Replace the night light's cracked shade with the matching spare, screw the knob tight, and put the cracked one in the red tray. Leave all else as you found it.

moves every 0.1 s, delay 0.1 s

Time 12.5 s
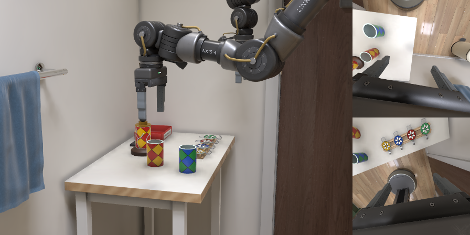C511 R559545654500600500537500593110e599456694 L483558558500600500463500407110e550517521

hold
R498499499 L500507502500505499500
R496497498500500500496e495494498 L500519505499512498500
R493495497e491490496 L500529509497522496500
R491493497500500500497e491489496 L499535512496531495500
R488492496e488486494 L500532515495538494500
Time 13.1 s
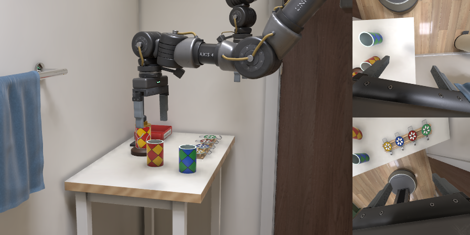C511 R557544654500600500537500593103e598454693 L483567560504600497444500417110e549516522

R486491496500500500496e487483493 L502526516494540494500
R484489495e485484491 L502517516493540495500
R483487494500500500495e485488490 L503511516492540497500
R482488494e486492490 L503506515492540498500
R482487494500500500496e487492490 L502501516492540499500
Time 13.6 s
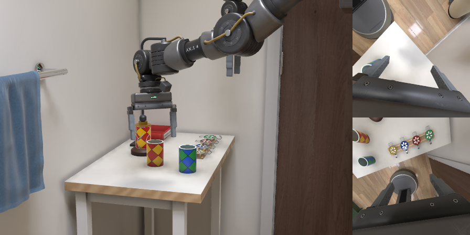C511 R548538651500600500537500593094e589446688 L484577569504598478402499481110e537500533

R482488494e487489489 L502498516492540500500e497481521
R481486493500501500496e485483488 L502495518492540501500e502487517
R481487493e485483486 L502492517492540502500
R481487493500500500496e487486489 L503491518492540503500
R481487493 L502488519493540505500
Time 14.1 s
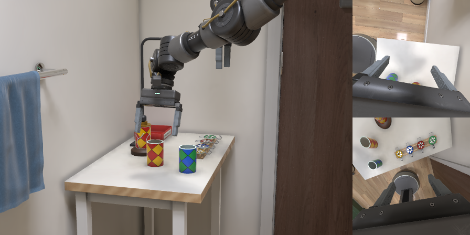C511 R540532648500600500538500593082e584440683 L485575577485594469410500544110e537495539

R481488493500500500495 L502486520494540506500
R482488493 L502485520494540507500
R481487493500500501496e489488487 L502483521495539507500
R481487494e489486486 L503482522497540507500
R481488493500501500496 L504479523498540508500
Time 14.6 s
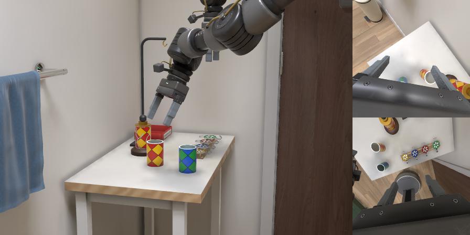C511 R530526644500600500537500593073e578435677 L485568588455587481462500592110e537500534

R481488493 L504479523499540509500
R481488493500500500495 L505479525500540509500
R481488494 L505480525501540508500
R481488494501500500495 L507479525503539507500
R481488494 L508479525504540507500
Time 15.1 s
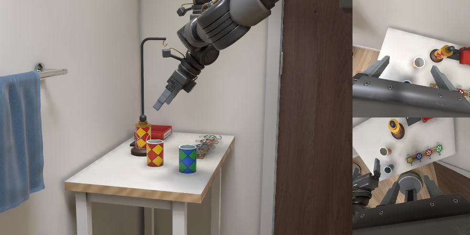C511 R519519641500600500538500592059e571430667 L489556602442578524538501592110e524493518

R481489493500500500496 L509479525505541507500
R482490493 L509478525507541506500e479473474
R484492494500501501497e491489482 L509478525508540505500
R486494496e492489483 L510478525509540504500
R487495496 L511478524509540503500
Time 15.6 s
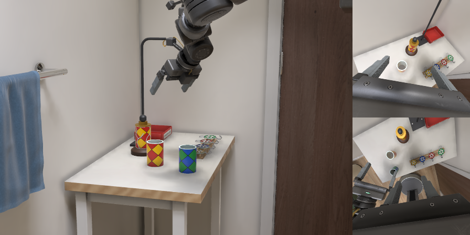C511 R511515638500600500539500592052e566428659 L494548612463569562586501550110e516482508

R490497497 L511479522510541502500
R492500498 L512480521510540501500
R495504499 L511483518510538500500
R498507500500500500497 L510486515509535499500
R500507501 L508493510506527498500
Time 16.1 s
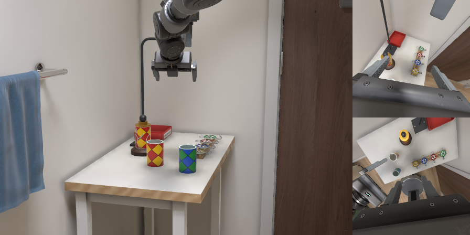C511 R507515636500600500539500592052e564427653 L500539622514557581599500483110e513474510

R501507500500500500497 L505499505504516498500
L503502502502508499500
R501501499
hold
L500500499
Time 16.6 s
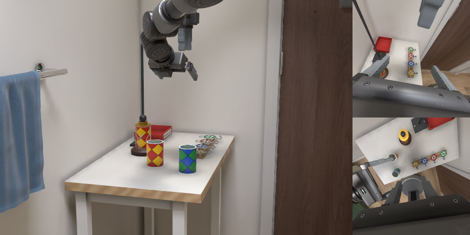C511 R507517636500600500539500592049e563429653 L502539624532553578592500462110e515472521

R500500500
hold
hold
hold
hold
B504500500
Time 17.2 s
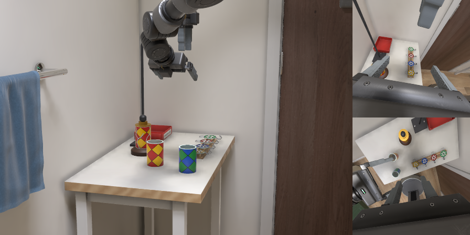C511 R507517636500600500539500592049e563429653 L502539624532553578593500462110e515473521

B514500500
B528500500
B540500500
B548500501
B552500501
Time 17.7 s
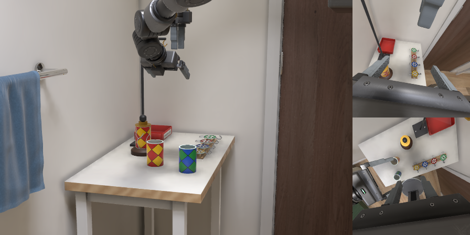C511 R495517641499600500539500592049e548429659 L490538629532553579593501462110e500473527

B550500501
B546500500
B537500500
B526500500
B513500500
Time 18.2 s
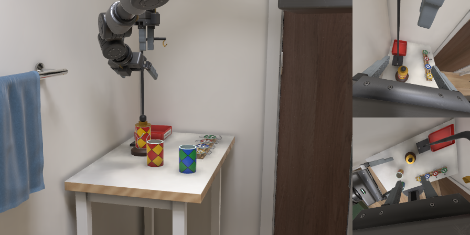C511 R473518650500600500539500592049e529429667 L468539637532553579593500462110e481473534

hold
hold
hold
hold
hold
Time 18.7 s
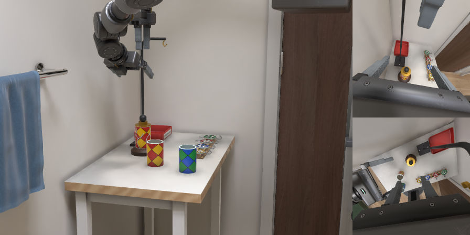C511 R471517650500600500539500592049e526429668 L466538638532553579593500462110e478473535

hold
R500502500 L500502500
R502505499e500506500 L502505499e500506500
R502510499e500512500 L502510499e500512500
R500517500e500518500 L500517500e500518500
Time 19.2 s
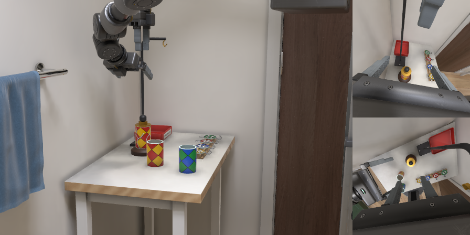C511 R470518651500600500539500592049e526430668 L465540638532553579593500462110e479473535

R499522501e500521500 L498522501e500521501
R499527501e500525500 L499527501e501524502
R500527500e499525500 L500526500e501525502
R501523499e500523500 L501523500e501523501
R501521499e500522500 L501521500e500522500
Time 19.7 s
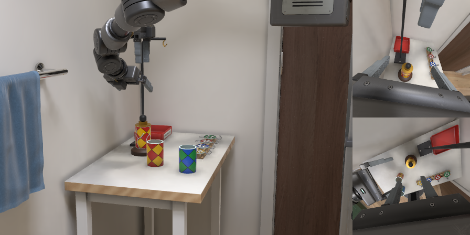C511 R470530651500600500539500592049e526441668 L465552638532553578593500462110e479485536

R500521500e500522500 L501521500e500522500
R500521500e500521500 L500521500e500521499
R500521500e500521500 L499521500e500521500
R500521500e500521500 L500521500e500521500
R500521500e500522500 L501521500e500521500
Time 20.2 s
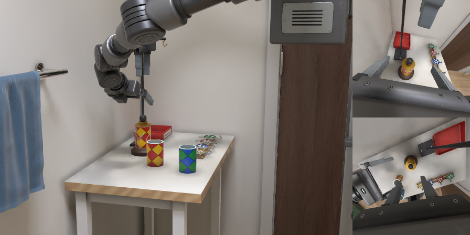C511 R470541651500600500539500592049e526452668 L465563638532553579593500462110e479496536

R500521500e500521500 L501520500e500521500
R500520500e500520500 L500520500e500520500
R500519500e500519500 L499519500e499520499
R500522499e500522500 L500522500e500522500
R500522499e500523500 L500522500e500522500
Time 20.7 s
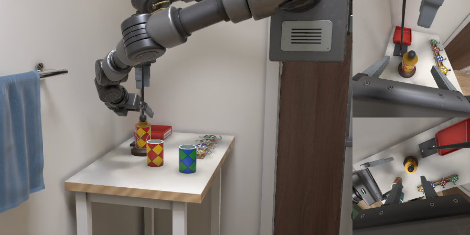C511 R470552651500600500539500592049e526463668 L465573638532553579593500462110e479506536

R500521500e500522500 L501522500e500522500
R500521500e500521500 L500521500e500522500
R501521500e500521500 L500521500e500522500
R501522500e500522500 L500521500e500521500
R500521500e500521500 L500521500e499521499
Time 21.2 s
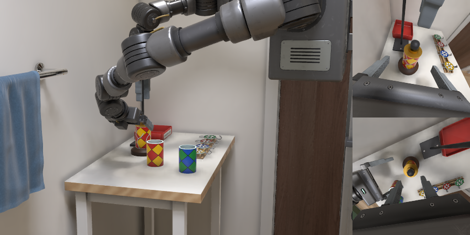C511 R470563650500600500539500592049e526474668 L465585638532553579593500462110e479518536

R500520500e500521500 L500520500e499521498
R500516500e501518500 L500516499e498519497
R500510500e501513500 L500510500e498513498
R500505500 L500505500
L501502500
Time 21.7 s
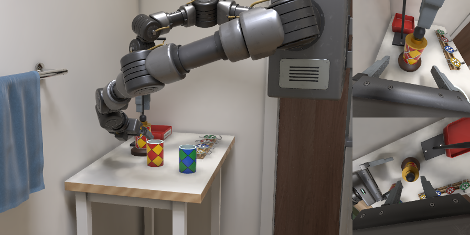C511 R470572651500600500539500592049e526483668 L465594638532553579593500462110e478527535

hold
hold
hold
R501503499500500500494 L503509507
R501506498500500500493 L507519515
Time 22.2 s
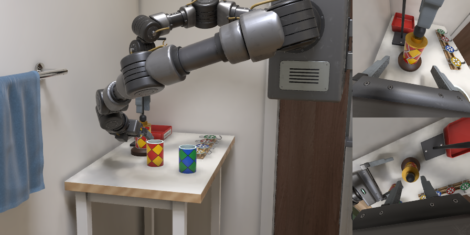C511 R470573650500600500539500592049e526484668 L465595639532553579593500462110e479528536

R501511498 L511527523
R500515500 L511529526
R500515500 L510524522
R500512500 L507516516
R500508499 L503508509
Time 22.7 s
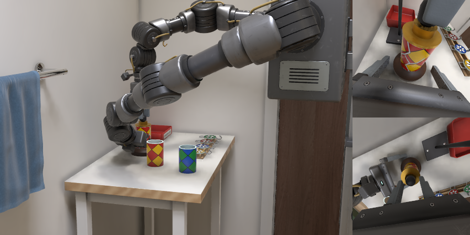C511 R470579650500600500539500592042e525488667 L470607650532553578593500462110e491537554

R500506499 L502505505
hold
L501501501
hold
R501500500500500500494 L500500500500500500460
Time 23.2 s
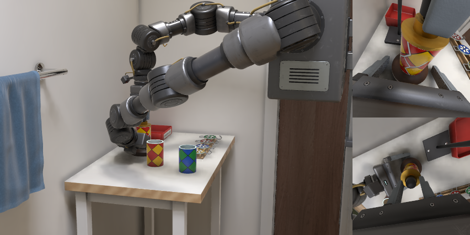C511 R470581650500600500539500592042e525490667 L471608651532553579593500462110e494538557

hold
R500500500
hold
hold
hold
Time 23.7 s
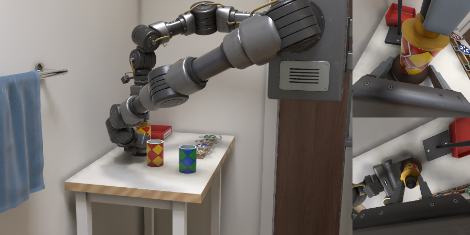C511 R470581650500600500539500592036e525490667 L471608651532553579593500462090e494538557

hold
hold
R500500500500500500464
hold
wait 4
R501500500500487500500
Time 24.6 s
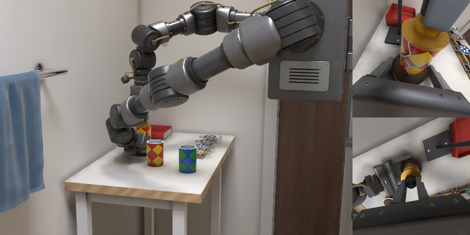C511 R470581650500600500539500592025e525490667 L471608651532553579593500462090e494538557

R501500500500463500500
R500500500500444500500e499485494
R500500500500436500500
R500500500501436500500e499490495
R500500500501436500500e500497499
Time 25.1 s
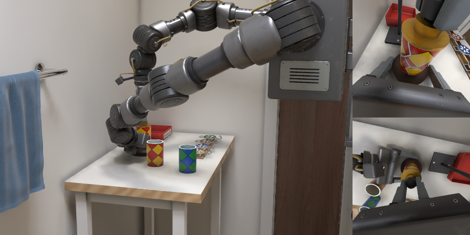C511 R470581650500600500474500597025e525485666 L471608651532553579593500463090e494538557

R500500499500437500500e500500500
R501500499500437500500e500499500
R501500499500437500500e500499500
R501500499500436500500e500499500
R501500499500437500500e500500500
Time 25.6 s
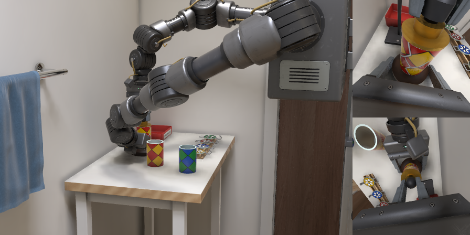C511 R470580650500600500400500507025e525484665 L471608651532553579593500462090e494538557

R501500499500437500500e500500500
R501500499500437500500e500500500
R501500499500436500500e500500500
R502500499500437500500e501500502
R502500499500436500500e501499502
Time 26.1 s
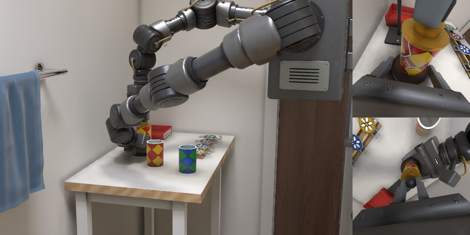C511 R470580650500600500450500413025e525484665 L471608651532553579592501462090e494538557

R502500499500437500500e500501501
R502500499500436499500e500500500
R502500500500436499500e500502501
R502500500500436499500
R502500500500437499500e500500500
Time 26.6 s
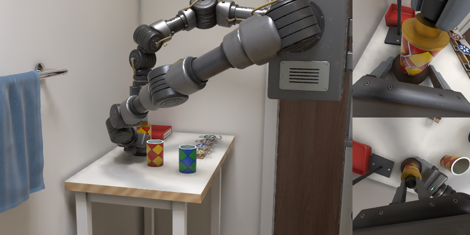C511 R470580650499600500557501418025e525483665 L471608651532553579592501462090e494538557

R502500500500437499500e500501500
R501500501500437499500e500503501
R501500501500437500500
R502500501500450500510
R501500501500474500500
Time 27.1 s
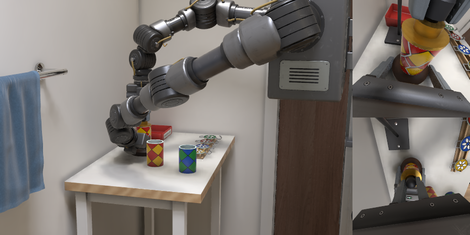C511 R470580650499600500600501504025e525483665 L471608651532553579593500462090e495538557

hold
hold
hold
hold
hold
hold
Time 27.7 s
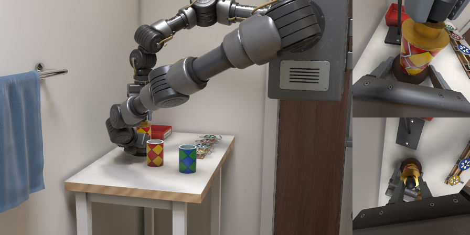C511 R470580650500600500596501526035e525482664 L471608651532553579593500462090e495538557

R500500500500525500500
R500500500500550500500
R500500500500562500500
R499500500500562500500
R499500500500562500500
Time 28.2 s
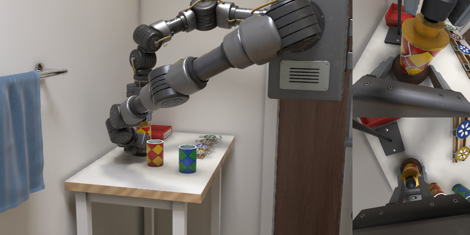C511 R470580650499600500592501461035e525485666 L471608651532553579593500462090e495538557

R500500500500563500500
R500500500500563500500e500510501
R500500500500563500500e500505501
R500500499500564500500e500502501
R500500500500563500500e500502501
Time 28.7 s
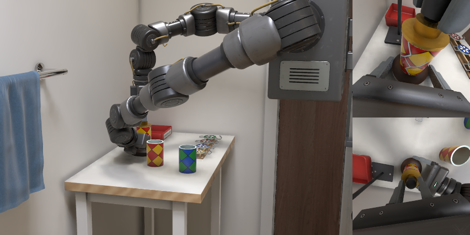C511 R470580650500600500505500400035e525491667 L471608651532553579593500462090e494538557

R500501500500563500500e500499500
R499500500500563500500e499497498
R499500500500563500500e499499498
R500500500500564500500e500500501 Le500500500
R501501500500563500500e500501500
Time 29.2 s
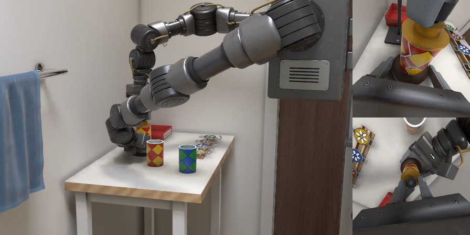C511 R470580650500600500408500462035e525491667 L471608651532553579593500462090e495538558

R500500500500564500500e500501501
R500499500500564500500e500499500
R500500500500564500500e500500501
R500500500500563500500e500499500
R500500500500563500500e500500500
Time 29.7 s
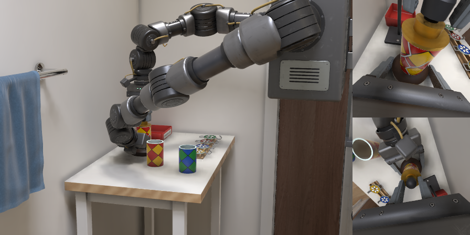C511 R470580650500600500419500558035e525491667 L471608651532553579593500462090e495538557

R500500500500563500500e500501501
R500500500499564500500e501500502
R500500500500563500500e500500501
R500500500500559500465e500501500
R500500500500539500500
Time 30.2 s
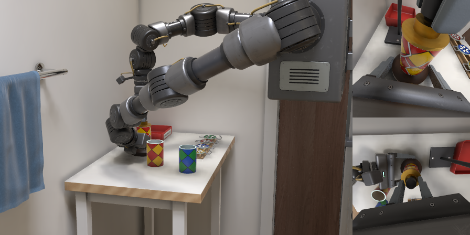C511 R470580650500600500525500597034e525491667 L471608651532553579593500462090e494538557

R500500501500516500500
R500500500
R500500500500496500500
R500500500500475500500
R500500500500452500500
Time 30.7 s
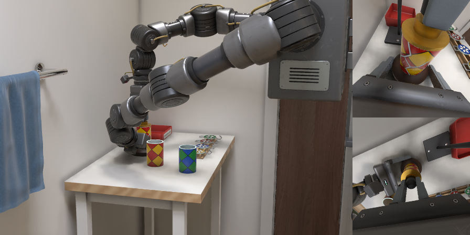C511 R470580650500600500526500596025e525491667 L471608651532553579593500462090e495538557

R500500500500440500500e500485497
R500500500500437500500
R500500500500436500500
R500500500500436500500
R500500500500437500500e500495498
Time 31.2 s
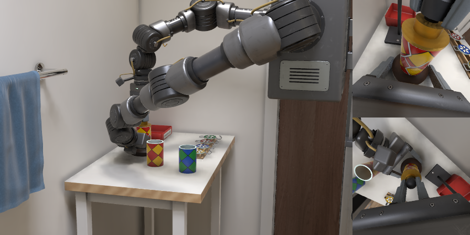C511 R470580650500600500426500568025e525484665 L471608651532553578593500462090e494538557

R500500500500437500500e500497499
R500500500500436500500e500500500
R500500500500436500500e500500500
R500500500500437500500e500500500
R500500500500437500500e500502501
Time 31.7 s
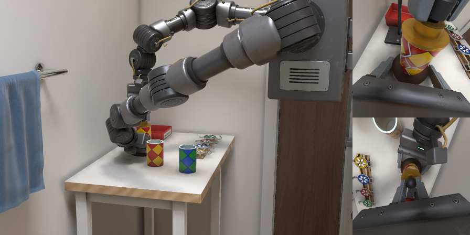C511 R470580650500600500407500463025e525484665 L471608651532553578593500462090e494538557

R500500500500437500500e500503501
R500500500500437500500
R500500500500437500500e500497499
R500500500500436500500e501500502
R500500500500436500500e501503503
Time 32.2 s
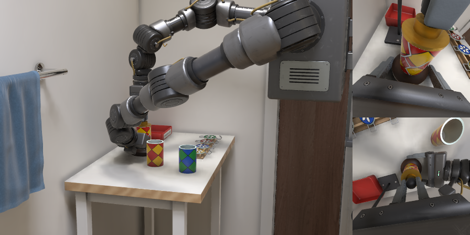C511 R470580650500600500481500402025e525484664 L471608651532553578593500462090e494538557

R500500500500436500500e501501502
R500500500500437500500e501498501
R500500500500437500500e500497499
R500500500500437500500e500500500
R500500500500436500500e500500500
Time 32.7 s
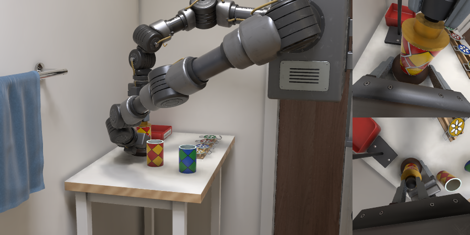C511 R470580650500600500587500450025e525484664 L471608651532553579593500462090e494538557

R500500500500437500500
R500500500500440500510
R500500500500462500500
R500500500500485500500
hold
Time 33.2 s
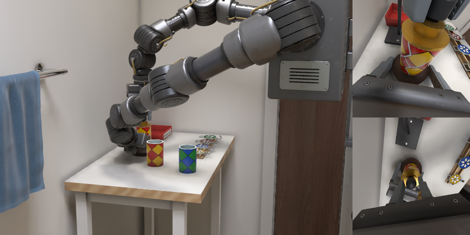C511 R470580650500600500597500525035e525481663 L471608651532553578593500462090e494538557

R500500501500500500500
hold
R500500500
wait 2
R500500500500525500500
R500500500500550500500
R500500500500562500500
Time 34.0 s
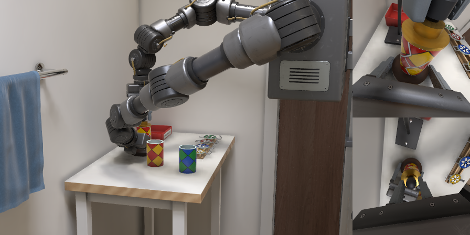C511 R470580650500600500599500515035e525481663 L471608651532553579593500462090e494538557

R500499501500563500500
R500500500500563500500
R500500500500563500500
R501500500500563500500
R500500501500564500500e501509504
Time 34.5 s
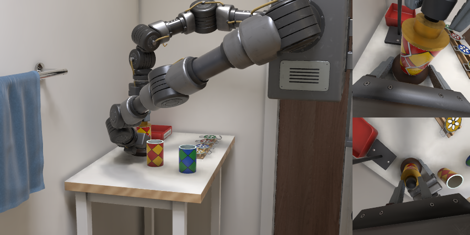C511 R470580650500600500548500412035e525490667 L471608651532553579593500462090e494538557

R500500500500563500500e500503499
R500500500500563500500e500500499
R500500499500563500500e500500500
R500500500500563500500e500500500
R500501500500564500500e500498500
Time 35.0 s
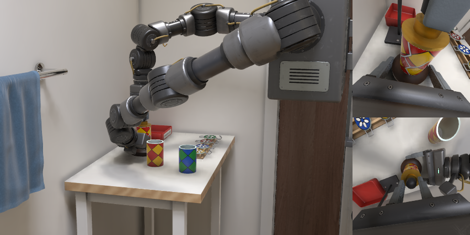C511 R470580650500600500452500412035e525491668 L471608651532553579593500462090e494538557

R500500500500563500500e500499499
R500500500500563500500e500501500
R500500500500564500500e500500500
R500500500500564500500e500499500
R500500500500564500500e500499500
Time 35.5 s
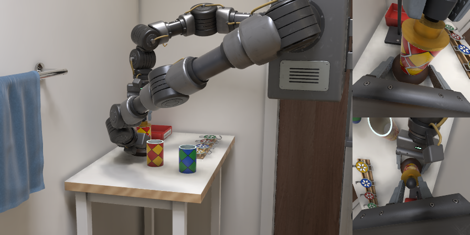C511 R470580650499600500401499516035e525491668 L471608651532553579593500462090e494538557

R500500500500564500500e500501501
R500500500499564500500e500501499
R500500500499564500500e500500500
R500500500500563500500e500501501
R500500500500563500500e500500500
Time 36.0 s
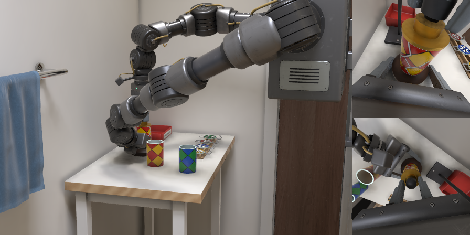C511 R470580650499600500473500596035e525491668 L471608651532553579593500462090e495538557

R500500500500559500465
R500499500499539500500
R501500500499516500500
hold
R500500500500496500500
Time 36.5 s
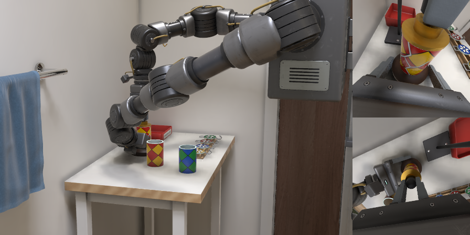C511 R470580650499600500539500592024e525493668 L471608651532553578593500462090e495538557

R500500500500475500500
R500500500500452500500e500487498
R500500500500439500500
R500500500500436500500
R500500500500437500500
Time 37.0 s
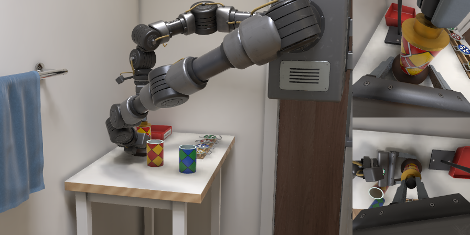C511 R470580650499600500484500599024e525489667 L471608651532553578593500462090e494538557

R500500500500436500500
R500500500501436500500
R500500500501437500500e499494496
R500500500500436500500e500500500
R500500500500437500500e500500500
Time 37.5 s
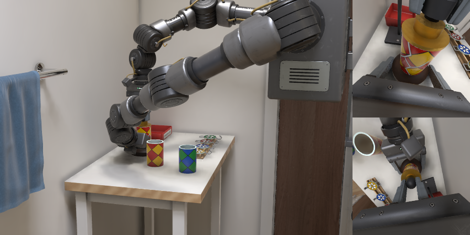C511 R470580650500600500402500518024e525484665 L471608651532553578593500462090e494538557

R500500500500437500500e500500500
R500500500500437500500e500500500
R501500500500437500500e500500500
R501500500500436500500e500500500
R500500500500436500500e500500500
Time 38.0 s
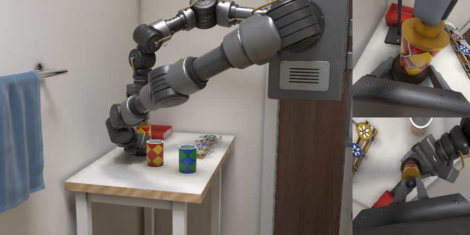C511 R470580650500600500440500420024e525484665 L471608651532553578593500462090e494538557

R500500500500437500500e501501502
R501500500500436501500e500501501
R501500500500437500500e501500502
R500500500500436500500e500500500
R500500500500436500500e500500500
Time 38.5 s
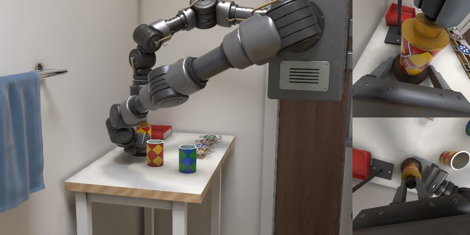C511 R470580650500600500547500411024e525484665 L471608651532553578593500462090e494538557

R501500500500437500500e500500500
R501500500500437500500e501500502
R500500500500437500500
R500500500500441500511
R500500500500461500500
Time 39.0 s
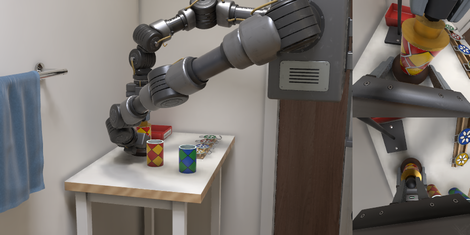C511 R470580650500600500600500503024e525482664 L471608651532553578593500462090e494538557

R500500500500485500500
hold
hold
hold
R500500500500525500500
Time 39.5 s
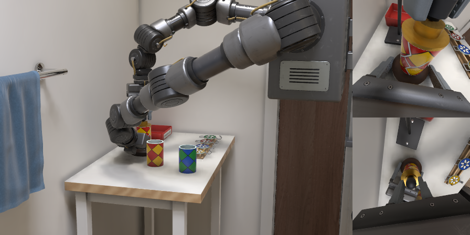C511 R470580650500600500596500526035e525481663 L471608651532553579593500462090e494538557

R500500500500550500500
R500501501500562500500
R500500501500563500500
R500500500500564500500
R500500500500563500500
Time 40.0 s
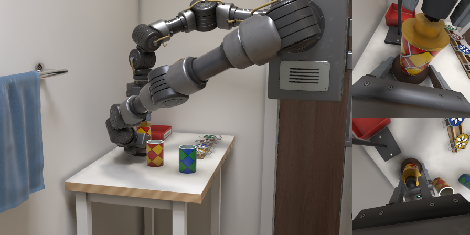C511 R470580650500600500581500442035e525486666 L471608651532553579593500462090e494538557

R500500500500563500500
R500500500500564500500e500506501
R500500500500563500500e500502499
R500500500500563500500e500499499
R500501500500563500500e500500500
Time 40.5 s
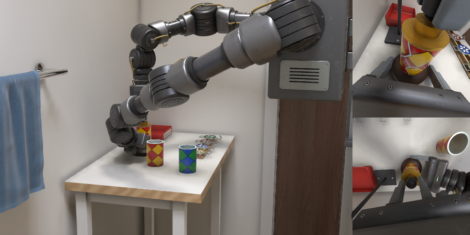C511 R470580650500600500483500402035e525491667 L471608651532553579593500462090e495538557

R500500500500563500500e500498499
R500500500500564500500e500500500
R500500500500563500500e500500500
R500499500500563500500e500500499
R500500500500563500500e500501500
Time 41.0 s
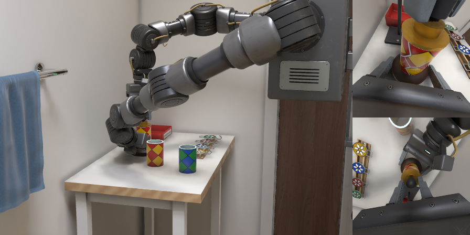C511 R470580650500600500401500483035e525491667 L471608651532553579593500462090e494538557

R500500500500563500500e500501500
R500500500500563500500e500498500
R500500500500564500500e500500501
R500500500500564500500e500501501
R500500500500563500500e500501501
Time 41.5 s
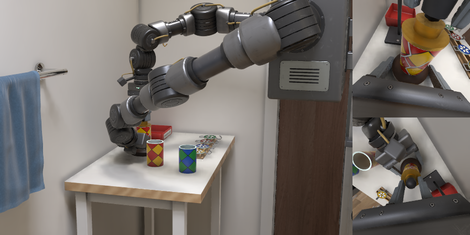C511 R470580650500600500433500575035e525491667 L471608651532553579593500462090e494538557

R500500500500563500500e500499500
R500500500499564500500e501501502
R500500500499559500465 Le500500499
R500500500500539500500
R500500500500516500500
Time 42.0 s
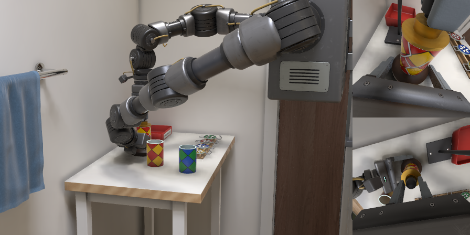C511 R470580650500600500533500595034e525492668 L471608651532553579593500462090e494538557

hold
R500500500500496500500
R500500500500474500500e500492499
R500500500500452500500
R500500500500439500500
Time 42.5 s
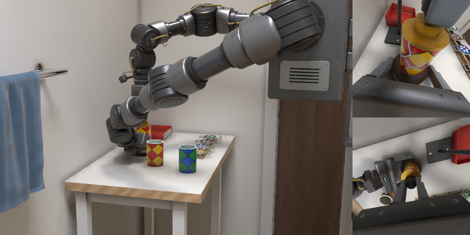C511 R470580650500600500517500599025e525491668 L471608651532553578593500462090e494538557

R500500500500437500500e500484496
R500500500500437500500 Le501500501
R500500500500437500500
R500500500500436500500e500494498
R500500501500437500500e500500500
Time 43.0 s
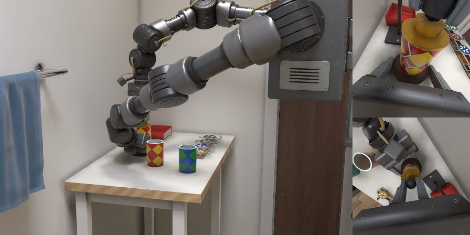C511 R470580650500600500419500559025e525484665 L471608651532553578593500462090e494538557

R500500501500437500500e500500500
R500500500501436500500e500501500
R500500500501437500500e501501502
R500500500500437500500
R500500500500437500500e501498501
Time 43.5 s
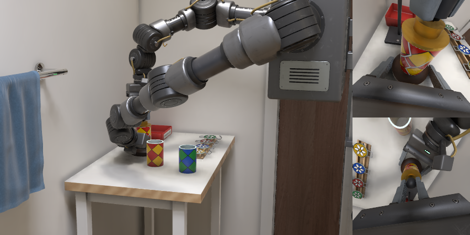C511 R470580650500600500412500453025e525484665 L471608651532553578593500462090e494538557

R500500500500437500500e500502501
R500500500500436500500e500502501
R500500500500437500500e500500500
R500500500500437500500e500500500
R500500500500437500500e500500500
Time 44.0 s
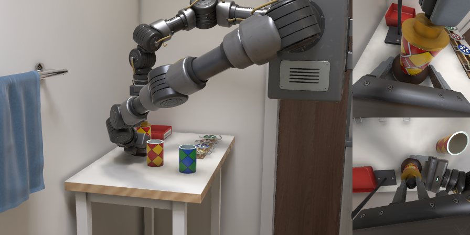C511 R470580650500600500504500400025e525484665 L471608651532553579593500462090e494538557

R500500500500437500500e500500500
R500500500500436500500e500500500
R500500500500437500500e501500502
R500500500500437500500e500499500
R500500500500437500500
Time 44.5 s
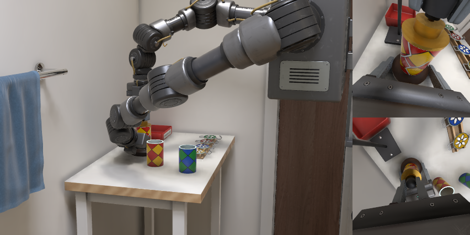C511 R470580650500600500592500460025e525484665 L471608651532553579593500462090e494538557

R500500500500441500510
R500500500500461500500
hold
R500500500500497500500
hold
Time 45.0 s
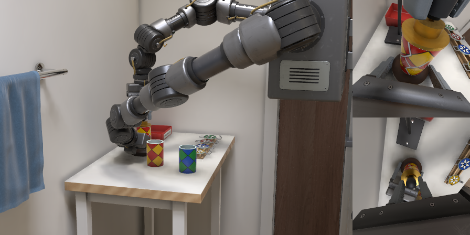C511 R470580650500600500596500527035e525480663 L471608651532553579593500462090e494538557

hold
R500500500500525500500
R500500500500549500500
R500501501500560500500
R500500501500560500500
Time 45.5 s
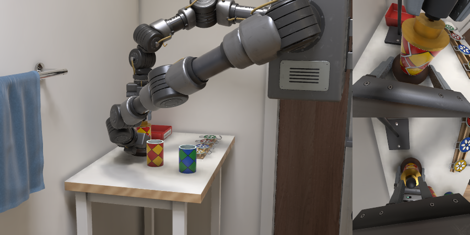C511 R470580650500600500599500484035e525483664 L471608651532553579593500462090e494538557

R500500500500562500500
R500500500500561500500
R500500500500561500500
R500500500500561500500e501508504
R500500500500561500500e500502500
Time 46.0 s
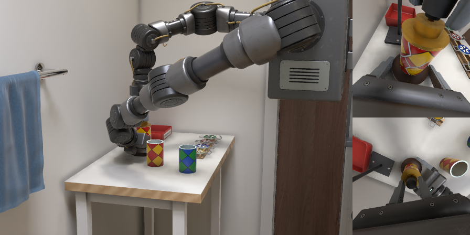C511 R470580650500600500521500402035e525491668 L471608651532553579593500462090e494538557

R500500500500561500500e500498499
R500500500500561500500 Le501500501
R500500500500561500500e500501500
R500500500500562500500e500498500
R500500500500562500500e500499500
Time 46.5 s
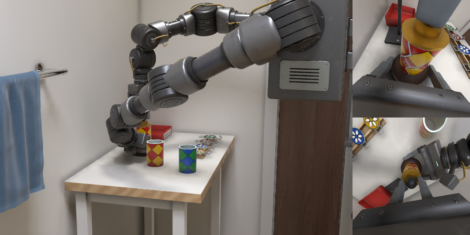C511 R470580650500600500431500428035e525491668 L471608651532553579593500462090e494538557

R500500499500561500500e500500500
R500500500500561500500e500499500
R500500500500561500500e500499500
R500500500499561500500e500502500 Le502500502
R500500500499562500500e500501500
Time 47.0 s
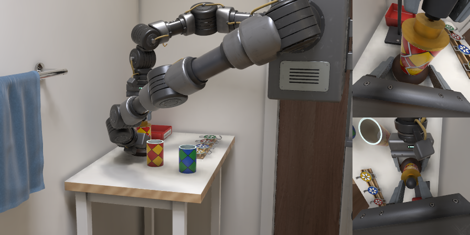C511 R470580650499600500404499526035e525490668 L471608651532553579593500462090e494538556

R500500500500562500500e500499500
R500500500500561500500e500500500
R500500500500561500500e500500500
R500500501499561500500e500500499
R500500500499562500500
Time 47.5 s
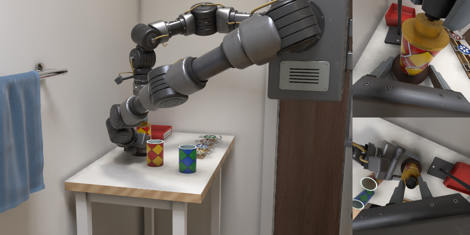C511 R470580650499600500479500598035e525491668 L471608651532553579593500462090e494538557

R500500500500561500500e500508501
R500501500500557500465
R500500500500536500500
R501500500499515500500
hold
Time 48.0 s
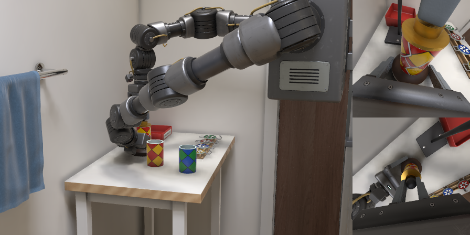C511 R470580650499600500561500579025e526494668 L471608651532553579593500462090e494538557

R500500500500496500500
R500500500500475500500
R500500500500453500500
R500500500500440500500e499487496
R500500500500438500500
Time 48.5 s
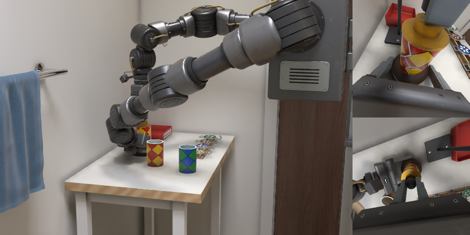C511 R470580650500600500522500597024e525493668 L471608651532553578593500462090e494538557

R500500500500437500500
R500500500501438500500e499484494
R500500500501437500500
R500500500500437500500
R500500500500437500500e500495498
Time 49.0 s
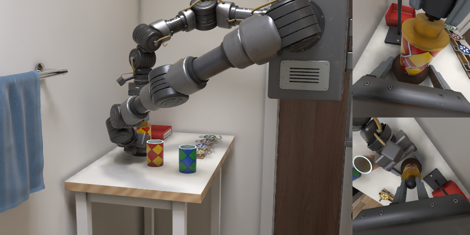C511 R470580650500600500423500563024e525485666 L471608651532553578593500462090e494538557

R500500500501437500500e500499499
R500500500500437500500e500501500
R500500500500438500500e500500500
R500500500500437500500e500500500
R500500500500437500500e500500500
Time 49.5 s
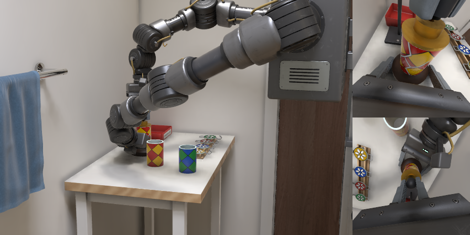C511 R470580650500600500409500459024e525484665 L471608651532553578593500462090e494538557

R500500500500437500500e501498501
R500500500500437501500e501499502
R500500500500437500500e501499501
R500500500500437500500e500500500
R500500500500438500500e500502501
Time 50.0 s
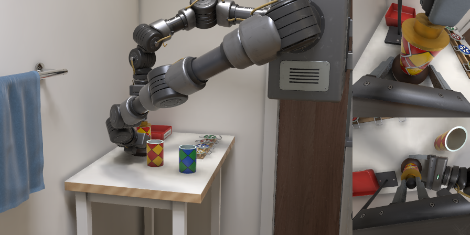C511 R470580650500600500507500400024e525483665 L471608651532553578593500462090e494538557

R500500500500438500500
R500499500500437500500e500499500
R500499500500437500500e501500502
R500499501500437500500e501500502
R500499500500438500500e500499500
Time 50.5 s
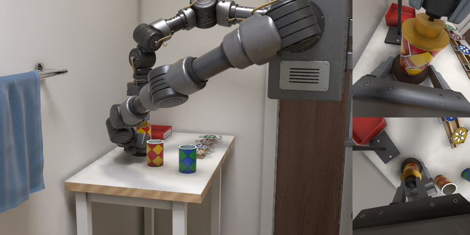C511 R470579650500600500588500452024e525483665 L471608651532553579593500462090e494538557

R500499500500438500500
R500499500500441500500
R500498500500462500500
R500498500500485500500
R500498500
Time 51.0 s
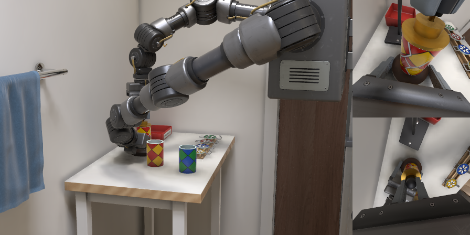C511 R470579650500600500593500537024e525480663 L471608651532553579593500462090e494538557

hold
R500499500500500500500
R500500500
hold
R500496500
R501488500
R507486499
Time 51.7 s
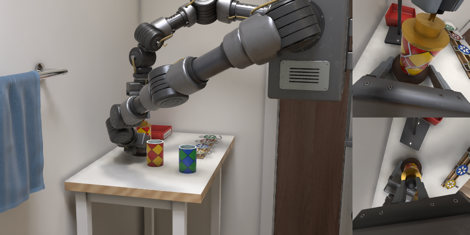C511 R470578650500600500593500538024e525479663 L471608651532553579593500462090e494538557

R516491499500499500500e509492515
R528502499 L500500500500500500515
R539514499500498499500
R546525501 L500494500
R547532506499499500500 L500484500
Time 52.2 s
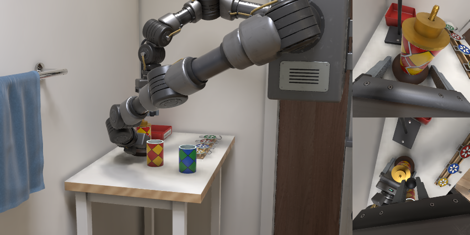C511 R483578650500600500592500540024e531477675 L471608651532553578593500462105e493538556

R540537512499499500500 L499471500500500500486
R531542517 L500460500500500500500
R521546515500499500500 L500455499500500500472
R513546510 L500457498
R506538504501499500500 L500466498500500500486
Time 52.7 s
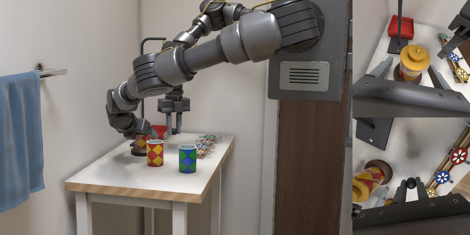C511 R498597656500600499591500541024e536487685 L470593651532553579593500463086e483528547

R502528502 L500476499
R500517500500499500500 L500485499
R499509500 L500491500
R500505500 L500495500
hold
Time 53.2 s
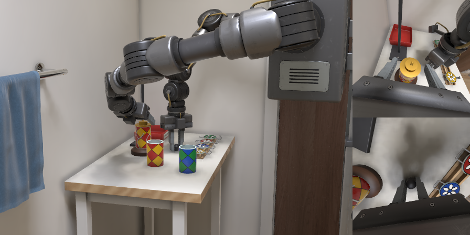C511 R500610657500600500591500542024e535497684 L470581651531553579593500463072e479520542

hold
R500500500500500500522 L500500500500501500460
L500500500500500500460
L500500500500500500460
L500500500500500500460
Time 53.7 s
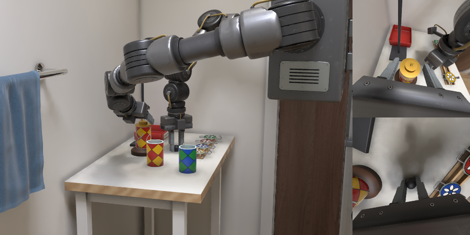C511 R500610657500600500591500543031e535498684 L470581651532553578593500462056e479520543

L500500500500500500460
L501499500500500500469
hold
hold
hold
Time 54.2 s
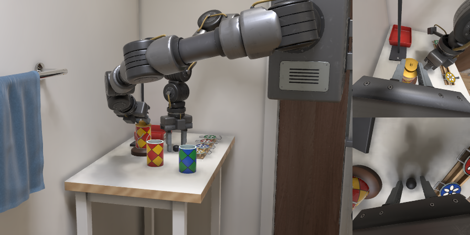C511 R500610657500600500591500542046e535498684 L470581651532553578593500462031e479520542

R500488499 L500492500
R500474499500503500506 L500484500
R499458499501515500500 L500478500e496491495
R498450498501528500513e510475510 L500478499
R493445495501536500500 L496481497501496500500
R487446492501540500507 L489486493501491500500
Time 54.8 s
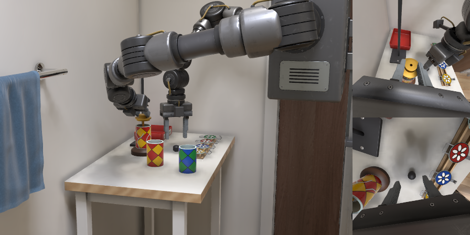C511 R499596656500600501597500524059e537488687 L470574651532553578593500462031e477517541

R476451487501540500500 L479496483500486500500
R466458484501540499507 L469503474500481499500
R455471487501540499500 L463509469500478499500
R450483493501539499506 L460512467501478500500
R455496498501536499500 L461515467500479500500
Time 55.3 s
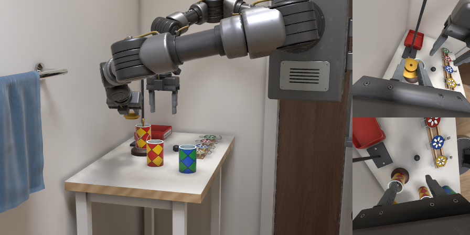C511 R485573651501600502589500455073e533479678 L459572641510553584599500488031e473519525

R464507500501531500500 L465515470500480500500
R480515501501521500500 L474511477500485500500
R491518501501511500500 L482508484500490500500
R498513501501504501500 L490503492500495501500
R500505501500501501500
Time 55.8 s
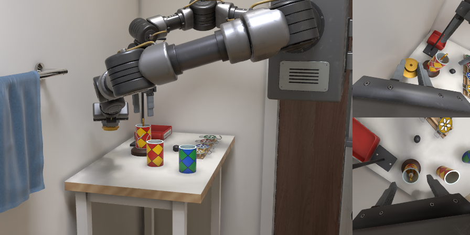C511 R470577650504600502559500420079e524487663 L443579627484553583598500519031e473525512

hold
hold
hold
R500511500
R500522500
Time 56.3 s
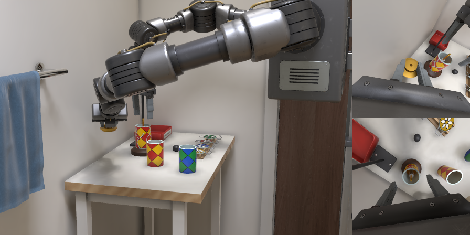C511 R470577650503600502559500419079e524487664 L442579627483553583598500520031e473525512

R501531499
R500531500
R500526500
R500517500
R500509499
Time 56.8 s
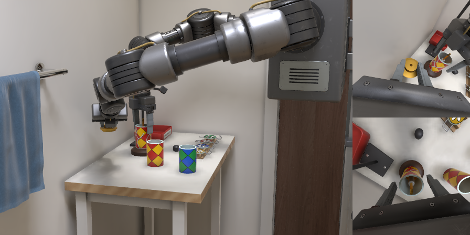C511 R470592650503600502559500419079e523497662 L442579627483553583598500519031e473525512

R501506500
hold
R500501500
hold
R500500499500500500472
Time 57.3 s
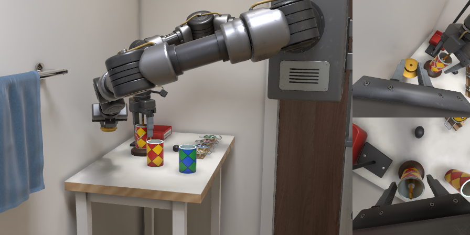C511 R470593650503600502559500419079e523499662 L442579627483553583598500519031e473525512

hold
hold
hold
hold
hold
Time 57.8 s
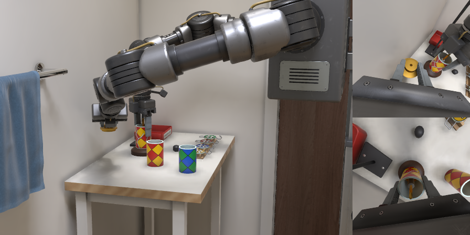C511 R470593650503600502559500419056e523499662 L442579627483553583598500519031e473525512

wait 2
R501488500
R501475500
R500459500
R500451500
R500448500
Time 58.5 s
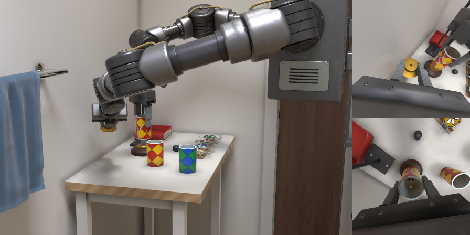C511 R470582650503600502559500419056e523493663 L442579627483553583598500519031e473525512

R501453499500501500500e505463499
R502464495500506500500e504468496
R503474488500512500500e502475493
R506485473500521499500e499487490
R510492459500527499500e497491487
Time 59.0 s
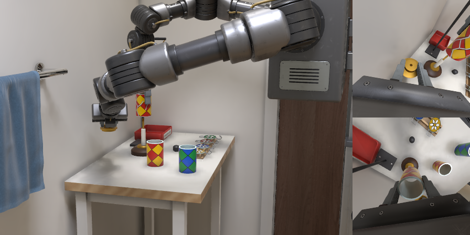C511 R471563645503600502545500411056e525475662 L442579627483553583598500519031e473525512

R512499450500529500500e496495486
R512504446500528500500e494496480
R513507445500528500500e492504479
R513510445500527500500e491508477
R512514446499527500500e491509476
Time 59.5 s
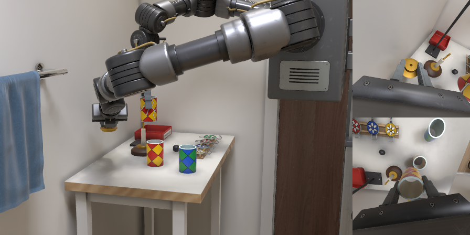C511 R477564621504600500502500400056e523474654 L442579627483553583598500519031e473525512

R511518448499528500500e491512474
R511524452500530500500
R510532457500531500500
R508540464500532500500
R506545473500530500500
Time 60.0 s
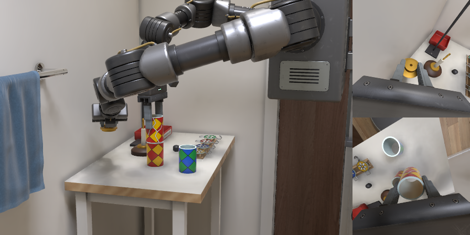C511 R483577596503600498452500412056e518484641 L442579627483553583598500519031e473525512

R504545483500526500500
R503541490500521501500
R501530496500513501500
R501520499
R500511500
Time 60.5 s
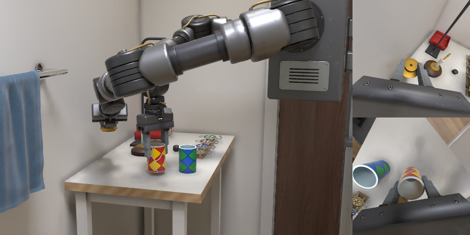C511 R484597589502600497424500436056e517502635 L442579627483553583598500519031e473525512

R500507500500500500524
hold
hold
hold
hold
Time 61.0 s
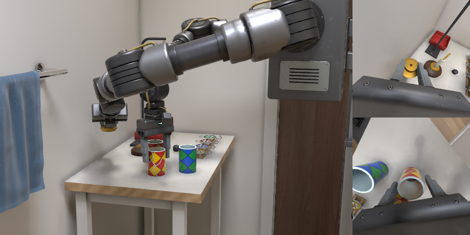C511 R484599589502600497423500436078e517505634 L442579627483553583598500519031e473525512

hold
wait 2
R501490500
R501478501500501500500
R500467502500504500500
R500462505500509500503e501470509
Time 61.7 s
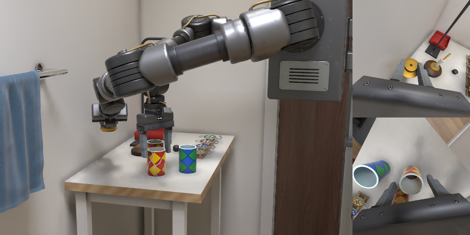C511 R484592590502600497422500437080e517500636 L442579627483553583598500519031e473525512

R499464515501514501500e502468517
R498472528501518501504e505469523
R498484539501520500500
R497495546501520500500
R498507542502518500500
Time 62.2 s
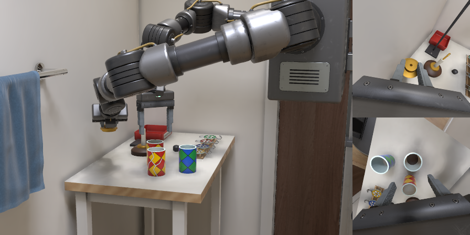C511 R483580602500600498408500461084e519489645 L442579627483553583598500519031e473525512

R499515533501514500500
R499518518501509500500
R499517507501505500500
R500511501
hold
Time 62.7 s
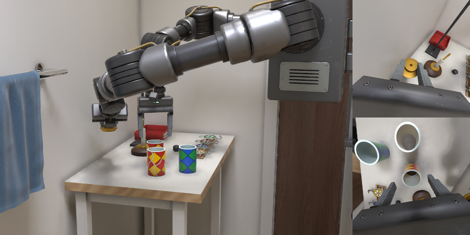C511 R482587614500600500402500479084e520494655 L442579627483553583598500519031e473525512

hold
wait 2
R500508500
R500516500
R501521500
R500521500
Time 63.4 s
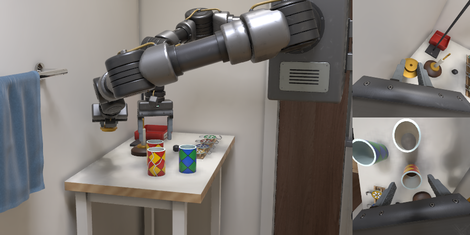C511 R482591614500600500402500479084e520497654 L442579627483553583598500519031e473525512

R500518500
R500512500
R501507500
R500504500
R500502500
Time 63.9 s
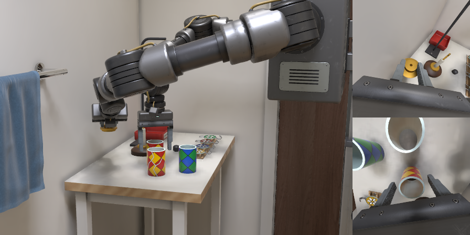C511 R483599614500600500402500479084e520502653 L442579627483553583598500519031e473525512

hold
hold
R500500500500500500468
hold
hold
hold
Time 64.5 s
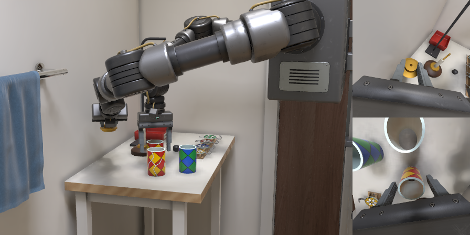C511 R482599614500600500402500479071e520503653 L442579627483553583598500519031e473525512

hold
hold
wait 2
R501488500500498500500
R500476500500495500500e500479503
R499461504500488501500e502467506 Le500499500
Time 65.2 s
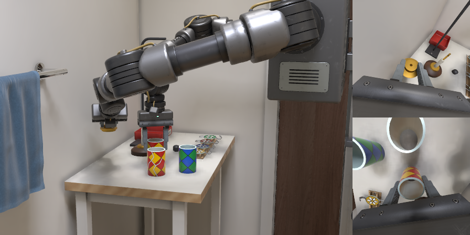C511 R482595614500600500403500475055e520499654 L442579627483553583598500519031e473526512

R498453509500480500500e504460508
R494450518500475500500
R493455525500473500500
R489460534500473500500
R487466540500473499500
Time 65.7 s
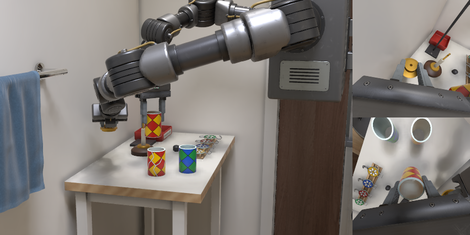C511 R480574622499600500419499442055e523483658 L442579627483553583598500519031e473525512

R485472545500473500500
R484476547500474500500
R485482545500476500500
R487487538500478500500
R491496526501483501500
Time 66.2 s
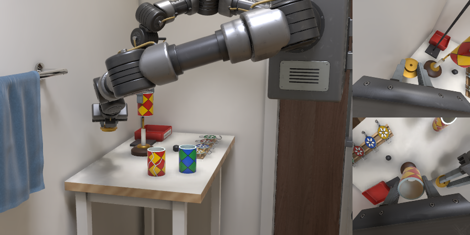C511 R472562644500600499453500412055e527472664 L442579627483553583598500519031e473525512

R496504514501488501500
R499509506
R500510502
R500507500
R500502500500500500500
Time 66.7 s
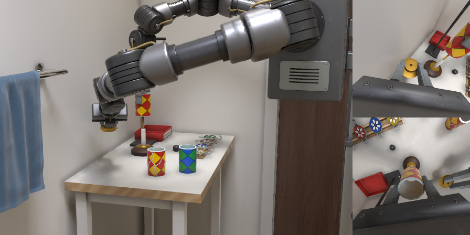C511 R470565650500600500466500406055e527473665 L442579627483553583598500519031e473525512

hold
hold
hold
R500512499
R500526499
R500540500 L500500500
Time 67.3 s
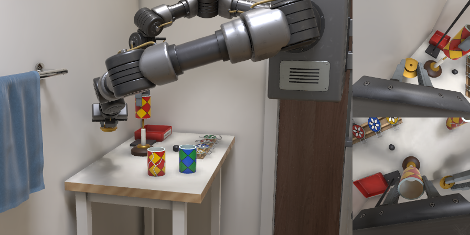C511 R470568650500600500466500406055e527474665 L442579627483553583598500519031e473525512

R500546500
R501546500
R501539500
R500528500
R500518500
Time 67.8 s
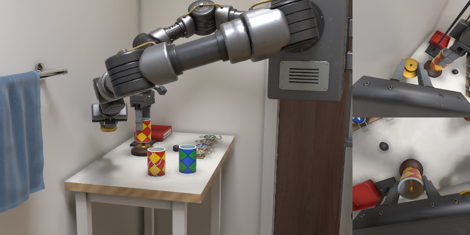C511 R470590650500600500466500406055e524491664 L442579627483553583598500519031e473525512

R500510500
R501506500500500500525
R501503500
hold
hold
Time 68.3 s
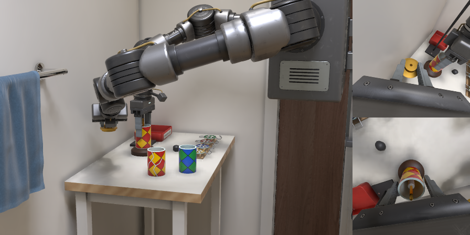C511 R470594650500600500466500406073e523494664 L442579627483553583598500519031e473525512

hold
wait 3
R500488500
R500475500 L501499501
R500462500 L508496506500504500500
R501457499500500500496 L517492513500508500500
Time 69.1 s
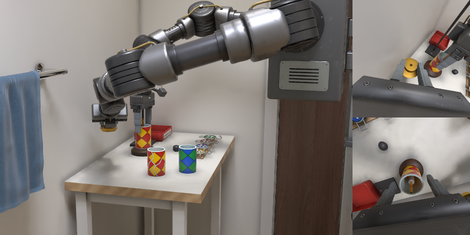C511 R470585650499600500466500406080e524488665 L443579628485553583598500518031e473525512

R505463498 L526488522500514500500
R510477496500499499489 L533485529500518500500
R519495493 L537484532500521500500
R529510491500498500493 L539484532500522500500
R539521494500496500500 L536486529500521500500
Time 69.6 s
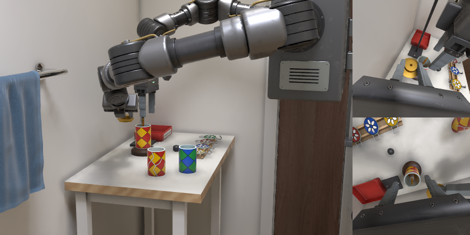C511 R477576647500600500467500406062e528480671 L459572642511553584599500486031e473519526

R545527501500494500492 L533488527500520500500
R545528514499491500500 L526495520500516500500
R539527524499488500493 L516501512500511500500
R530532524500484499500 L507506505
R519537516500483499500 L502507501
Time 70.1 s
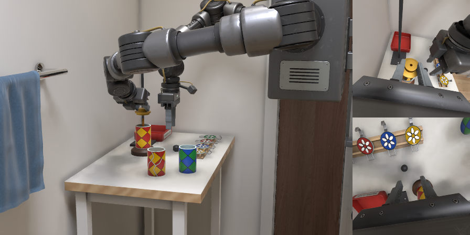C511 R497591655500600500485500401047e537487686 L471570651532553579593500463031e477515540

R509533508500487500500 L500505499
R503525503500492500500
R501513500500496500500e500512502 L500500500
Re501507502
R500500500
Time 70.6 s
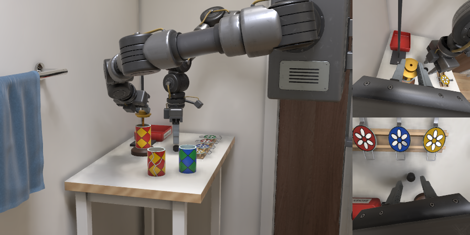C511 R500602657500600500499500400047e537494687 L471572651531553579593500463031e477516540

hold
hold
hold
R501509500 L500504499
R501517500 L500509499
R500519500 L500513499
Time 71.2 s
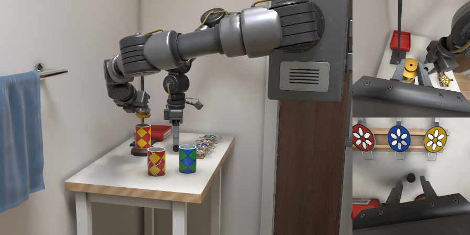C511 R500604657500600500499500400047e537496688 L471573651531553579593500463031e477516540

R499514500 L500515500
R500510500 L500516500
R501506500 L500514500
Re502506502 L500510500
L500506500
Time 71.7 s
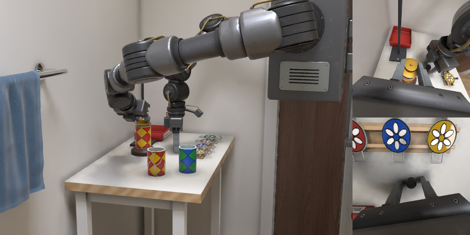C511 R500610657500600500499500400047e537501687 L470580651532553579593500463031e479521542

L501505500
hold
hold
R500500500500500500460 L500500500500501500540
R500500500500500500460 L500500500500501500540
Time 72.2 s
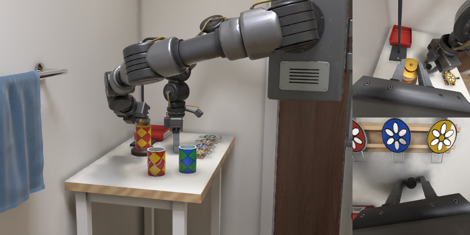C511 R500610657500600500499500400047e537502687 L470581651531553579593500463031e479522542

R500500500500500500460 L500500500500500500540
R500500500500500500460 L500500500500500500533
hold
hold
hold
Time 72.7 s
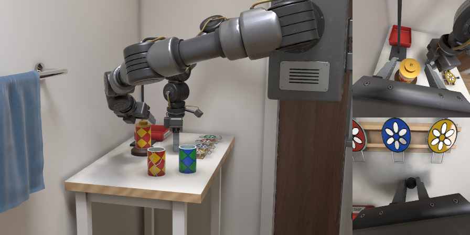C511 R500610657500600500499500400025e537502687 L471581651532553579593500462075e479522543

hold
hold
L500500499
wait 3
R500488499500496500500 L500511500500500500510
R500475499500490500500 L500523500500500500529
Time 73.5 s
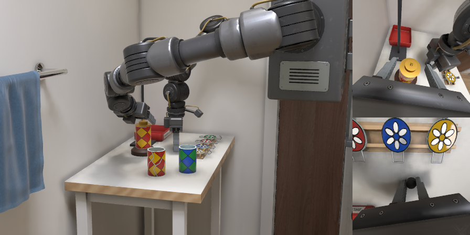C511 R500610657500600500499500400025e537502687 L470582651532553579593500462075e479522542

R498461497500479500500 L501536500
R496455494500469500500 L500542501500499500520
R491452488500463500500 L502543501
R487457483500462500500 L501536500
R480463476500461500500e486467473 L500527500
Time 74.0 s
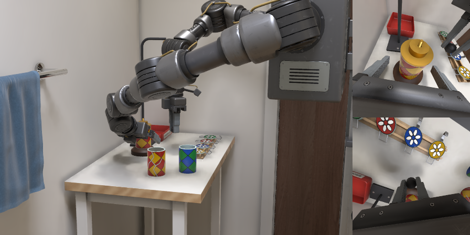C511 R497589654499600500545500411025e537487687 L471601651532553579593500462110e486532549

R475471472500462499500 L499519500
R468475476501461500500 L499511500
R465478486501461500500e486490471 L500507499500500500460
R462478502500461500500e490494478
R463482514499462500500e492500484
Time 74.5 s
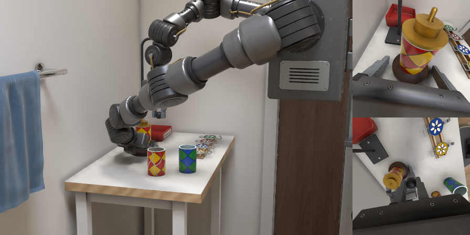C511 R482575643500600500592500460025e530475671 L471608651532553579593500462109e494538556

R468490518500464501500e492507488
R477500515500469501500e492511490
R487508509500479500500e494510492
R495512504500488500500e496510496
R499510501
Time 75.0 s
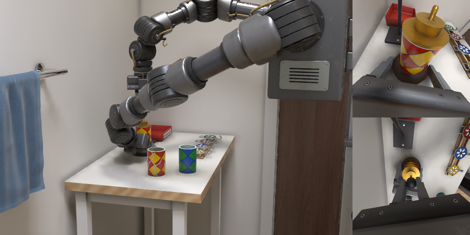C511 R470574650500600500600500510025e526478665 L471608651532553579593500462090e494538556

hold
hold
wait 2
R501503500
R501507499
R501509499
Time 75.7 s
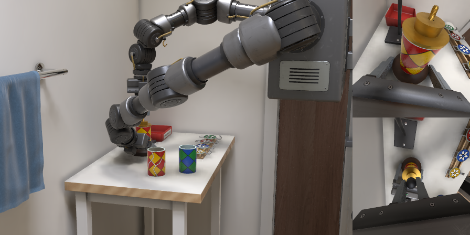C511 R470576650500600500599500512025e526480665 L471608651532553579593500462090e494538556

R500507500
R500505500
R500504500500503500500
R500502500500524500500
R500500500500548500500
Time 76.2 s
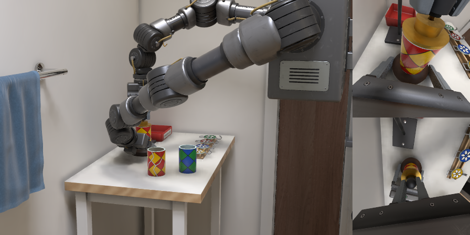C511 R470580650500600500599500511025e525482664 L471608651532553579593500462090e494538556

R500500500500561500500
R500500500500563500500
R500500500500564500500
R501500500500563500500
R501500500500564500500e501505503
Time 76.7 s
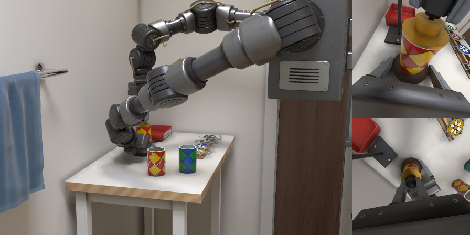C511 R470580650500600500555500417025e525490668 L471608651532553579593500462090e494538556

R501500500500563500500e500501500
R501500500500562500500e500500499
R501500500500563500500e500501500
R501500500500564500500e500499499
R500500499500564500500e500497500
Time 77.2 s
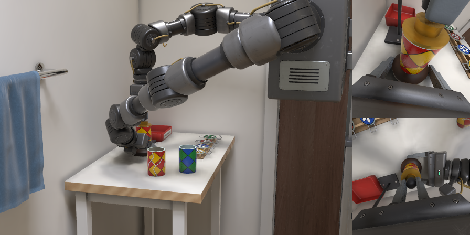C511 R470580650500600500450500414025e525490668 L471608651532553579593500462090e494538556

R501500499500564500500e500500500
R500500499500563500500e500501501
R500500499499563500500e500501500
R500500499499563500500e500500500
R500500499500564500500e500501501
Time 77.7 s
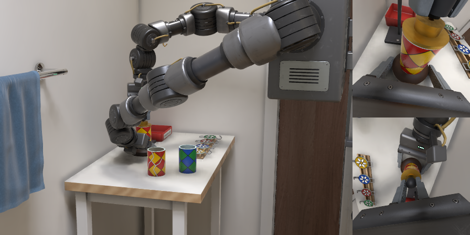C511 R470580650500600500400500508025e525490668 L471608651532553579593500462090e494538557

R500500499500563500500e500500500
R500500499500563500500e500499500
R500500499500563500500e500501501
R500500500500563500500e500502501
R500500500499564500500e501501502
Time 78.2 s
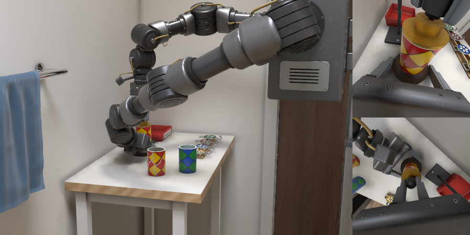C511 R470580650500600500453500588025e525491667 L471608651532553579593500462090e494538556

R500500500500564501500 Le500500501
R500500500500559500510
R500500500500539500500
R500500500500516500500
hold
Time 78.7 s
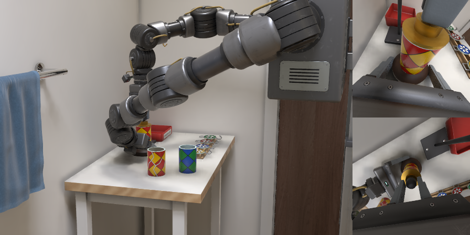C511 R470580650500600500549500587035e525493668 L471608651532553579593500462090e494538556

hold
hold
hold
hold
R500500500500475500500
R500500500500451500500e500488499
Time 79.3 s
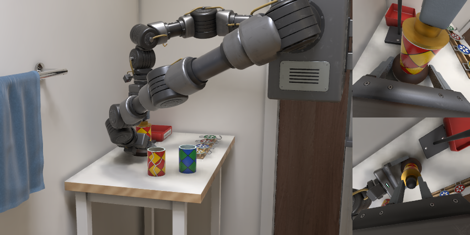C511 R470580650500600500541500591035e525493668 L471608651532553579593500462090e494538556

R500499500500438500500
R500499500500437500500
R500499500500436500500e500486497
R500499500500437500500
R501499501500437500500
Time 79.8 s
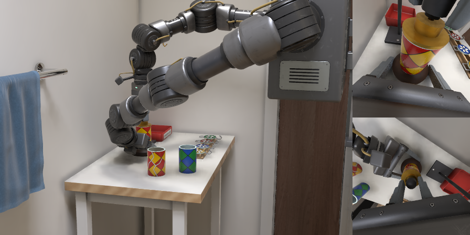C511 R470580650500600500445500584035e525488667 L471608651532553579593500462090e494538557

R501500500500437500500
R500499500500437500500e500495498
R500500500500436500500e500500500
R500500500500437500500e500502501
R500500500500436500500e500499500
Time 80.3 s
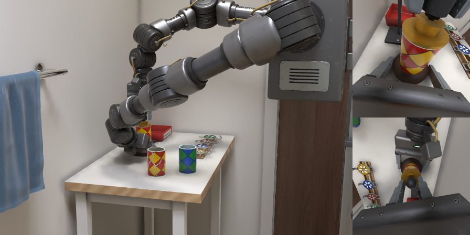C511 R470579650500600500403500476035e525483665 L471608651532553579593500462090e494538557

R500500500500437500500e500500500
R500500500500436500500e500500500
R500500500500437500500e500500500
R500500500500437500500e501499501
R500500500500437500500e500501500
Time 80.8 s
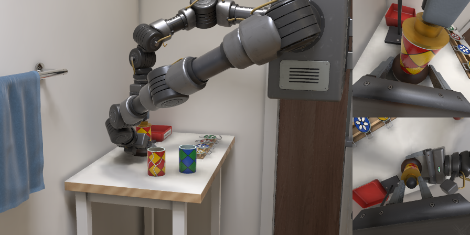C511 R470580650500600500479500402035e525483665 L471608651532553579593500462090e494538557

R500500500500437500500e500500500
R500500500500437500500e500500500
R501500500500437500500e501498501
R500500500500436500500e501499501
R500499500500436500500e500500500
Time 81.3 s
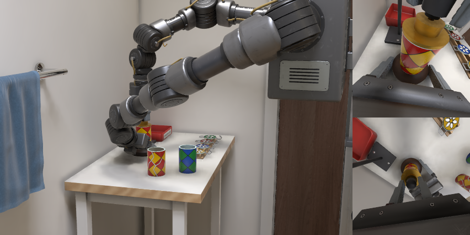C511 R470580650500600500579500438035e525483665 L471608651532553579593500462090e494538557

R500499500500436500500
R500500500500441500465
R500500500500462500500
hold
hold
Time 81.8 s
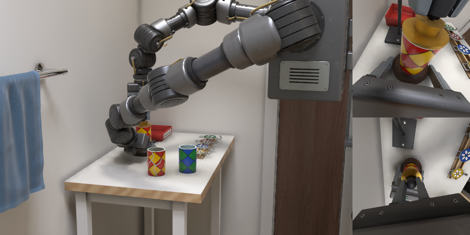C511 R470580650500600500599500512025e525481663 L471608651532553579593500462090e494538557

R501500500500504500500
R500500500500525500500
R500500500500548500500
R500500500500561500500
R500500500500564500500
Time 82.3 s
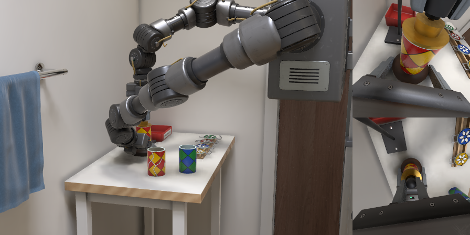C511 R470580650500600500591500458025e525484665 L471608651532553579593500462090e494538557

R500500500500563501500
R500500500500564501500
R500500500500562500500
R500500500500563500500e500507502
R500500500500564500500e501500503
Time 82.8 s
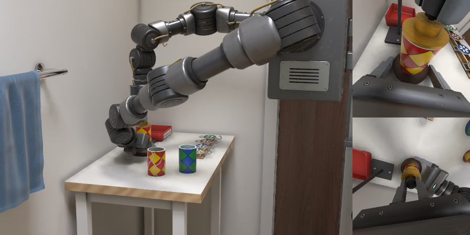C511 R470580650500600500514500401025e525490667 L471608651532553579593500462090e494538557

R500500500500563500500e500498500
R500500500500563500500e500501500
R500500501500563500500e500502500
R500500501500564500500e501500501 Le498500499
R500500501500564500500e500497499
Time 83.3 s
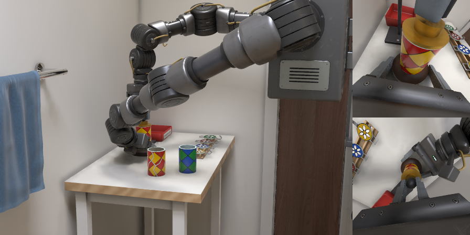C511 R470580650500600500417500445025e525491668 L471608651532553579593500462090e494538557

R500500501500563500500e500499499
R500500501500563500500e501501502
R501500501500563500500e501501502
R501500501500564500500e500500499
R500500501500564500500e500499500 L500500500500500500500
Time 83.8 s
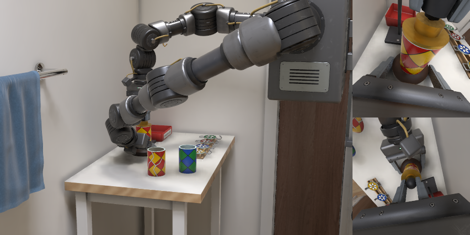C511 R470580650500600500420500560025e525490668 L471608651532553579593500462090e494538556

R501500501500563500500e500500500
R501500500500563500500e500500500 Le499500499
R501500500500563500500e500500499
R501500500500563500500e500503499
R501500500500559500510
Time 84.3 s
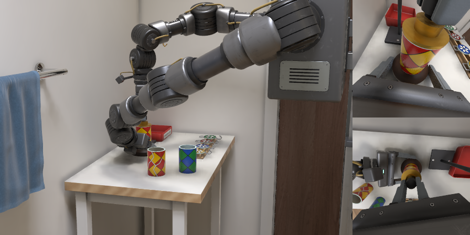C511 R470580650500600500519500598025e525491668 L471608651532553579593500462090e494538556

R501500500500539500500
R501500500500516500500
hold
hold
hold
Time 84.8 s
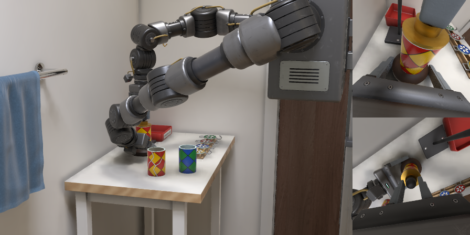C511 R470580650500600500551500586035e526493668 L471608651532553579593500462090e494538557

R500500500500475500500
R500499500500450500500e500487498
R500499500500437500500
R500499500500436500500
R500500500500436500500
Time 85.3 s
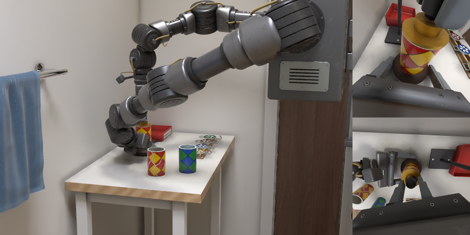C511 R470580650500600500476500597035e525488667 L471608651532553579593500462090e494538556

R500500500500436500500e499484493
R500500500500437500500e499487494
R500499500501438500500e499494496
R500500499501437500500e499500498
R500500499500436500500e500501500
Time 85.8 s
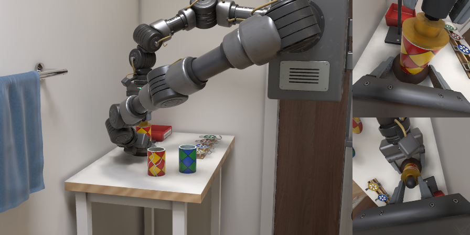C511 R470580650500600500402500521035e525484665 L471608651532553579593500462090e494538556

R500500500500437500500e500502501
R501500500500436500500e500499500
R501500500500436500500e500499500
R500500500500436500500e500500500
R499499500500437500500e501501502
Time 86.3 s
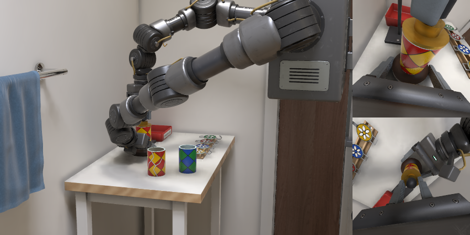C511 R470580650500600500430500428035e525483665 L471608651532553579593500462090e494538557

R500500500500437500500e500500500
R501500500500437500500e500500500
R501500500500437500500e500500500
R500499500500438500500e500500500
R500499500500437500500e501500502
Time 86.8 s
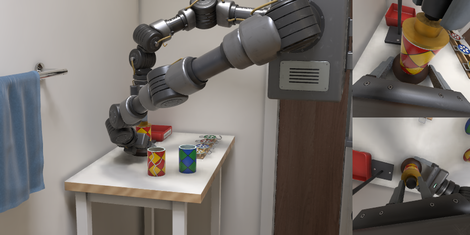C511 R470580650500600500534500406035e525484665 L471608651532553579593500462090e494538557

R500500500500436500500e500500500
R500500500500436500500e501498501
R500500500500436500500e500498499
R500500500500440500465
R500500500500461500500
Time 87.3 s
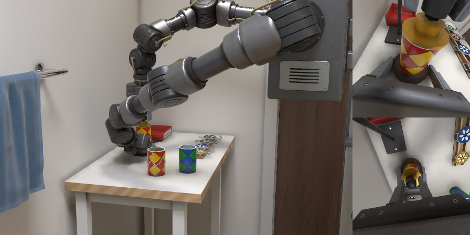C511 R470580650500600500599500489035e525483665 L471608651532553579593500462090e494538557

R500499500500485500500
hold
R500500500500500500500
hold
R500500500500504500500
R500500500500525500500
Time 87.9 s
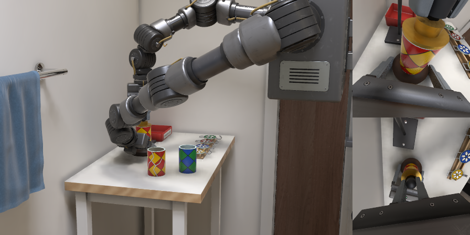C511 R470580650500600500599500512024e525482664 L471608651532553579593500462090e494538556

R500500500500548500500
R500500500500560500500
R500500500500564500500
R500500500500564500500
R500500500500564501500
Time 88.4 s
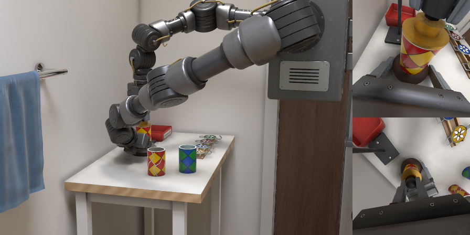C511 R470580650500600500564500423024e525488667 L471608651532553579593500462090e494538556

R500500500500563501500e501509504
R500500500500563500500e500502501
R500500500500564500500e500499500
R500500500500563500500e500501500
R500500500500563500500e500501500
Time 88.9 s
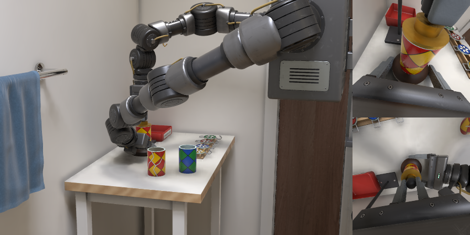C511 R470580650500600500459500409024e525491667 L471608651532553579593500462090e494538557

R500500500500564500500e500499500
R500500500500564500500e500502501
R500500500500563500500e500501500
R500500501500563500500e500498500
R500500501500563500500e500498500
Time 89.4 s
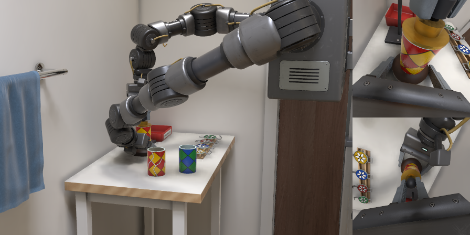C511 R470580650500600500401500486024e525491667 L471608651532553579593500462090e494538557

R500500501500564500500e500500500
R500500500500564500500e500501501 Le498500498
R500500500500564500500e501499502
R500500500500564500500e500500500
R500500500500564500500e500501500
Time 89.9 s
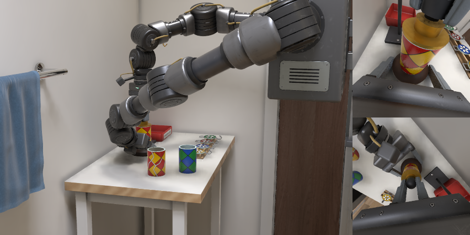C511 R470580650500600500454500589024e525491667 L471608651532553579593500462090e493538556

R501500500500563500500e500500500
R501500500500564500500
R501500500500560500511
R501500500500539500500
R501500500500515500500
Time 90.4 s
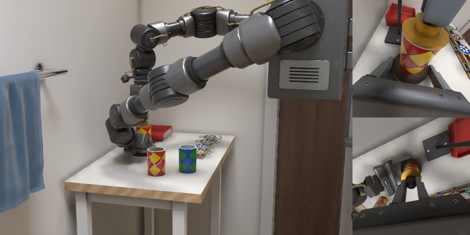C511 R470580650500600500549500587035e525494668 L471608651532553579593500462090e494538557

hold
hold
hold
R500499500500475500500e500492499
R499499500500450500500
R500499500500438500500
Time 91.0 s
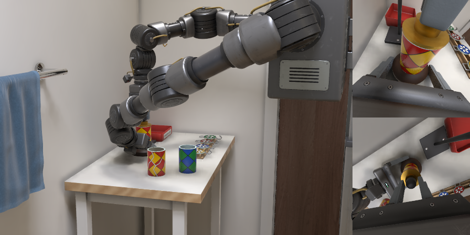C511 R470580650500600500541500591035e525493668 L471608651532553579593500462090e494538556

R500500500500437500500e499484495
R500500500500437500500
R500500499500437500500
R500500500500437500500
R501500500500437500500e500491497
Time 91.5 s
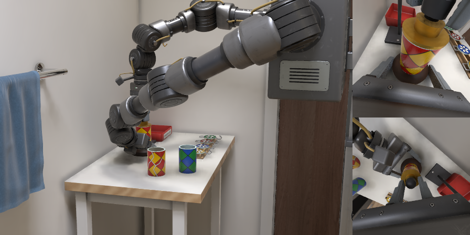C511 R470580650500600500437500577035e525486666 L471608651532553579593500462090e494538556

R500499500500436500500e500495498
R500500500500436500500e500500500
R500500500500436501500e500502501
R500500500500437501500e501502503
R500500500500437500500
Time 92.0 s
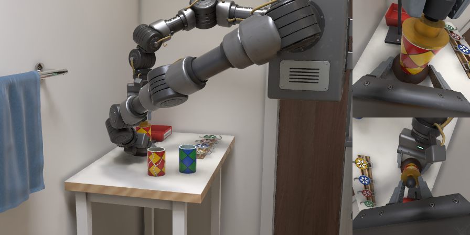C511 R470580650500600500403500476035e525484665 L471608651532553579593500462090e494538556

R500500500501437500500e500498499
R500499499501437500500e500501500
R501500500500437500500e500502501
R500500500500437500500e500501501
R500500500500437500500e500502501
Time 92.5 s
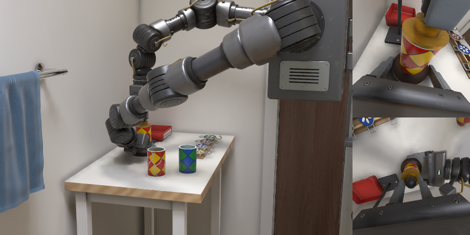C511 R470580650500600500479500402035e525484665 L471608651532553579593500462090e494538556

R500500500500436500500
R500500500500436500500e500498499
R500499500500436500500e500500500
R501500500500436500500e500502501
R500500500500436500500e500502501
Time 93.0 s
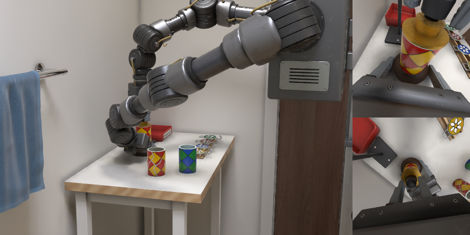C511 R470580650500600500585500447035e525483665 L471608651532553579593500462090e494538556

R500500500500440500465
R500500500500462500500
R500499500500485500500
R500499500
hold
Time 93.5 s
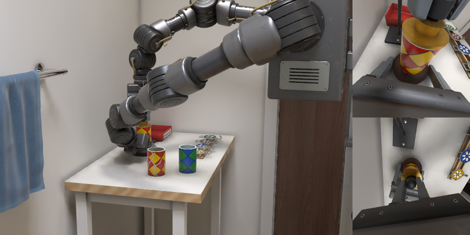C511 R470580650500600500599500513025e525482664 L471608651532553579593500462090e494538556

hold
R500499500500504500500
R500499500500525500500
R500499500500548500500
R500499500500561500500
R500499500500563500500
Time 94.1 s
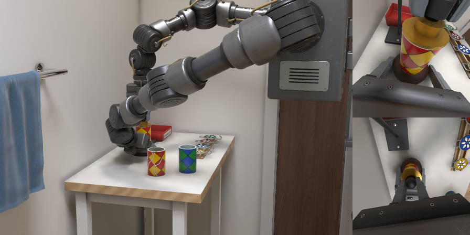C511 R470580650500600500598500480025e525485665 L471608651532553579593500462090e494538556

R500499500500563500500
R500499500500563500500
R500499500500563500500e501506504
R500499500500562501500e501500502
R500499500500563501500e501498502
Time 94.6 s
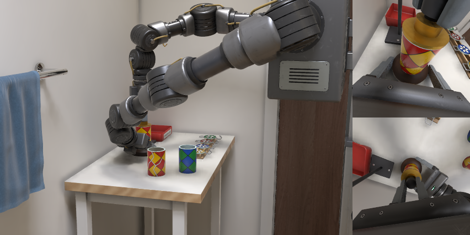C511 R470580650500600500524500403025e525491667 L471608651532553579593500462090e493538556

R500499500500563500500e500499500
R500499500500563500500e500500500
R500499499500563500500e500500500
R500499500500564500500e500498500
R500499500500564500500
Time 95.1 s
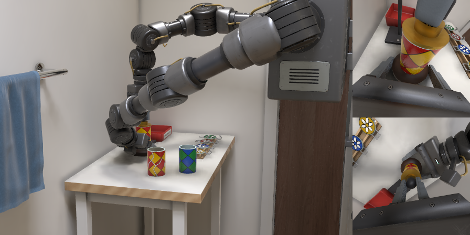C511 R470580650500600500424500435025e525491667 L471608651532553579593500462090e494538556

R500499500500564500500e500501500
R500499500500564500500e500498499
R500499500500563500500e500496499
R500499500500563500500e500499500
R500499500500563500500e500501500
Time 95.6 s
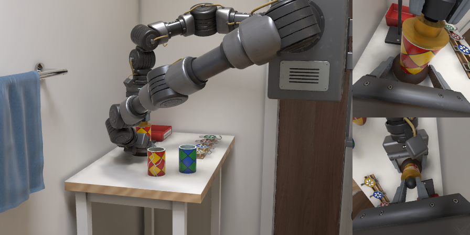C511 R470580650500600500409500541025e525491667 L471608651532553579593500462090e494538556

R500499500500563500500e500500500
R500499500500563500500e500498499
R500499500500563500500e500499499
R500499500500564500500e501501502
R500499500500559500510 Le498500499
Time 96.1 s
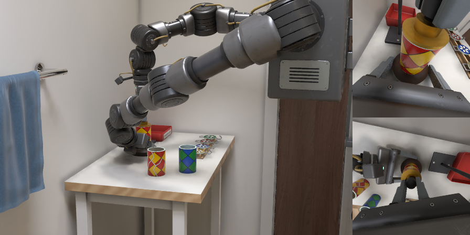C511 R470580650500600500497500600025e525491667 L471608651532553579593500462090e494538557

R500499500500539500500
hold
hold
R500500499500500500500
hold
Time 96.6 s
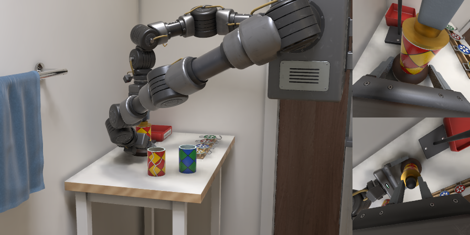C511 R470580650500600500551500586035e525493668 L471608651532553579593500462090e494538557

hold
hold
R500500500500476500500
R500500500500452500500
R501499500500439500500e500484497
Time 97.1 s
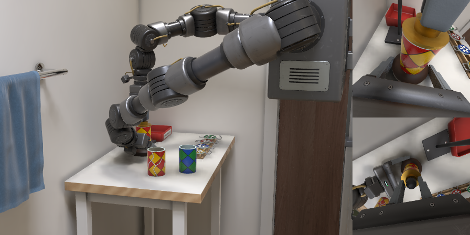C511 R470580650500600500532500595035e525492667 L471608651532553579593500462090e494538556

R501500500500438500500
R500499500500438500500
R500500500500439500500
R500500500500439500500
R501500500500439500500e501494500
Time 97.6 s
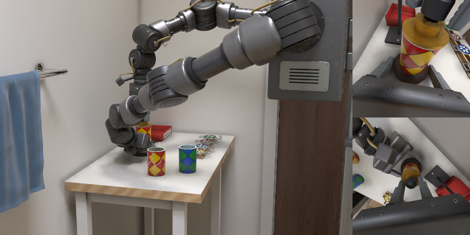C511 R470580650500600500431500573035e525485665 L471608651532553579593500462090e494538556

R500499500500439501500e501498502
R500500500500439500500e501501502
R500500500500438500500e500500500
R500500499500438500500e500500500
R500500500500438500500e500500500
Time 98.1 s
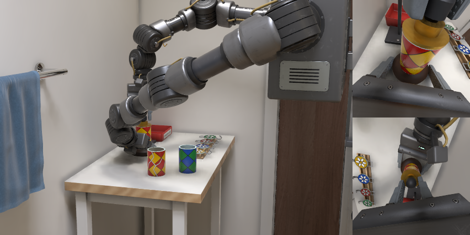C511 R470580650500600500407500463035e525484665 L471608651532553579593500462090e494538557

R501500500500439500500e500500500
R500500500500438500500e500500500
R500500500500438501500e500499500
R500500500500438501500e500499500
R500499500500439500500e500500500
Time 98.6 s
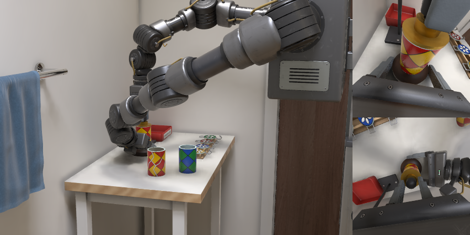C511 R470580650500600500489500401035e525484665 L471608651532553579593500462090e494538556

R500499500500438500500e500500500
R500500499500439500500e500500500
R500500500500439500500e500500500
R500500500500438500500e500500500
R501500500500438500500e501501502
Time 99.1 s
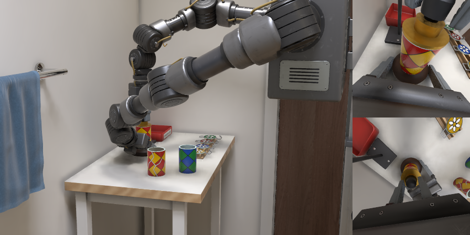C511 R470580650500600500576500435035e525484665 L471608651532553579593500462090e494538557

R501500500500439500500
R500500500500439500500
R499499500500442500465
R500499500500463500500
R501500500500485500500
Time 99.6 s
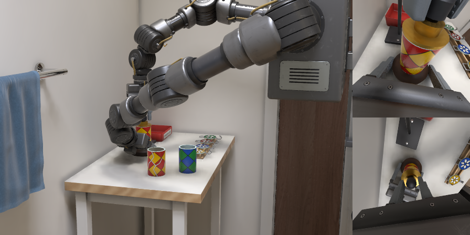C511 R470580650500600500593500536026e525480662 L471608651532553579593500462090e494538557

hold
R500500500500504500500
R500500500500524501500
R500500500500545501500
R500500500500556500500
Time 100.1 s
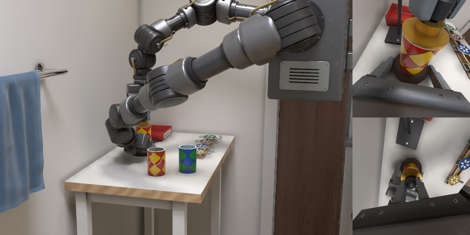C511 R470580650500600500598500518025e525480663 L471608651532553579593500462090e494538556

R500500500500559500500
R500500500500560501500
R500500500500559501500
R500500500500559500500
R500500500500559500500
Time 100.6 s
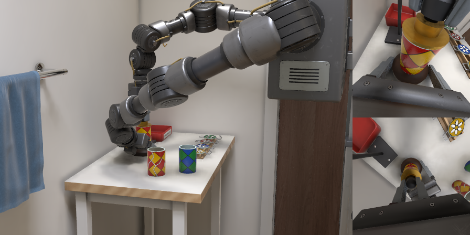C511 R470580650500600500565500424025e525487666 L471608651532553579593500462090e494538556

R501500500500559500500e501509504
R500500500500558500500e500502501
R500500500500558500500e500499500
R501500500500559500500e501500502
R500500499500560500500e500501500
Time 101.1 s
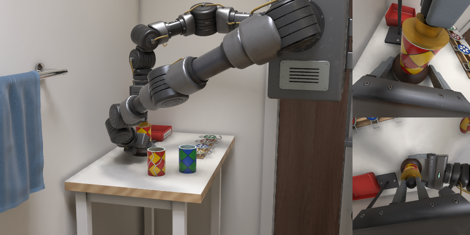C511 R470580650500600500459500409025e525491667 L471608651532553579593500462090e494538556

R500500499500560500500e500501501
R500500500500559500500e500500501
R500500500500559500500e500500500
R500500499500560500500e500500500
R500500500500560500500e500500500
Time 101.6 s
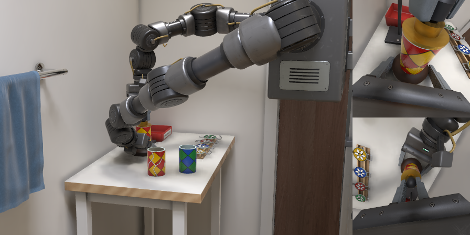C511 R470580650500600500400500491025e525491668 L471608651532553579593500462090e494538557

R500500500500559500500e500499500
R500500500500559500500e500500500
R500500500500559500500e500501500
R500500500500559500500e500499500 Le499500499
R500500500500560500500e500498500
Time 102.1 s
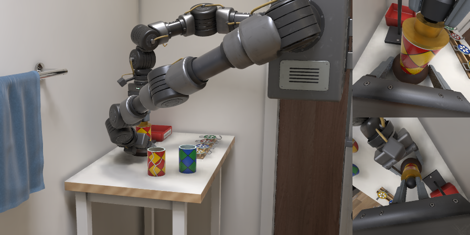C511 R470580650500600500433500574025e525491668 L471608651532553579593500462090e494538557

R500500500500560500500e500501500
R500500500500560500500e500501500
R500500500500561500500
R500500500500560500500
R500500500500558500500e500510503
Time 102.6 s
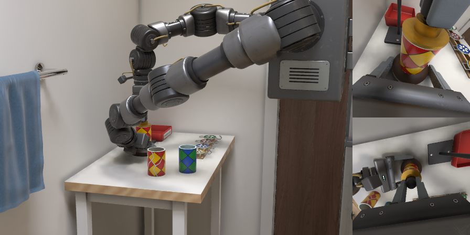C511 R470580650500600500530500595025e525492667 L471608651533553578592500462090e494538557

R501500500500538500500
R501500499500516500500
hold
hold
R500500500500500500520 L500500501500499500520
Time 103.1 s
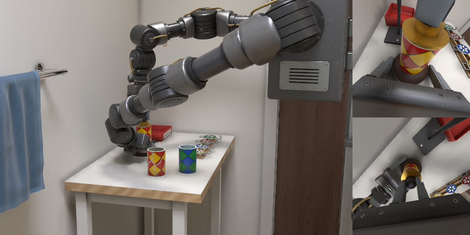C511 R470580650500600500568500574025e525494668 L471608651533553578592500462090e494538557

hold
hold
hold
R500497500 L499499498
R500487500 L496493492
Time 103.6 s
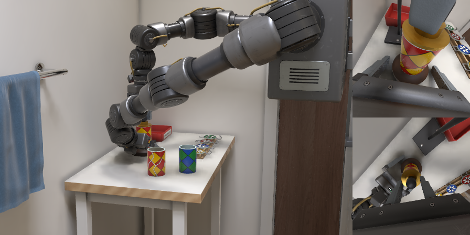C511 R470580650500600500568500574045e525494668 L471608651532553579593500462110e494538557

R500474499500500500506e502477501 L492484485500499500500
R499460494500497500500e502463496 L486475475500497500500
R499453488500494500512e502457491 L482469467500496500500
R497460478500490500500 L478469464500493500500
R494473468500486500506 L477472466500491500500
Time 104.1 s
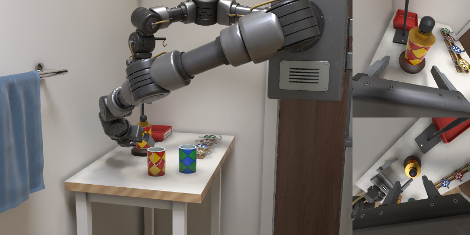C511 R470564647500600500563500577057e526482667 L464598640528553580594500467110e482532539

R492492457500483500500e490489467 L480480474500492500500
R491506449500480500505 L485487482500494500500
R494517446501478501500 L492494491
R497521446501476501505
R504522448500472502500
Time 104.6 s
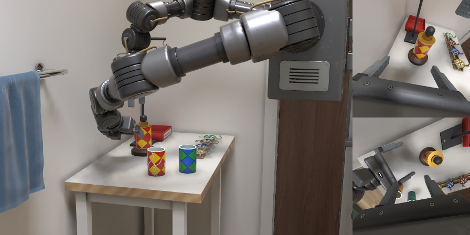C511 R466564623499600501534500594073e521477650 L457590629519553582597500478110e475528521

R511522448500468504505 L501500501
R521522451500464505500e498502491
R530524451499461505505e499502496
R531522460498460506500e500502502
R530523466498460506503e499506501
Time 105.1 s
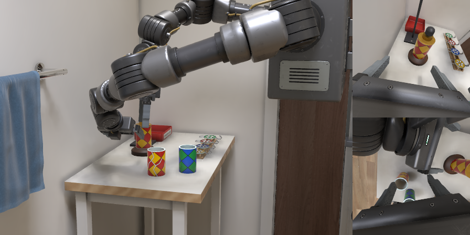C511 R475575598492600498474500597082e519480641 L457590630519553583597501477110e475528521

R522522476498465505500e499508502
R513521484497472503500e499510503
R506519492498482502500
R502516497499492501500
R501509499
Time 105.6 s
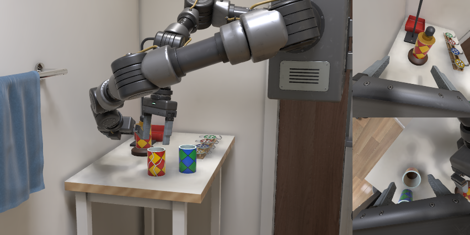C511 R484586588488599489431499572085e518486642 L457590630519553582597500477110e475528521

R500503500
hold
R500500501
hold
hold
R500508500
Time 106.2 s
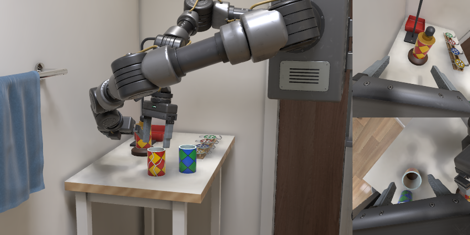C511 R484587589488599489431500572085e518486642 L457590630519553582597500477110e475528521

R501517500
R501523500
R500522500
R500517500
R500512500
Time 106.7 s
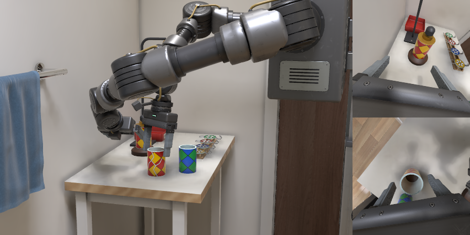C511 R484596589488599489431500572085e517494641 L457590630519553582597500477110e475528521

R499507500
R500505500
hold
hold
R500499500500500500467
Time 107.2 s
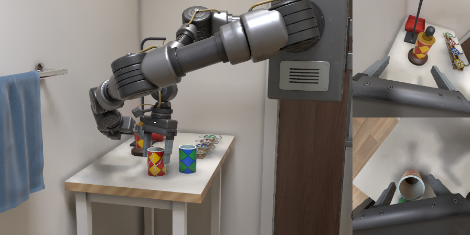C511 R484599589488599489431500572085e517496641 L457590630519553582597500477110e475528521

hold
hold
hold
hold
hold
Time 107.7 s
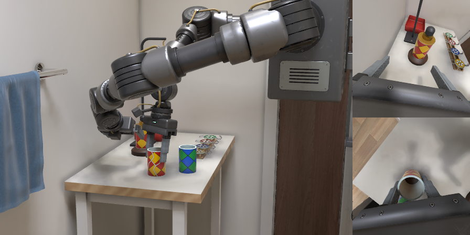C511 R484599589488599489431500572055e517496641 L457590630519553582597500477110e475528521

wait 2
R501491501e500489501
R502482503
R505478513
R510481526
R514483540
R518487550e515484546
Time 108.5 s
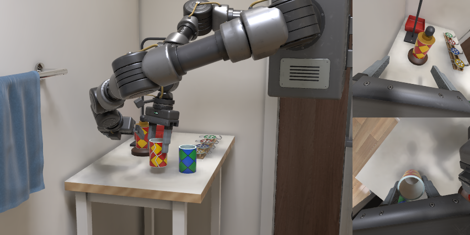C511 R486592594488599489431499572055e519489647 L457590629519553582597500477110e475527522

R520491554500501499500e519485549
R520493554e522488549
R520494554500501500500e525490549
R520496555500501500500e527492546
R519496555500501500500e531499548
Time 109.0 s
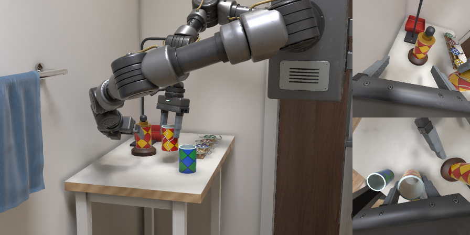C511 R495587620488599489432500573055e528482671 L457590630519553582597500477110e475528521

R517496556e534506548
R515497556500501500500e536502544
R511497556500502500500
R506496556
R502496557501502500500e533507530
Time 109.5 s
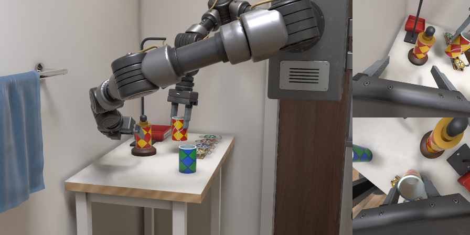C511 R503585652488599489433500575055e549482698 L457590630519553582597500477110e475528521

R497496557501502500500
R492497557500502500500
R484496556500502500500
R478496554501503500500
R472496550501503500500e493507496
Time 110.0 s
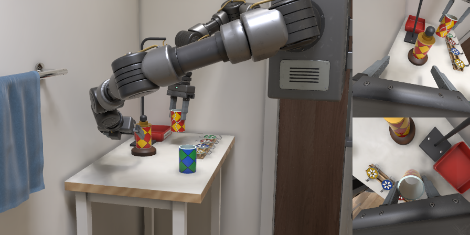C511 R500584679488599489436500576055e558484706 L457590630519553582597500477110e475527521

R468497548501503500500e485511491
R467498547500503500500e478510485
R467499545e472514480
R471501540501502501500e472520477
R477505530501503500500e471521475
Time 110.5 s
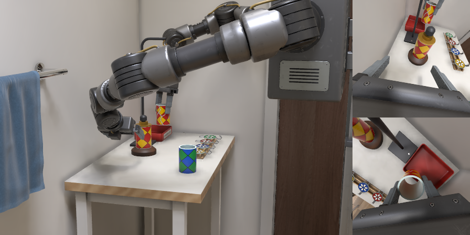C511 R483583706488599489439501579055e547492698 L457590630519553582597500477110e475528521

R486510517
R494512507
R499508502
R500503500
hold
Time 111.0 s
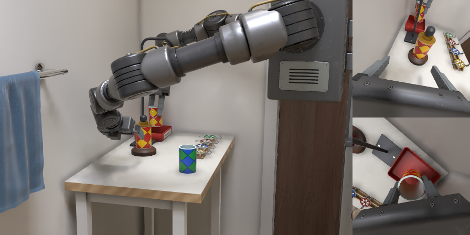C511 R478587712488599490441500581055e541497692 L457590630519553582597500477110e475528521

hold
hold
hold
hold
R501499500
hold
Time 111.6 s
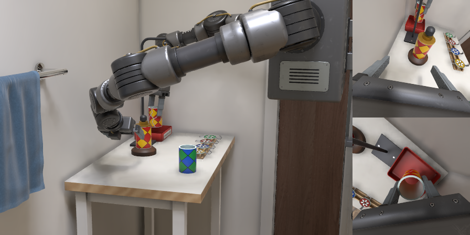C511 R477587712487599491441500581055e541498692 L457590630519553582597500477110e475528521

hold
hold
R500507499
R500515499
R500521500
R500521501
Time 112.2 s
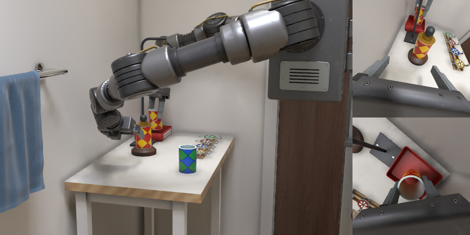C511 R478591712487599490441500581055e541500692 L457590630519553582597500477110e475528521

R500516500500500501500
R501511499
R501506500
R500504500500500500525
hold
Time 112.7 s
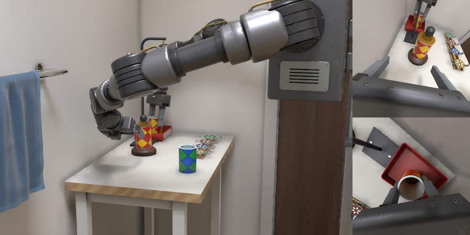C511 R478598712487599490441500581055e540505690 L457590630519553582597500477110e475528521

hold
hold
hold
hold
hold
hold
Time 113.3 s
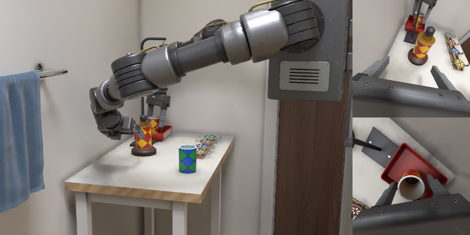C511 R477598712487599490441500581080e540506690 L457590630519553582597500477110e475528521

R500492500
R501482500
R502470499
R505464498
R511464497
R517469495
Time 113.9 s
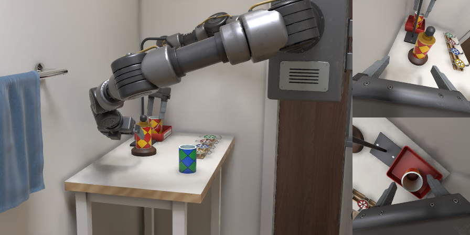C511 R478588712487599491441500581080e543498694 L457590630519553582597500477110e475528521

R517477495
R513485497
R507493498
hold
hold
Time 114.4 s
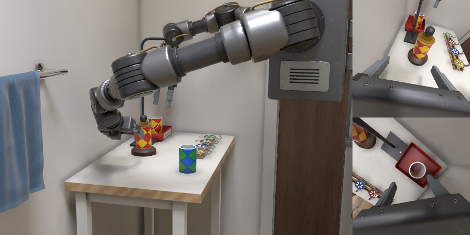C511 R485577710487599491441500581080e552488702 L457590630519553582597500477110e475528521

R500500500
hold
hold
hold
hold
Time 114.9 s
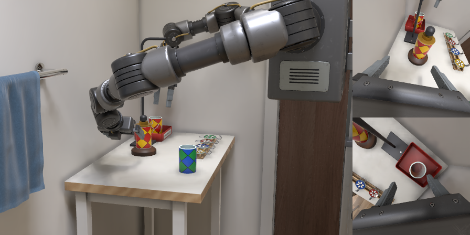C511 R485577710487599490441500581080e552489701 L457590630519553582597500477110e475528521

hold
hold
hold
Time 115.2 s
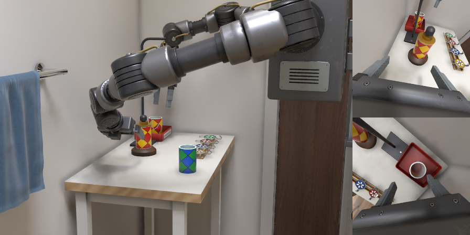C511 R485577710487599490441500581080e552489701 L457590630519553582597500477110e475528521

hold
hold
hold
hold
hold
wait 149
done
